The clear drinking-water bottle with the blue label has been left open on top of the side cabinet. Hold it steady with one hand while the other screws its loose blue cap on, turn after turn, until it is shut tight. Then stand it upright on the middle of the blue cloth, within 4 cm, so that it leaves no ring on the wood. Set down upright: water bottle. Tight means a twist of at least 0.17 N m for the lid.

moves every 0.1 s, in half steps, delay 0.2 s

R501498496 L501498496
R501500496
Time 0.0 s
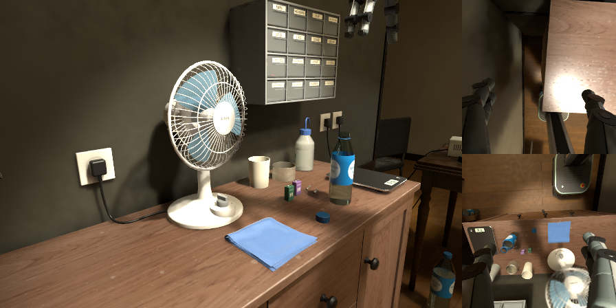C515 R566482388500600500424500435127t500425646i512574647m488574647e635409350 L400531333500600500576500565126t500575645i512426647m488426647e450488273

R502504500
R504514509502502502500
R507528518501504504500
R509540526501508504500
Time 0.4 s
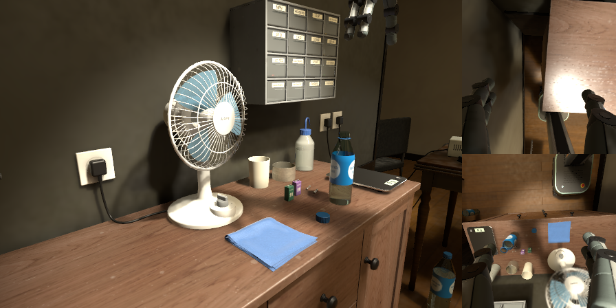C515 R566483389500600500424500436127t500425646i512574647m488574647e635411351 L400531333500600500576500565126t500575645i512426647m488426647e450488273

R512552533501510504500
R514564533503510505500
R518576534503512505500
R524588531501514504500
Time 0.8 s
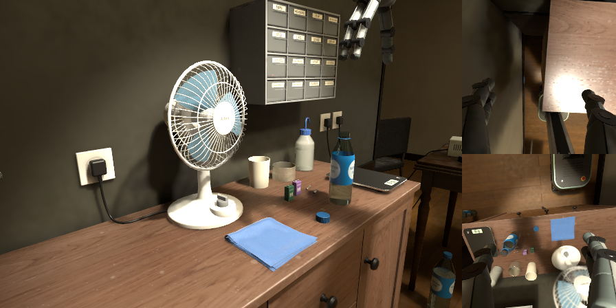C515 R568497397495600501419497441127t500425646i512574647m488574647e638423355 L400531333500600500576500565126t500575645i512426647m488426647e450488273

R529594526501516504500
R533602519502518502500
R538608512500520500500e510588492
R542606502498520498500e509582484
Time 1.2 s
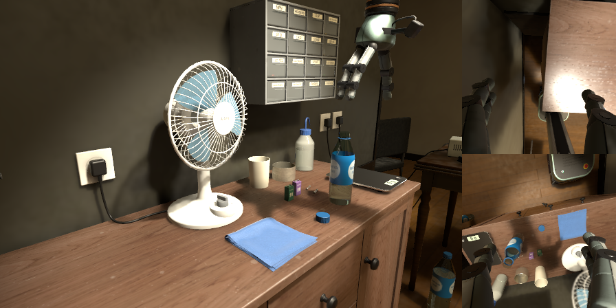C515 R574519404493600501412495452127t500425646i512574647m488574647e641444356 L400531333500600500576500565126t500575645i512426647m488426647e450488273

R540602492498518498500
R540596484499516496500
R537586481499514496500
R531568480499512496500
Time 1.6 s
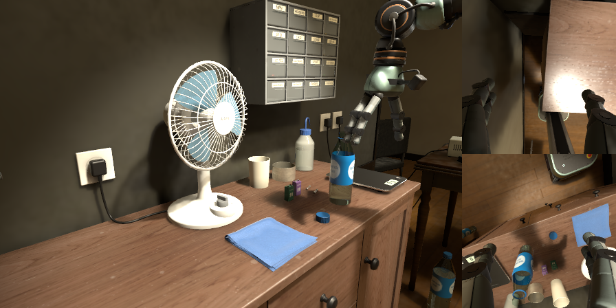C515 R582541403495600500407496464127t500425646i512574647m488574647e643460352 L400531333500600500576500565126t500575645i512426647m488426647e450488273

R526554481499510496500
R517534485499506496500
R510518490
R503504495500502500500
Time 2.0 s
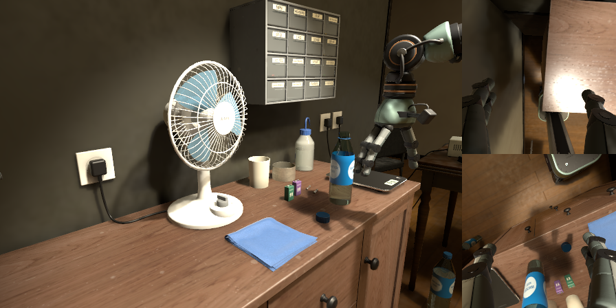C515 R587551400498600499405498470127t500425646i512574647m488574647e644470347 L400531333500600500576500565126t500575645i512426647m488426647e450488273

hold
hold
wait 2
R501496494
R502492492
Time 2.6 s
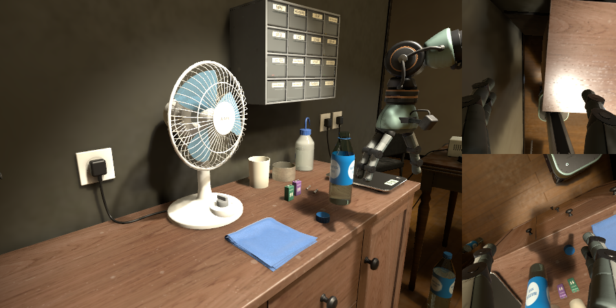C515 R587552400498600499405498470127t500425646i512574647m488574647e644471347 L400531333500600500576500565126t500575645i512426647m488426647e450488273

hold
hold
hold
R492504500t500502500i500498500m500498500
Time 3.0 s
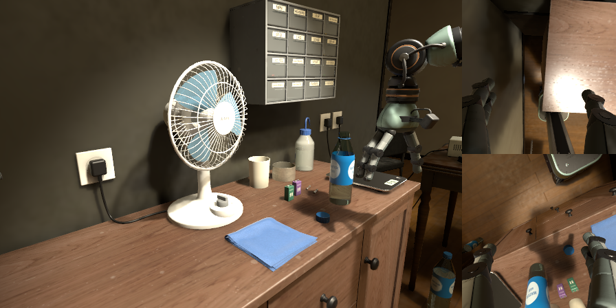C515 R587552399498600499405498470127t500425646i512574647m488574647e644468347 L400531333500600500576500565126t500575645i512426647m488426647e450488273

R480514506t500511500i500489500m500489500
R462528515t500512500i500488500m500488500
R451536521502500498500t500510499i500489499m500489499
R436546526503500496500t500508499i500490499m500490499
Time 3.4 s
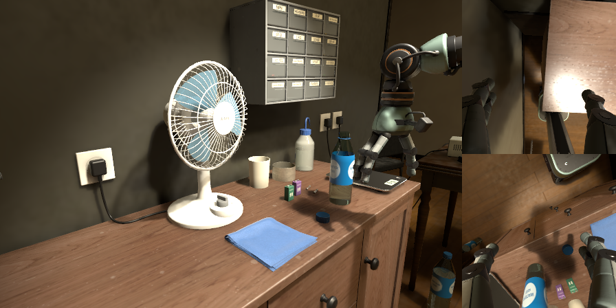C515 R582556402497600499405497470110t500436646i512563647m488563647e638484344 L400531333500600500576500565126t500575645i512426647m488426647e450488273

R426554532t500506500i500489500m500489500
R420560533t500506500i500488500m500488500
R422560533t500506500i500489500m500489500
R433554527502500498500t500507500i500495500m500495500
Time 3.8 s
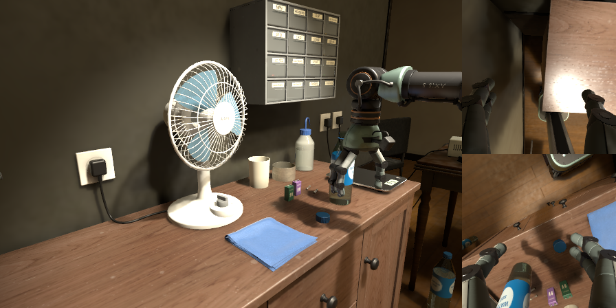C515 R568567408499600499404499470092t500443646i512552647m488552647e614506342 L400531333500600500576500565126t500575645i512426647m488426647e450488273

R447544522t500508500i500496500m500496500
R467530514502500498500t500508500
R485516505i500491500m500491500
R498506500t500501500i500499500m500499500
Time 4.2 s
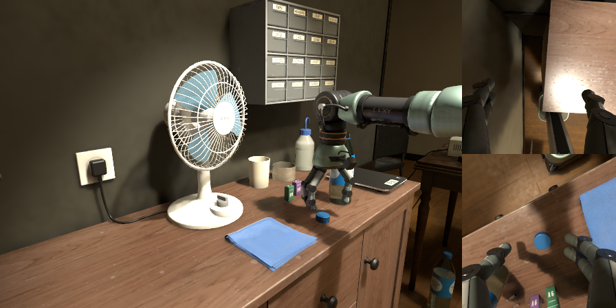C515 R556577414500600500405500470076t500452646i512545647m488545647e595510344 L399531333500600500576500565126t500575645i512426647m488426647e450488273

Rt500501500i500498500m500498500
R500498498t500501500i500503500m500503500
hold
hold
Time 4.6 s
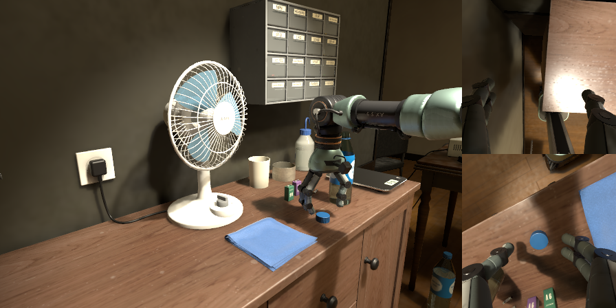C515 R556578414500600500405500470072t500454646i512543647m488543647e594511344 L400531333500600500576500565126t500575645i512426647m488426647e450488273

Rt500501500
hold
R500498500
hold
R500498498
hold
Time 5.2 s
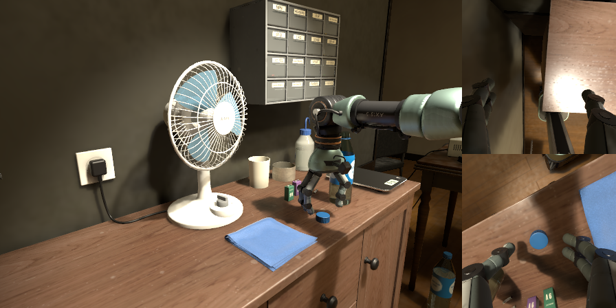C515 R556578414500600500404500470072t500455646i512544647m488544647e594510344 L400531333500600500576500565126t500575645i512426647m488426647e450488273

hold
Rt500505500i500495500m500495500
R500502498t500512500i500488500m500488500
R500508498t500512500i500488500m500488500
R500510498t500505500i500496500m500496500
R500508498t500517496i500487498m500487498
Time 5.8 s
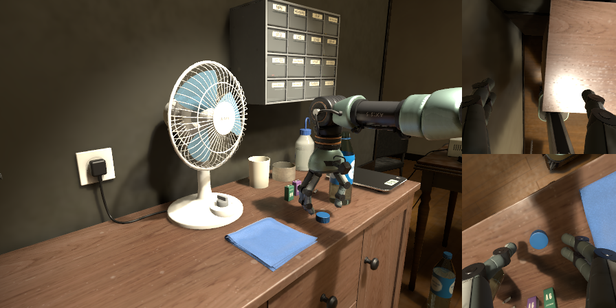C515 R556579414500600500404500470059t500462646i512537647m488537647e593511344 L400531333500600500576500565126t500575645i512426647m488426647e450488273

R500508498t500505499i500496499m500496499
R500508498t500515496i500487497m500487497
R500508498t500494502i500503501m500503501
R500508498
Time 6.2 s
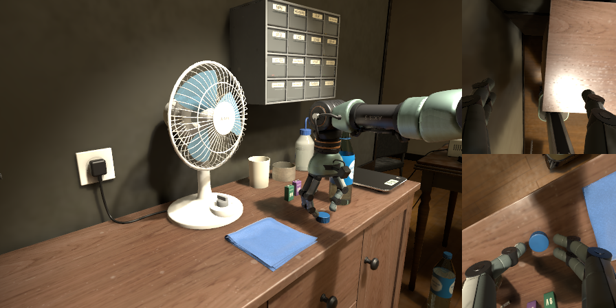C515 R556581414500600500404500470037t500474644i512527646m488527646e592511344 L400531333500600500576500565126t500575645i512426647m488426647e450488273

R500510498
R500510498
R500508498
R500508498i500501500m500501500
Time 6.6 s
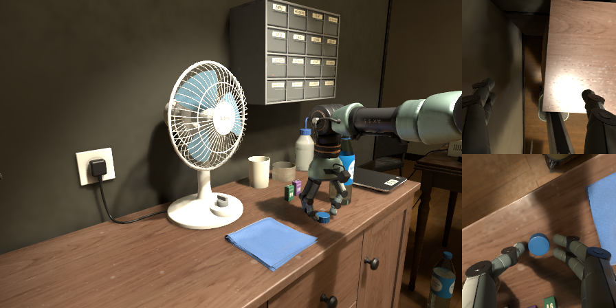C515 R556584414500600500404500470044t500469646i512530647m488530647e591511344 L400531333500600500576500565126t500575645i512426647m488426647e450488273

R500508498
R500498498
hold
R500498498
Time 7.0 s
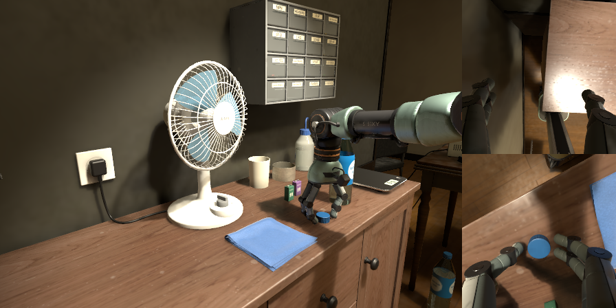C515 R556585414500600500404500470045t500468646i512530646m488530646e591511344 L400531333500600500576500565126t500575645i512426647m488426647e450488273

hold
hold
hold
Rt500501500m500499500
Rt500510500i500491500m500491500
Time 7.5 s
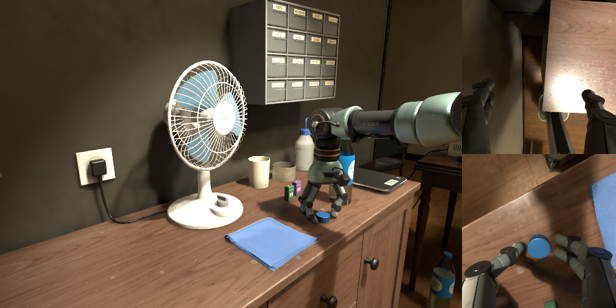C515 R556585414500600500404500470046t500468646i512531646m488531646e591511344 L400531333500600500576500565126t500575645i512426647m488426647e450488273

Rt500512500i500488500m500488500
Rt500513500i500488500m500488500
Rt500502500i500496500m500496500
Rt500505498i500499499m500498499
Rt500510496i500495498m500495498
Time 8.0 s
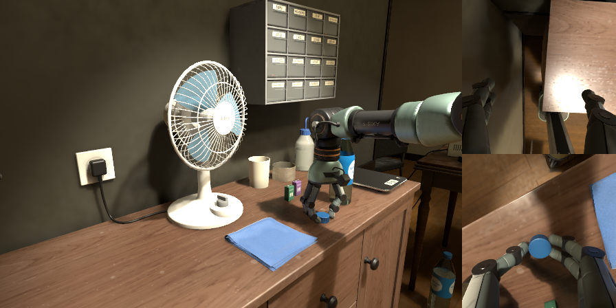C515 R556585414500600500404500470028t500477646i512521647m488521647e591511344 L400531333500600500576500565126t500575645i512426647m488426647e450488273

Rt500513495i500493497m500492497
Rt500511496
R500492498t500512496i500491497m500491497
R500484498
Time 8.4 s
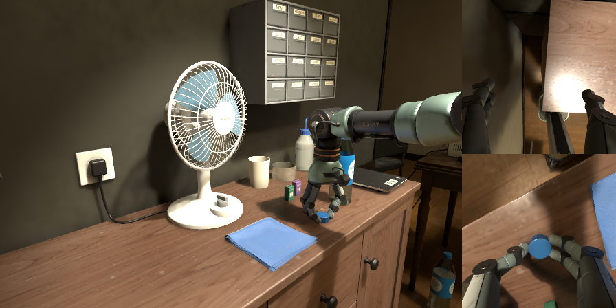C515 R556585414500600500404500470026t500479645i512521646m488521646e591511344 L400531333500600500576500565126t500575645i512426647m488426647e450488273

R502468500500502500500
R504450501500508500500i500491498
R505434503500516500500
R507424506500524500500
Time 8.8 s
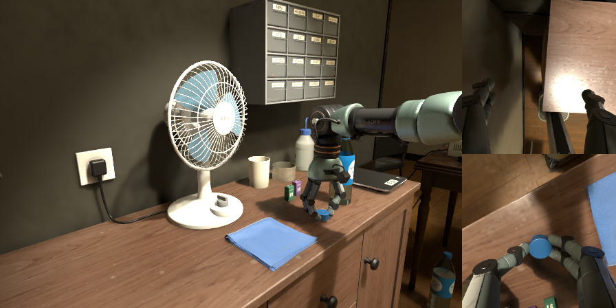C515 R556579415500600500404500473026t500479645i512521646m488521646e593510344 L400531333500600500576500565126t500575645i512426647m488426647e450488273

R510416510500530500500
R510414510498534500500
R512412513498534500500
R512412513500534500500
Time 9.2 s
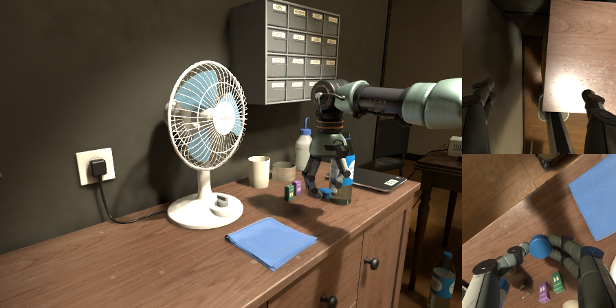C515 R558562417500600500400500493026t500479645i512521646m488521646e598507348 L400531333500600500576500565126t500575645i512426647m488426647e450488273

R510414512500534500500
R510414510500536500500
R515418517500534500500
R523428527500532500500
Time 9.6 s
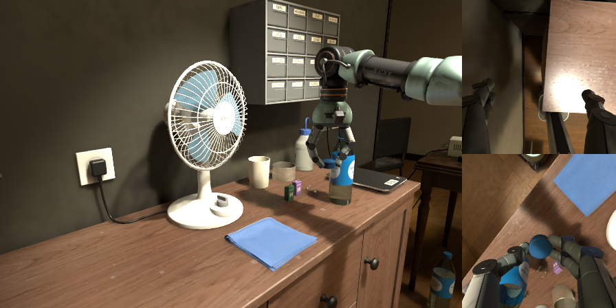C515 R560546420500600500401500516026t500479645i512521646m488521646e602501353 L400531333500600500576500565126t500575645i512426647m488426647e450488273

R534440542500532500500
R544456554500528500500
R552468564500526500500
R554478566500524500500
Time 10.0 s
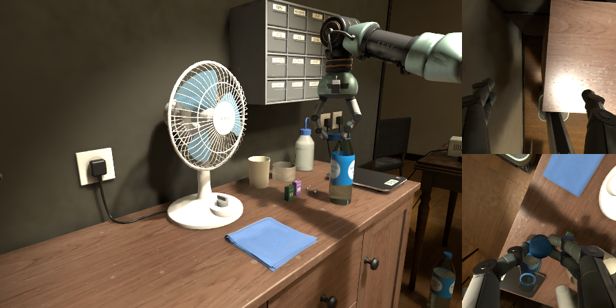C515 R567532429500600500409500541026t500479645i512521646m488521646e602493360 L400531333500600500576500565126t500575645i512426647m488426647e450488273

R549488561500518500500
R543496551502514498500
R531504537502510498500
R522506525
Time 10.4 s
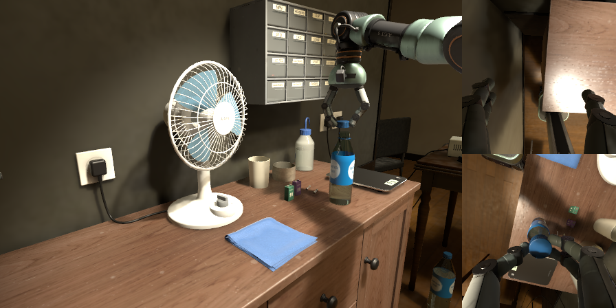C515 R576529441499600499415500553026t500479645i512521646m488521646e599484367 L400531333500600500576500565126t500575645i512426647m488426647e450488273

R510504510
hold
R501498496
R501498496502502500500
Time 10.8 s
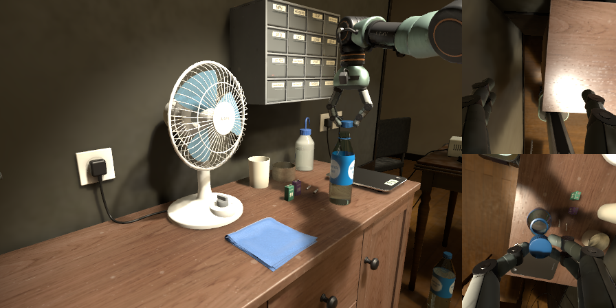C515 R580531446500600499417500556026t500479645i512521646m488521646e596482369 L400531333500600500576500565126t500575645i512426647m488426647e450488273

hold
hold
R499496496
hold
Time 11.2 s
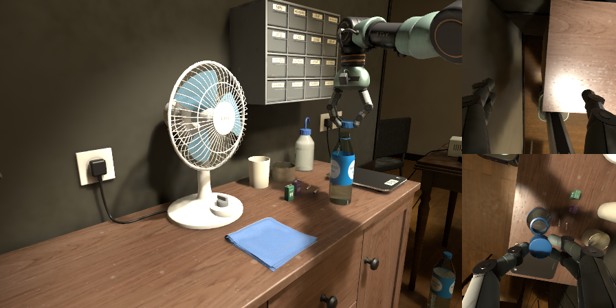C515 R580531446500600500417500556026t500479645i512521646m488521646e597482368 L400531333500600500576500565126t500575645i512426647m488426647e450488273

hold
R499496494
hold
R499496494
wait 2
R501498496502500500500
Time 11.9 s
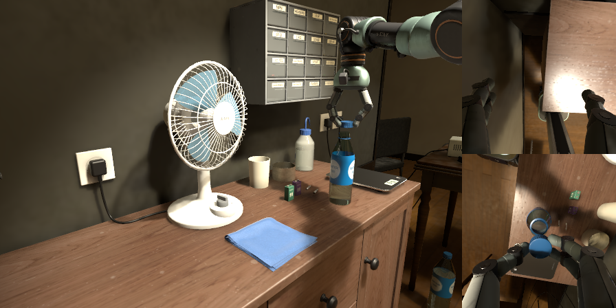C515 R580531446500600500417500556026t500479645i512521646m488521646e597482368 L400531333500600500576500565126t500575645i512426647m488426647e450488273

R499498496504500501500
R499498496506500501500
R501496496508500502500
R501496496508500502500
R501496496506500501500
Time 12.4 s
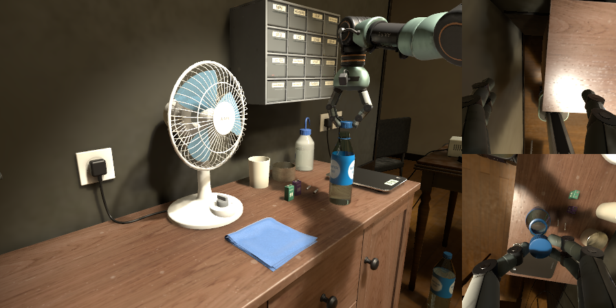C515 R580531446499600504417497556026t500479645i512521646m488521646e600484367 L400531333500600500576500565126t500575645i512426647m488426647e450488273

R499498496
hold
hold
hold
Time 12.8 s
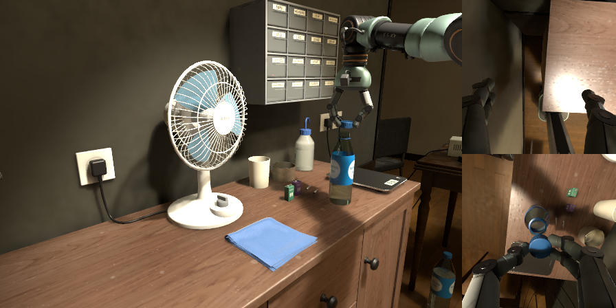C515 R580531446499600506417495556026t500479645i512521646m488521646e601485366 L400531333500600500576500565126t500575645i512426647m488426647e450488273

Rt500511497i500491497m500490497
hold
R503498496
hold
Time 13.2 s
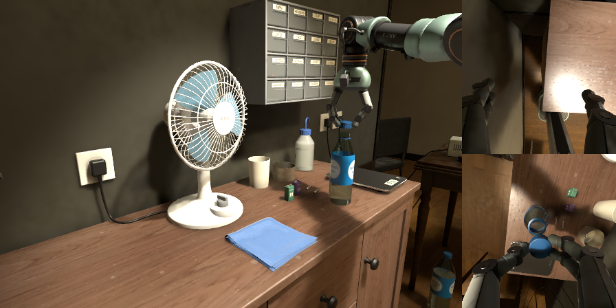C515 R580531446498600506417495556026t500479645i512521646m488521646e601485366 L400531333500600500576500565126t500575645i512426647m488426647e450488273

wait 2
R499496494
R496498491
R495498487
R495500485
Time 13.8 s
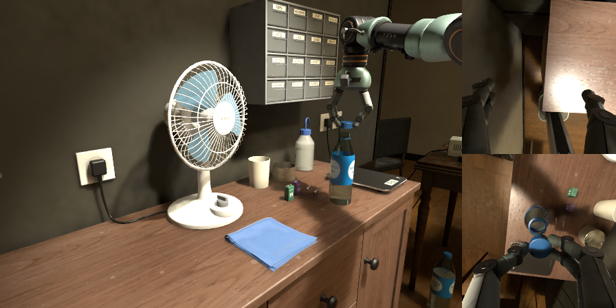C515 R580531446498600506417495556026t500479645i512521646m488521646e602485366 L400531333500600500576500565126t500575645i512426647m488426647e450488273

R496498487
R495500487
R493500486
R495500485
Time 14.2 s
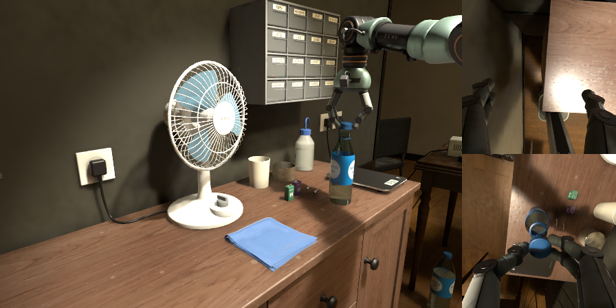C515 R579531444499600506417495556026t500479645i512521646m488521646e603487364 L400531333500600500576500565126t500575645i512426647m488426647e450488273

R495498487
R496500489
R497500493
R499502496
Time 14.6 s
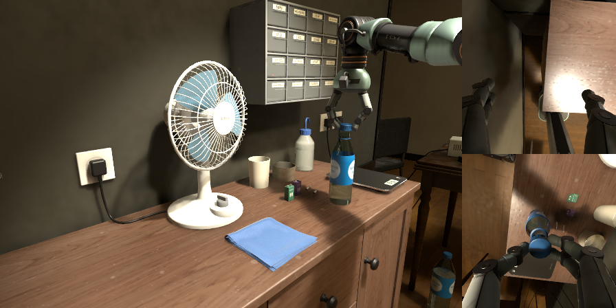C515 R578532442499600506417495556026t500479645i512521646m488521646e604488363 L400531333500600500576500565126t500575645i512426647m488426647e450488273

R501506496
R501510496
R501510496
R501508496
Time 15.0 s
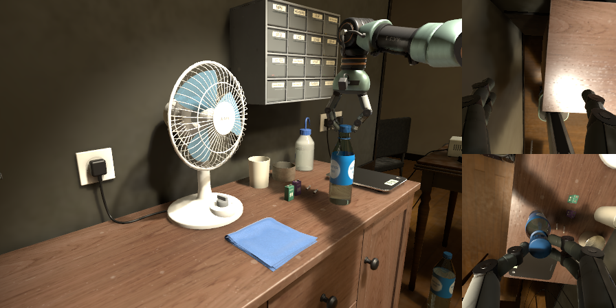C515 R577534442498600506417495556026t500479645i512521646m488521646e604488363 L400531333500600500576500565126t500575645i512426647m488426647e450488273

R501508496
R501508496
R501496496
R501496496
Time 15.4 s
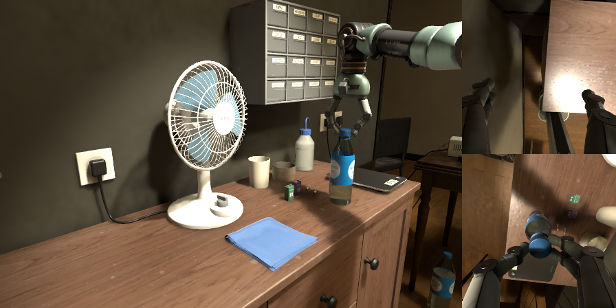C515 R577536442498600506417495556025t500479645i512521646m488521646e604489363 L400531333500600500576500565126t500575645i512426647m488426647e450488273

hold
hold
hold
hold
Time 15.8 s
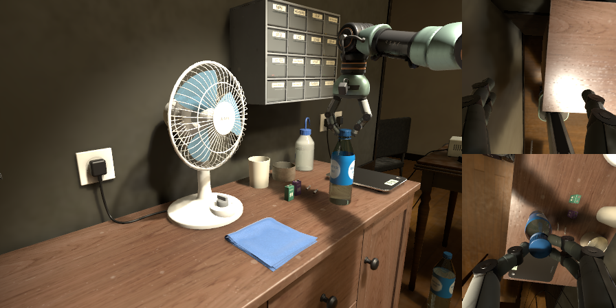C515 R578536442499600506417495556025t500479645i512521646m488521646e604489363 L400531333500600500576500565126t500575645i512426647m488426647e450488273

Rm500491497
Rt500505499i500496499m500496499
R499494496t500499500i500501500m500501500
R499488496t500498500i500502500m500502500
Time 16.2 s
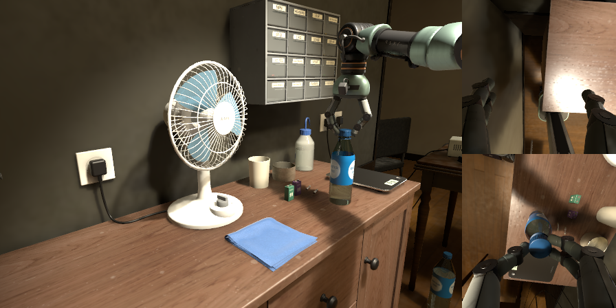C515 R578536441499600506417495556026t500479645i512521646m488521646e604489363 L400531333500600500576500565126t500575645i512426647m488426647e450488273

R501482496502500502500t500497500i500503500m500502500
R503472496501502506500t500497500i500503500m500503500
R505466495500506512500t500491500i500508500m500508500
R509466496498512522500t500484500i500516500m500516500
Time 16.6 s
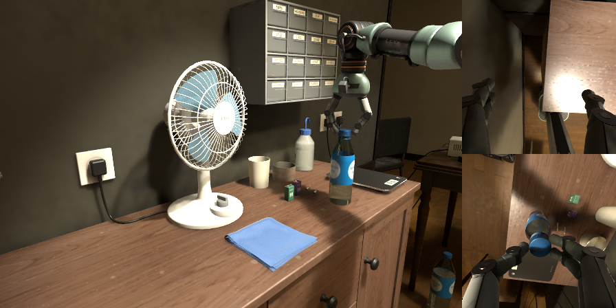C515 R577534442498600507417494556031t500476646i512524646m488524647e605488363 L400531333500600500576500565126t500575645i512426647m488426647e450488273

R513472496494516531500t500477500i500523500m500523500
R518480500492520539500t500478500i500521500m500521500
R521484498491522543500i500514500
R526488495491524545500
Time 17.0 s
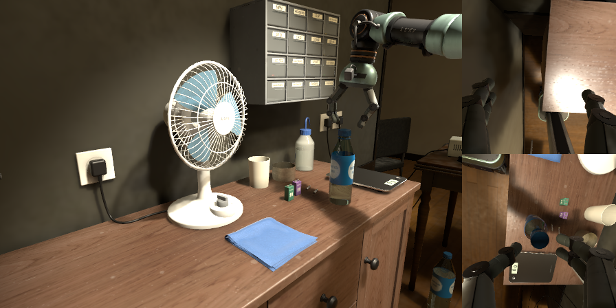C515 R579528441480598504425482564068t500457646i512542647m488542647e614483363 L400531333500600500576500565126t500575645i512426647m488426647e450488273

R526492493491526545500
R528500493491528545500
R528508491489528545500m500501500
R529516488489528543500
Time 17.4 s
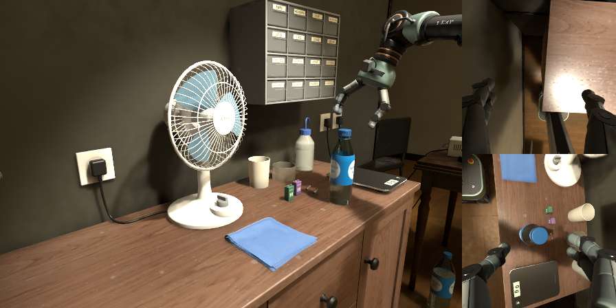C515 R584526441451587505447466578087t500447646i512551647m488551647e627477359 L400531333500600500576500565126t500575645i512426647m488426647e450488273

R527524485489530543500
R526532483489532543500
R522538482490532541500
R517546479490536541500
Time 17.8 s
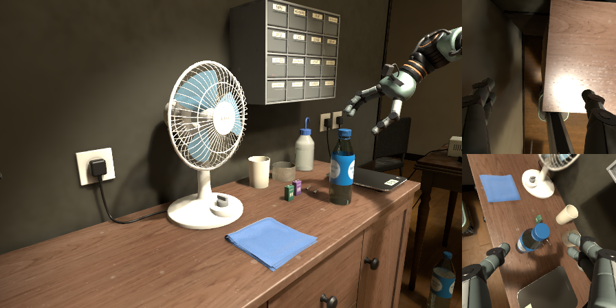C515 R589530440428568512477461589088t500447646i512551647m488552647e634476353 L400531333500600500576500565126t500575645i512426647m488426647e450488273

R509548477492536541500
R505548476492536537500
R501550476492538537500
R497550475495540536500
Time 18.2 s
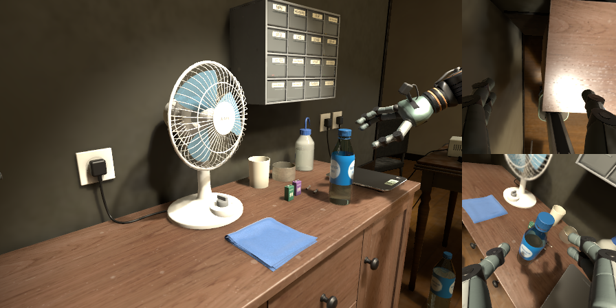C515 R593542436416544530516467593088t500447646i512551647m488552647e638482346 L400531333500600500576500565126t500575645i512426647m488426647e450488273

R495548473497540536500
R491546472497540534500
R489546475498542532500
R485548474500542533500
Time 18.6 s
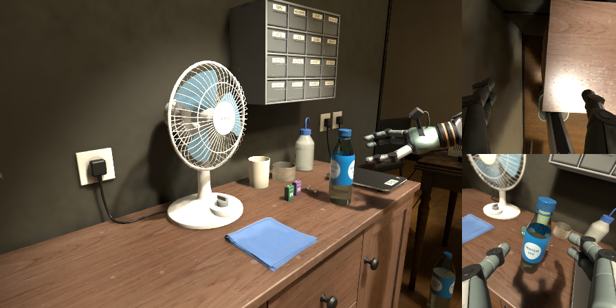C515 R592552432419524554550479584088t500447646i512551647m488552647e639492335 L400531333500600500576500565126t500575645i512426647m488426647e450488273

R484544476502540531500
R482542478502538529500
R482536480503534525500
R486524487503524517500
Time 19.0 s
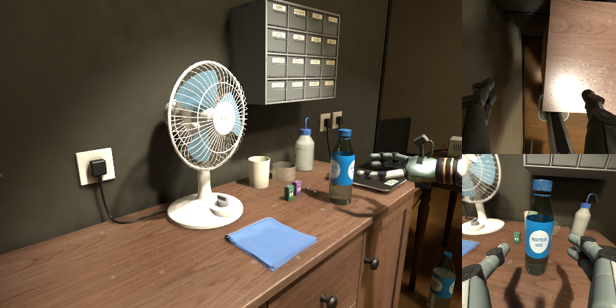C515 R590561428433509574573491568088t500447646i512551647m488552647e632504325 L400531333500600500576500565126t500575645i512426647m488426647e450488273

R492516490502516511500
R497506495501508506500
hold
R500496498
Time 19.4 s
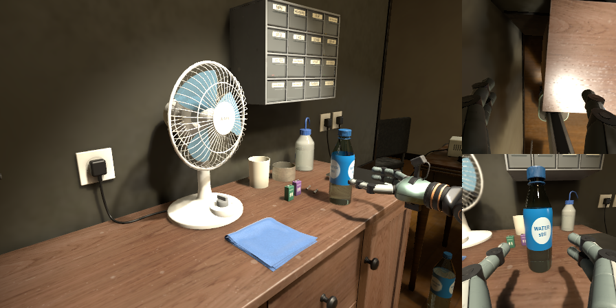C515 R587567426445500584584500555088t500447646i512551647m488552647e626510321 L400531333500600500576500565126t500575645i512426647m488426647e450488273

hold
R498496498t500505500i500496500m500497500
R493496507m500496500
R486496518t500505500i500496500m500496500
R476498536i500495500m500496500
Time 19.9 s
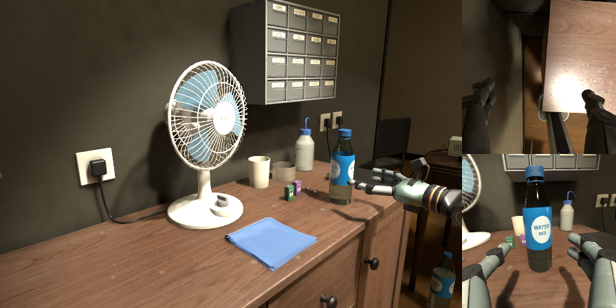C515 R587567427446500584584500554085t500449646i512550647m488551647e626510322 L400531333500600500576500565126t500575645i512426647m488426647e450488273

R468498547m500496500
R465496550t500502500i500495500m500496500
R471496541t500502500i500495500m500495500
R481496525t500503500i500495500m500495500
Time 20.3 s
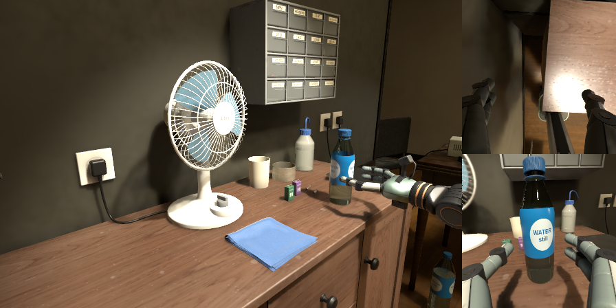C515 R581567436446500584584500554076t500452646i512544647m488545647e617512329 L400531333500600500576500565126t500575645i512426647m488426647e450488273

R489496512t500503500i500495500m500495500
Rt500503500i500495500m500495500
Rt500504500i500495500m500495500
Rt500504500i500495500m500495500
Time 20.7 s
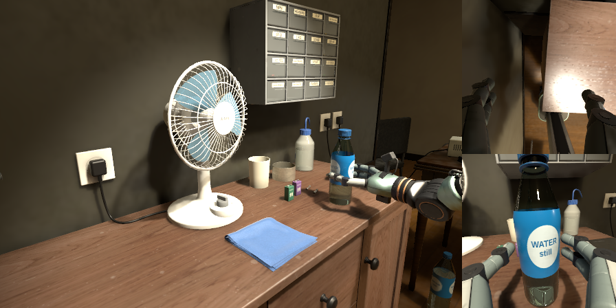C515 R578566440446500584584500554068t500455646i512539647m488541647e613512333 L400531333500600500576500565126t500575645i512426647m488426647e450488273

Rt500504500i500495500m500495500
Rt500505500i500499500m500495500
Rt500505500i500501500m500495500
Rt500501500i500499500m500499500
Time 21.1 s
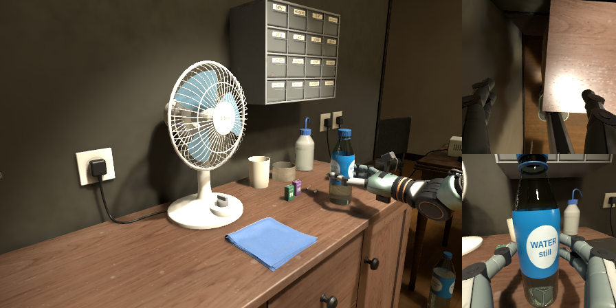C515 R578566440446500584584500554059t500460646i512535647m488536647e613512333 L400531333500600500576500565126t500575645i512426647m488426647e450488273

Rt500509498i500491498m500492498
Rt500519496i500484497m500485497
Rt500526493i500479495m500479495
hold
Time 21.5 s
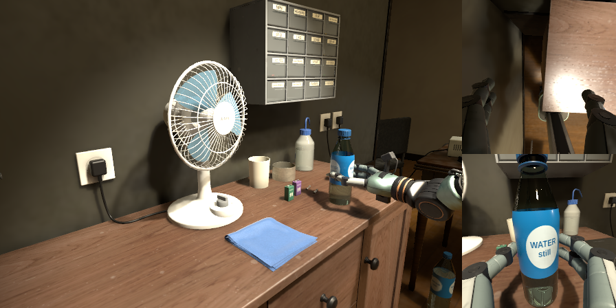C515 R578566440446500584584500554055t500462646i512534646m488534647e613512333 L400531333500600500576500565126t500575645i512426647m488426647e450488273

Rt500526493i500479495m500479495
Lt500496500i500504500m500504500
R499492496m500480495 L502498498500498500500t500488500i500512500m500512500
R495486495500498500500 L504496501500496500500t500488500i500512500m500512500
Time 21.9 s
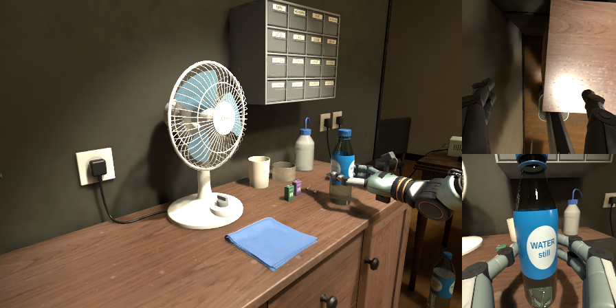C515 R578566440446500584584500554049t500465645i512531646m488531646e613512333 L400531333500600500576500565126t500574646i512427647m488427647e450488273

R480476486502494500500 L509494506502492500500t500490500i500511500m500511500
R464470474502490500500 L512492511502488498500t500493500i500511500m500511500
R445470460502486500500 L516492513500486498500t500494500i500511500m500511500
R433472450502480500500 L516492513500484498500t500495500i500511500m500511500
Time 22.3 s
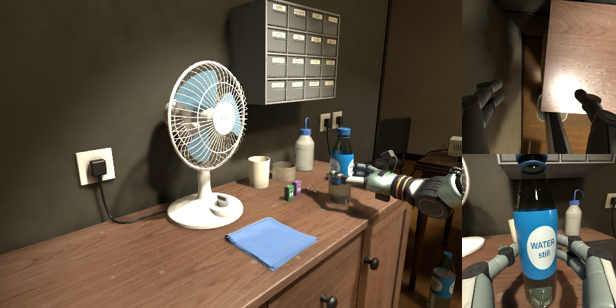C515 R575564439443500582582500557049t500465645i512531646m488531646e617512329 L401530335500600500573500568104t500562646i512440647m488440647e451487274

R422476443502478500500 L519492516500484498500t500494500i500511500m500511500
R418480441500478500500 L519490518502484498500t500493500i500511500m500511500
R420482439500478500500 L519490518502484498500t500492500i500511500m500511500
R421484437502476500500 L519490516500482498500t500491500i500505500m500505500
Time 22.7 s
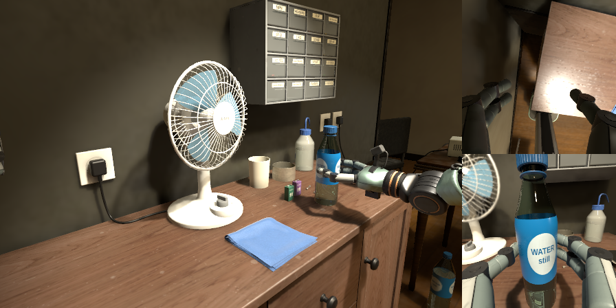C515 R560560429433500574574500567049t500465645i512531646m488531646e620513323 L405529339502600501565499576084t500555646i512454647m488454647e453485277

R423484437502478500500 L519490516500484498500t500491500i500505500m500505500
R423486436502478498500 L519490516500484498500t500491500i500504500m500504500
R422488433502478498500 L519488516500482498500t500492500
R426488434500478500500 L519488516500482498500t500494499i500508499m500508499
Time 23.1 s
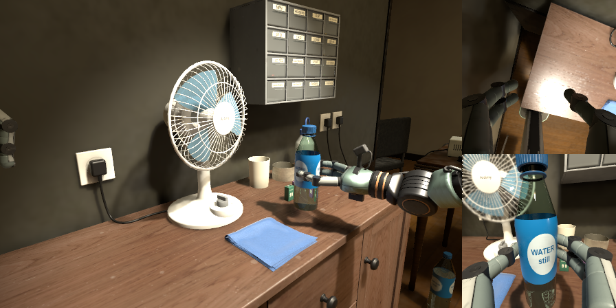C515 R543557416422500562562499578049t500465645i512531646m488531646e619515318 L409527343503600501555497583066t500544646i512461647m488461647e454483279

R426488432500480500500 L519486516502484498500t500498500i500501500m500501500
R424488432500480498500 L519486516502484498500t500498500i500499500m500499500
R424490434502480498500 L519486516500482498500t500499500
R423492436502480498500 L519486516500482500500
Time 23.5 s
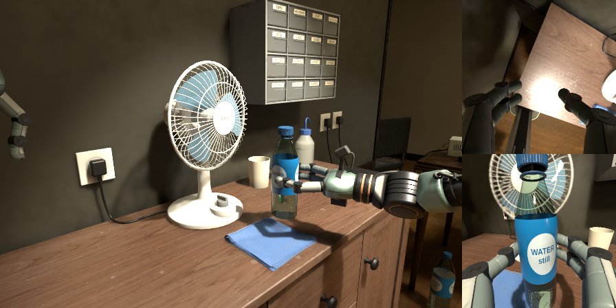C515 R527555402414500550550498586049t500465645i512531646m488531646e615519312 L413525347504600502544496590054t500538646i512466647m488466647e456481282

R421492437500480498500 L518486514500484500500
R419492439500480498500 L518486514502484498500
R418492443500480498500 L520486514502482498500
R417494445500482498500 L522488515500482500500
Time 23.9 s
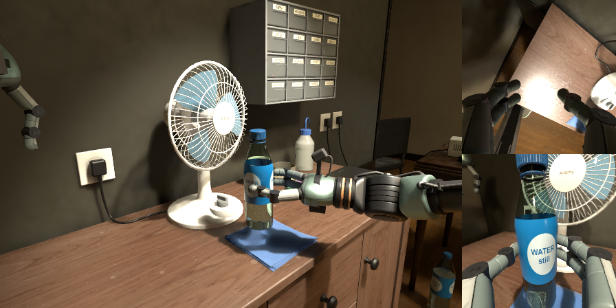C515 R508554387407501536536497593049t500465645i512531646m488531646e606522306 L417522352504600503531496595055t500537646i512464647m488464647e457478284

R414494450500482498500 L520488514500482500500
R413494456500482498500 L520488514500484498500
R408494461500482498500 L522488515500484498500
R407496465500484498500 L522490513500482498500
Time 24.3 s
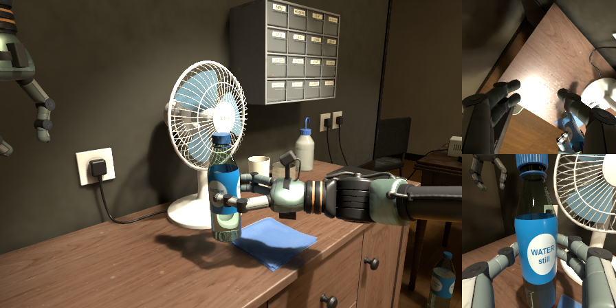C515 R492554377403502525525496597049t500465645i512531646m488531646e593525303 L421520355504600504519496598055t500537646i512464647m488464647e459476286

R406498471500484498500 L522492511500482498500
R405498475499484496500 L524490513500484500500
R402498480499484496500 L524490513498484500500
R404500483500484498500 L524492511498484498500
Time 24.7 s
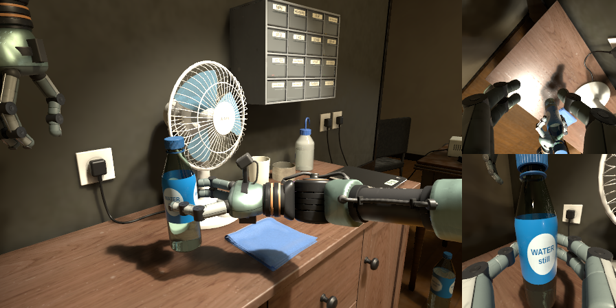C515 R471554370401503513513496599049t500465645i512531646m488531646e576525306 L425519359505600504507495600055t500537646i512464647m488464647e462475288

R407502487500486498500 L526494511500484498500
R415504489501488496500 L526494511500484498500
R422502490500490498500 L525494509498484500500
R438504494498492498500 L521494508498488500500
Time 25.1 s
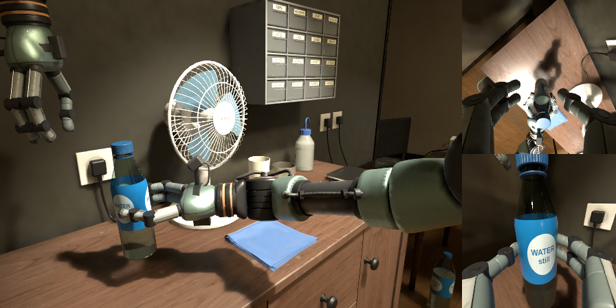C515 R448555367400506502501496600049t500465645i512531646m488531646e558519314 L431518363506600504493496600055t500537646i512464647m488464647e464473290

R456502495498494498500 L517494506500492500500
R474500499500496498500 L512494502500494500500
R490498498
R498494498
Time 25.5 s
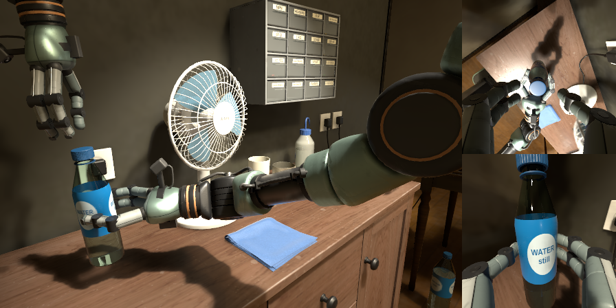C515 R437557366400507497497497600049t500465645i512531646m488531646e548512322 L434517365506600503486497599055t500537646i512464647m488464647e465471291

L503498495
hold
hold
hold
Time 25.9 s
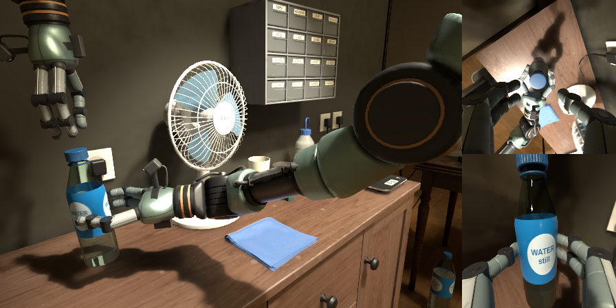C515 R437557366400507497496496600049t500465645i512531646m488531646e547512323 L434517365506600503486498599055t500537646i512464647m488464647e465471291

L503496495
R504496499 L504494491
hold
hold
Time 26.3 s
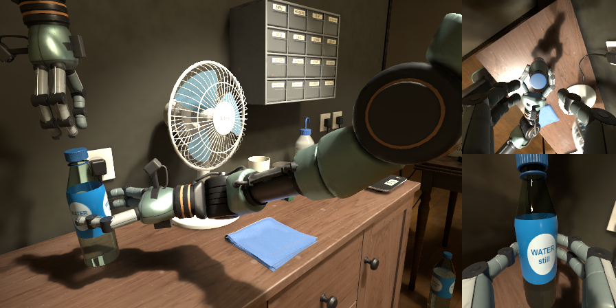C515 R437557366400507497496497600049t500465645i512531646m488531646e548512323 L434517364506600503486498599055t500537646i512464647m488464647e466472291

R503494496
L503498496
L503500496500498498500t500495500i500505500m500505500
L501506496
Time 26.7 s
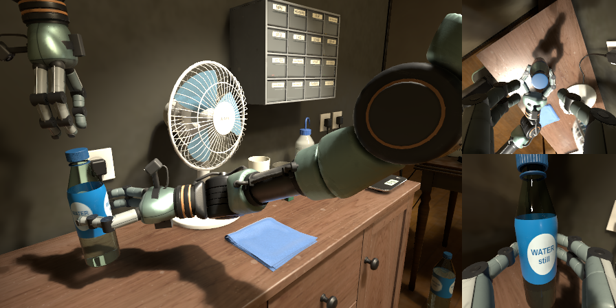C515 R437557366400507497496496600049t500465645i512531646m488531646e548512323 L434517364506600503486498599055t500537646i512464647m488464647e466472291

L498514498500496498500t500495500i500505500m500505500
L498524498498496498500t500495500i500505500m500505500
L498530498498496498500t500495500i500505500m500505500
L498530498500496500500t500495500i500505500m500505500
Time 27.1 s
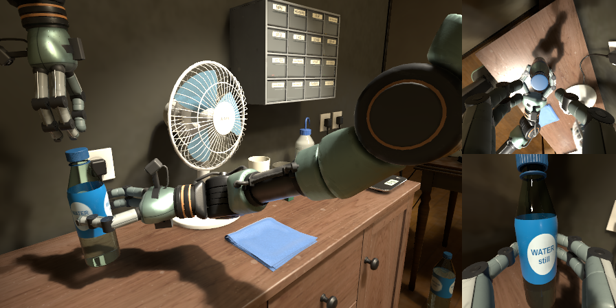C515 R437557366400507497496496600049t500465645i512531646m488531646e548512323 L434520364508600503483498599045t500531646i512469647m488469647e465471291

L503524496t500495500i500505500m500505500
L505518497t500495500i500505500m500505500
L505508497500500500500t500495500i500505500m500505500
L503500495t500495500i500505500m500505500
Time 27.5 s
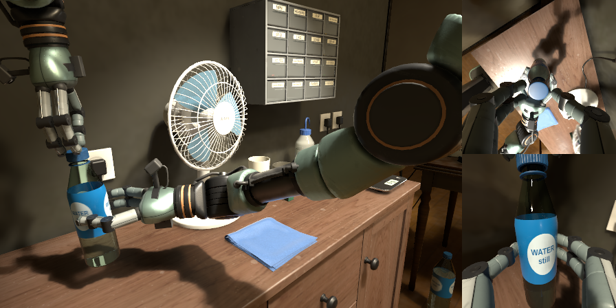C515 R437557366400507497496497600049t500465645i512531646m488531646e548512322 L433526365508600503481499598034t500526646i512475647m488475647e464471291

Lt500495500i500505500m500505500
Lt500499500i500501500m500501500
Lt500493497i500505498m500505498
Lt500487495i500509497m500510497
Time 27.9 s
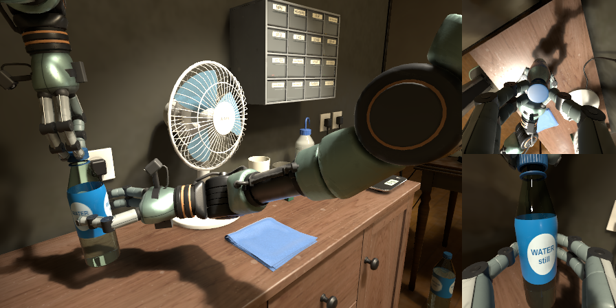C515 R437557366400507497496497600049t500465645i512531646m488531646e548512322 L433527365508600503481499598027t500523646i512479647m488478647e464470291

Lt500481492i500514495m500514495
hold
Lm500514495
Lt500483494
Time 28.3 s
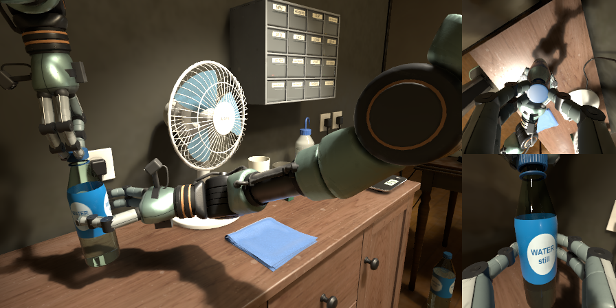C515 R437557366400507497496496600049t500465645i512531646m488531646e548512322 L433527365508600503481499598024t500521645i512480646m488479647e464470291

hold
hold
L503496495
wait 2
L503496495502528500500
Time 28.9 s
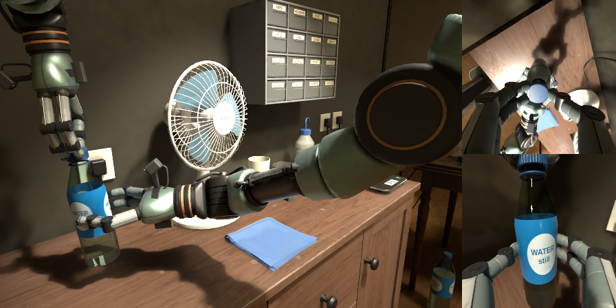C515 R437557366400507497497496600049t500465645i512531646m488531646e548512322 L433527365508600503481499598024t500521645i512480646m488479646e464471291

L503496495506558501500
L503496495508586502500
L503498495509604504500
L503496495509610504500
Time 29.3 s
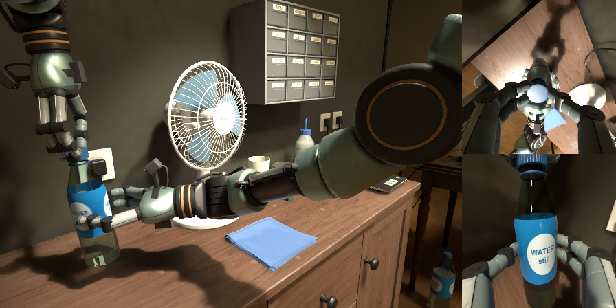C515 R437557366400507497497496600049t500465645i512531646m488531646e548512322 L433527365508600503509496599024t500521645i512480646m488479646e464471291

L503496495509612504500
L503496496509614504500
L503498495510614502500
L503496495510614502500
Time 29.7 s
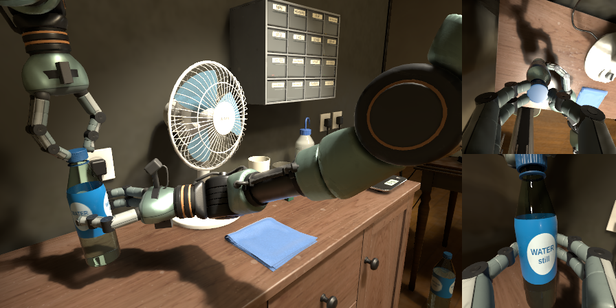C515 R437557366400507497497496600049t500465645i512530646m488531646e548512322 L433527365508600503578492562024t500521645i512480646m488479646e464471291

L501496494509614504500
L503496495509614504500
L503498495509612504500
L503498496510614502500
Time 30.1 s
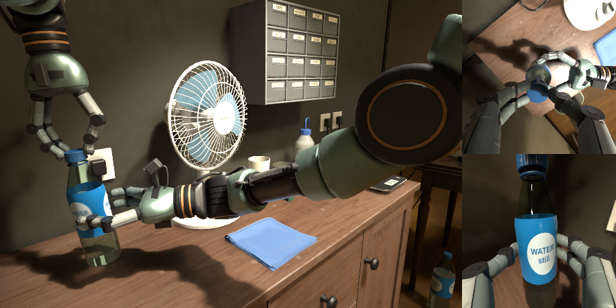C515 R437557366400507497497496600049t500465645i512531646m488531646e548512322 L433527365508600503596493474024t500521645i512480646m488479646e464471291

L503496496510612502500
L503496495509612504500
L503498495509616504500
L503496495509616504500
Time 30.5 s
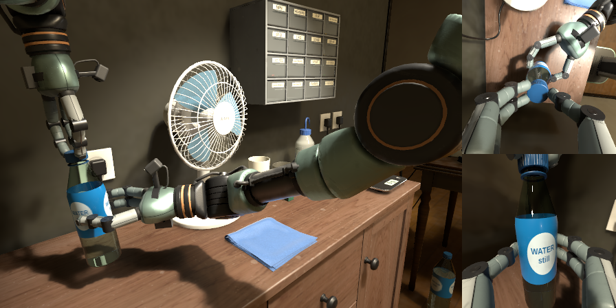C515 R437557366400507497497497600049t500465645i512531646m488531646e548512322 L433527365508600503547499412024t500521645i512480646m488479646e464471291

L503496495510614502500
L503498495510614502500
L503496496509612504500
L503496496507600504500
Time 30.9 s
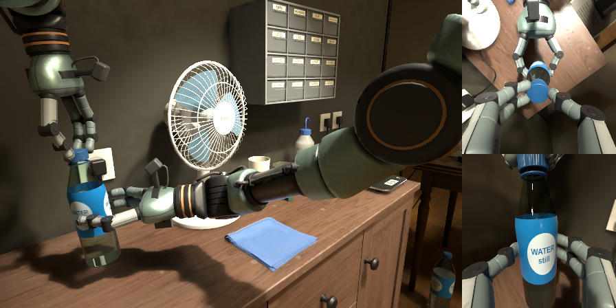C515 R437557366400507497497497600049t500465645i512531646m488531646e548512322 L434527365509600503476505403024t500521645i512480646m488479646e464471291

L503496496507584504500
L503496495506564501500
L503498495504550501500
L503496495504544503500
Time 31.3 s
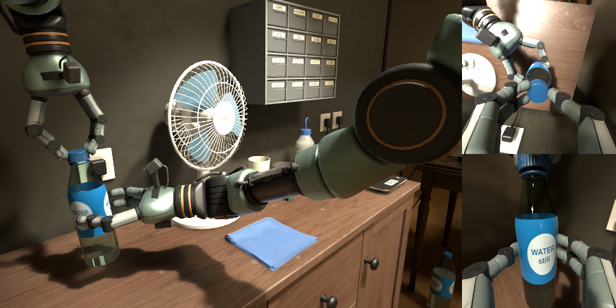C515 R437557366400507497497497600049t500465645i512531646m488531646e548512323 L434527365508600503418508443024t500521645i512480646m488479646e464471291

L503496495504542503500
L503498495504540501500
L503496496504540501500
L503496495504540501500
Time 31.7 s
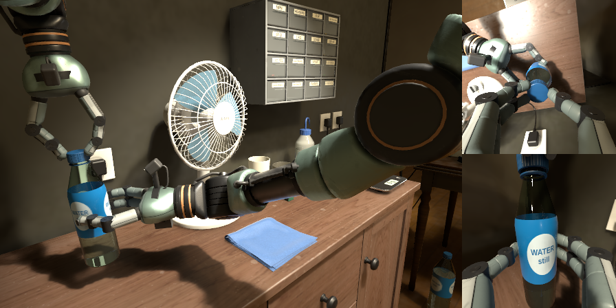C515 R437557366400507497497497600049t500465645i512531646m488531646e548512322 L433527365508600502406508468024t500521645i512480646m488480646e464471291

L503496495504540501500
L503498495502532500500
L503496495502522500500
R502494498500496500500 L503496496502516500500
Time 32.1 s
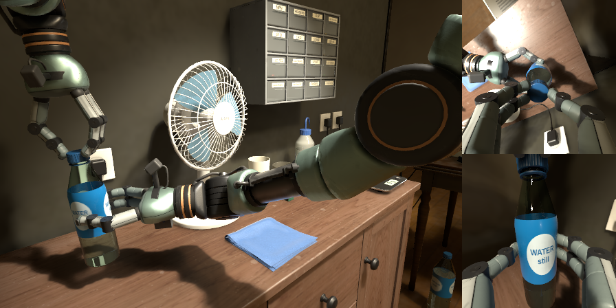C515 R437557366400507498497497600049t500465645i512530646m488530646e548512322 L433527365508600503400508495024t500521645i512480646m488480646e464470291

L503498495502514500500
L503496495502514502500
L503498495502516502500
L503496495500496500500
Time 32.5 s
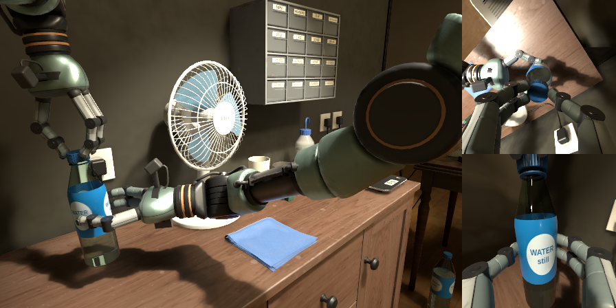C515 R437557366400507497496497600049t500465645i512530646m488530646e548512323 L433527365508600503401508507024t500521645i512480646m488480646e464471291

hold
hold
hold
hold
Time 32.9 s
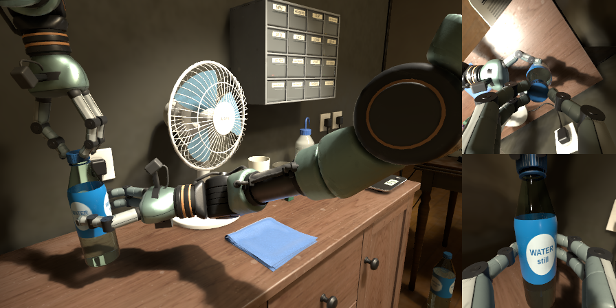C515 R437557366400507497496497600049t500465645i512530646m488530646e548512323 L433527365508600503400508504024t500521645i512480646m488480646e464471291

L503494496t500491497i500507498m500506498
L503492496t500499500i500501500m500501500
L503488495t500502500i500499500m500498500
R505496497 L501480494t500503500i500498500m500497500
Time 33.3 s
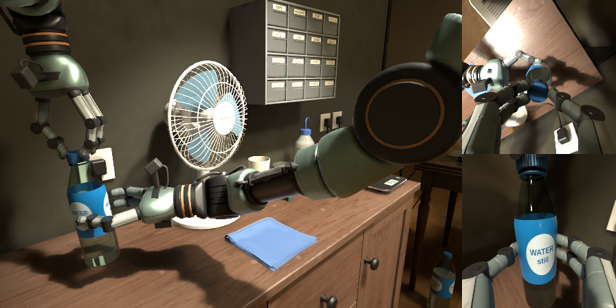C515 R437556366400507496496497600049t500465645i512530646m488530646e548512323 L433527365508600503400508504025t500522645i512479646m488480646e464471291

R513496496 L498470491t500503500i500497500m500496500
R526492495500498502500 L492464488t500507500i500492500m500492500
R546492495500496502500 L486462481t500514500i500485500m500485500
R566492495499496504500 L478464475t500513500
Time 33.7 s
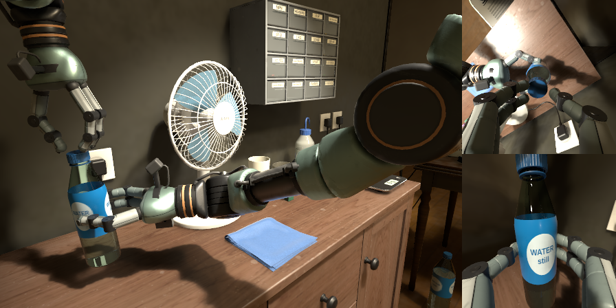C515 R438557366400507496496497600049t500465645i512530646m488530646e550513321 L433523364508600503400508505032t500525646i512476647m488476646e464471291

R582494496499496504500 L475474471
R590496498499494506500 L475480472
R593496503 L480486478
R592498508499496504500 L487490485
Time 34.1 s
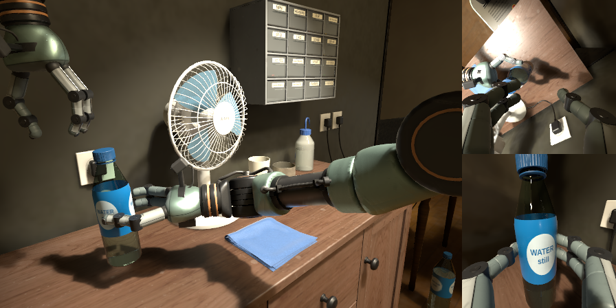C515 R453556366400505493493497600049t500465645i512530646m488530646e563520317 L428517360508600503400508505058t500538646i512463647m488463646e461472289

R591500514499498504500 L496494491
R588500520499500504500
R587500526499504504500
R585500532499506504500
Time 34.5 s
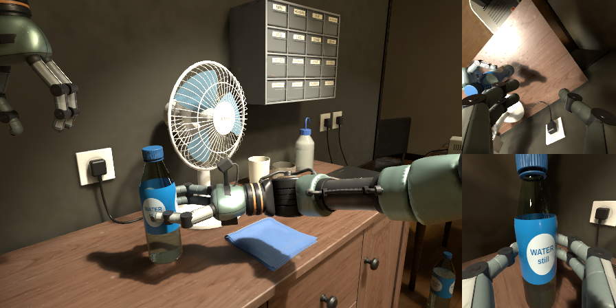C515 R472556368400502491490498600049t500465645i512530646m488530646e578523316 L425515358508600503400508505059t500539646i512463647m488462646e460473288

R585504534497508504500
R585504535498510502500
R582504537500512502500
R582504539500514502500
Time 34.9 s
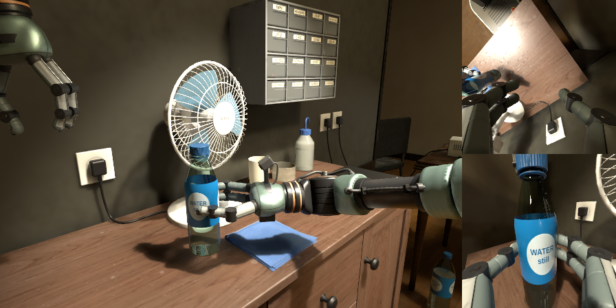C515 R493558376400500496496500600049t500465645i512530646m488530646e591523318 L425515358508600503400508505059t500539646i512463647m488462646e460473288

R582506539498518500500
R580506537498518500500
R575508532498518500500
R564508527500516500500
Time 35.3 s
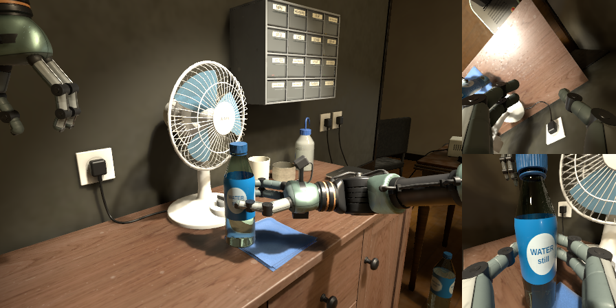C515 R508559384400500507507500600049t500465645i512530646m488530646e603520320 L425515358508600503400508505059t500539646i512463647m488462646e460473288

R547504520500512500500
R530502512500508500500
hold
R502498498500502500500
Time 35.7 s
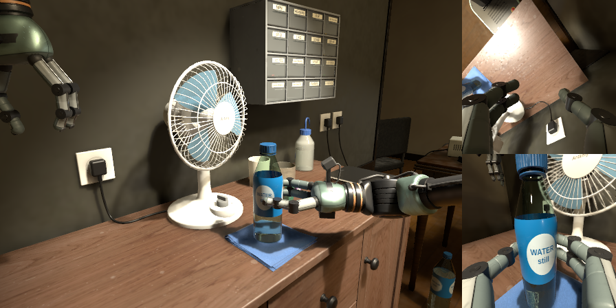C515 R521561391401501516516501599049t500465645i512530646m488530646e609519320 L425515358508600503400508505059t500539646i512463647m488462646e460473288

hold
hold
hold
hold
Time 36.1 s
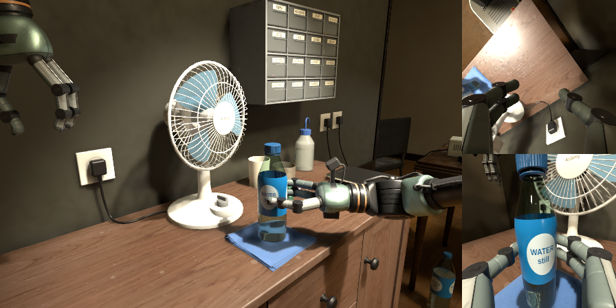C515 R522561391402501518518501598049t500465645i512530646m488530646e609519320 L425515358508600503400508505059t500539646i512463647m488462646e460473288

R499496496 L499498496
L499500496
hold
hold
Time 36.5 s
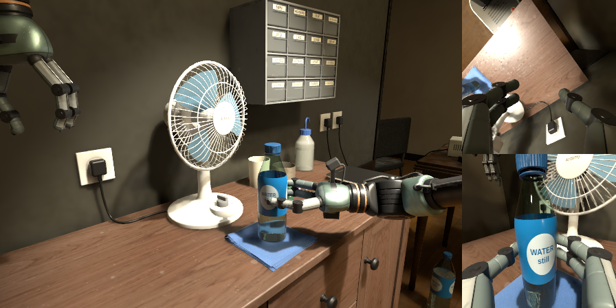C515 R521561391402501518518501598049t500465645i512530646m488530646e609519320 L425515358508600503400508505059t500539646i512463647m488462646e460472288

hold
R498498498
R498504498500502502500
R499506496
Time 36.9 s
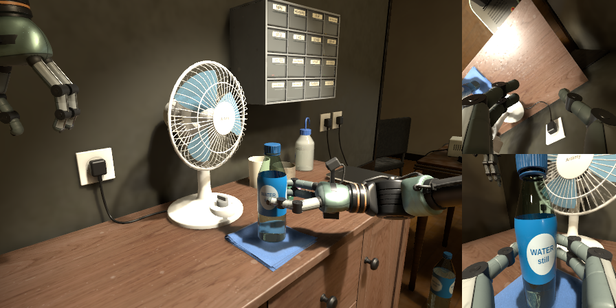C515 R521561391402501518518501598049t500465645i512530646m488530646e609519320 L425515358508600503400508505059t500539646i512463647m488462646e460472288

R499508496
R500508498
R500508498
R501496496
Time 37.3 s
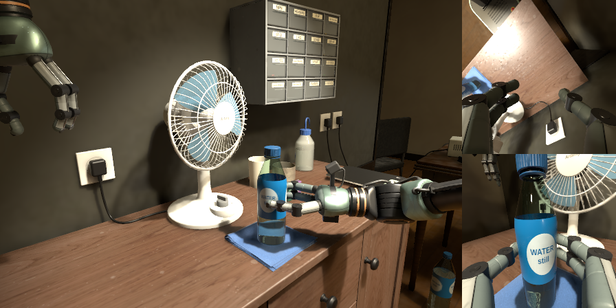C515 R521564391402499519519502598049t500465645i512530646m488530646e607519320 L425515358508600503400508505059t500539646i512463647m488462646e460472288

hold
hold
hold
hold
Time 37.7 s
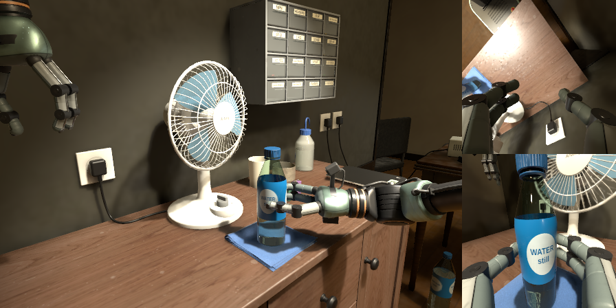C515 R521564391402500519519502598049t500465645i512530646m488530646e607519320 L425515358508600503400508505059t500539646i512463647m488462646e460472288

hold
R502498498t500518496i500487498m500486497
Rt500505499i500496499m500496499
R503496496t500499500i500501500m500501500
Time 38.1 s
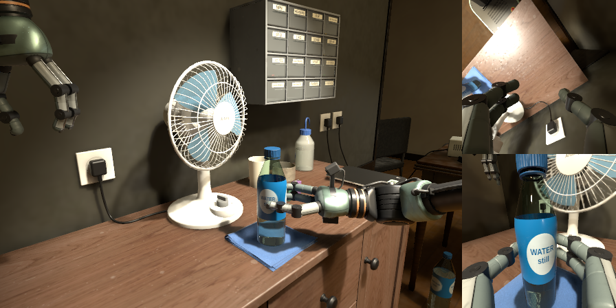C515 R521564391402500519519502598049t500465645i512530646m488530646e607519320 L425515358508600503400508505059t500539646i512463647m488462646e460472288

R505496497t500498500i500502500m500502500
R511498496t500498500i500503500m500503500
R518498493t500497500i500505500m500504500
R533496490t500488500i500515500m500515500
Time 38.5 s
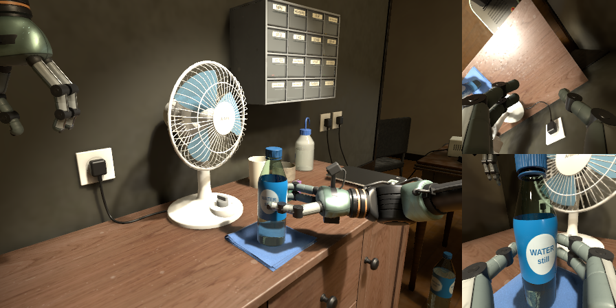C515 R522564391402500519519502598055t500461645i512533646m488533646e608519320 L425515358508600503400508505059t500539646i512463647m488462646e460472288

R547496489t500482500i500519500m500518500
R562488486t500488500i500514500
R571480484t500496500
R571470484
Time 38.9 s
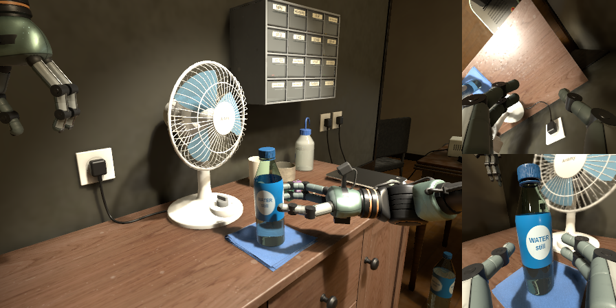C515 R532563389402500519519502598087t500446646i512550647m488549647e616516318 L425515358508600503400508505059t500539646i512463647m488462646e460472288

R564466484m500501500
R549472488
R530482492
R513490496
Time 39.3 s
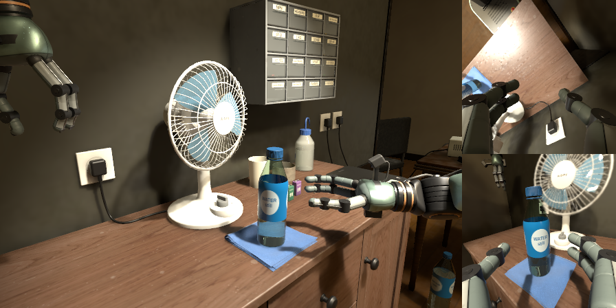C515 R544558387402500519519502598088t500447646i512552646m488552646e629509317 L425515358508600503400508505059t500539646i512463647m488462646e460472288

hold
hold
hold
R501496496
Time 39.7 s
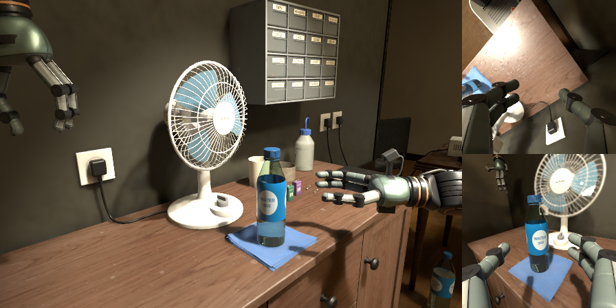C515 R547556386402500519519502598088t500447646i512552646m488552646e631508317 L425515358508600503400508505059t500539646i512463647m488462646e460472288

hold
hold
hold
hold
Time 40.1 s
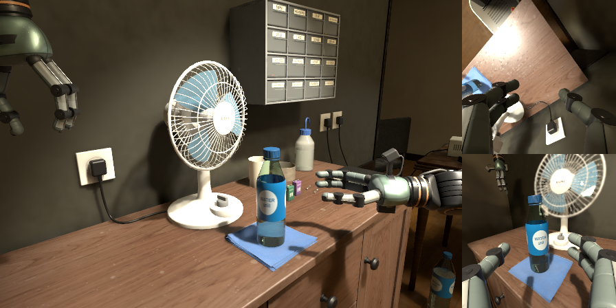C515 R547556386402500519519502598088t500447646i512552646m488552646e631508317 L425515358508600503400508505059t500539646i512463647m488462646e460472288

hold
hold
hold
hold
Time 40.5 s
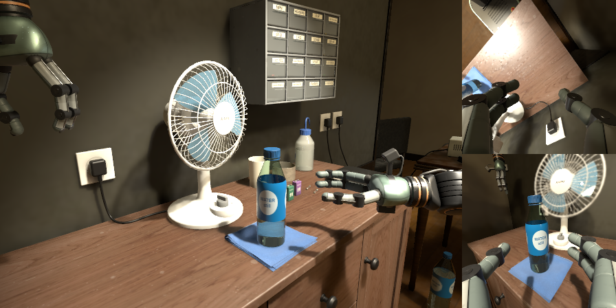C515 R547556386402500519519502598088t500447646i512552646m488552646e631508317 L425515358508600503400508505059t500539646i512463647m488462646e460472288

hold
hold
hold
hold
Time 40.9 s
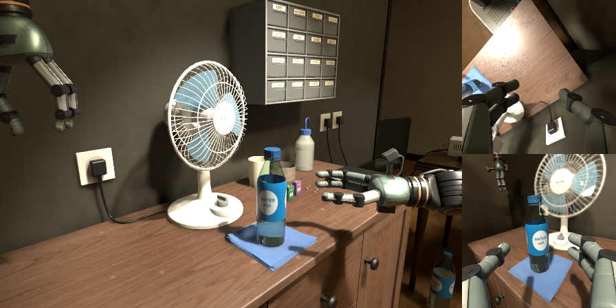C515 R547556386402500519519502598088t500447646i512552646m488552646e631508317 L425515358508600503400508505059t500539646i512463647m488462646e460472288

hold
hold
hold
hold
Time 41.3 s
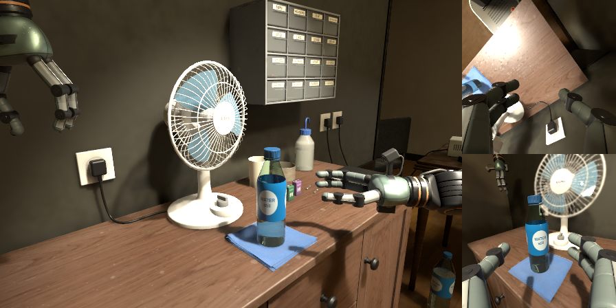C515 R547556386402500519519502598088t500447646i512552646m488552646e631508317 L425515358508600503400508505059t500539646i512463647m488462646e460472288

hold
hold
hold
hold
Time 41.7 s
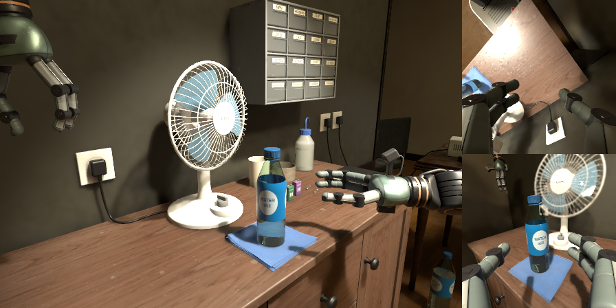C515 R547556386402500519519502598088t500447646i512552646m488552646e631508317 L425515358508600503400508505059t500539646i512463647m488462646e460472288

done
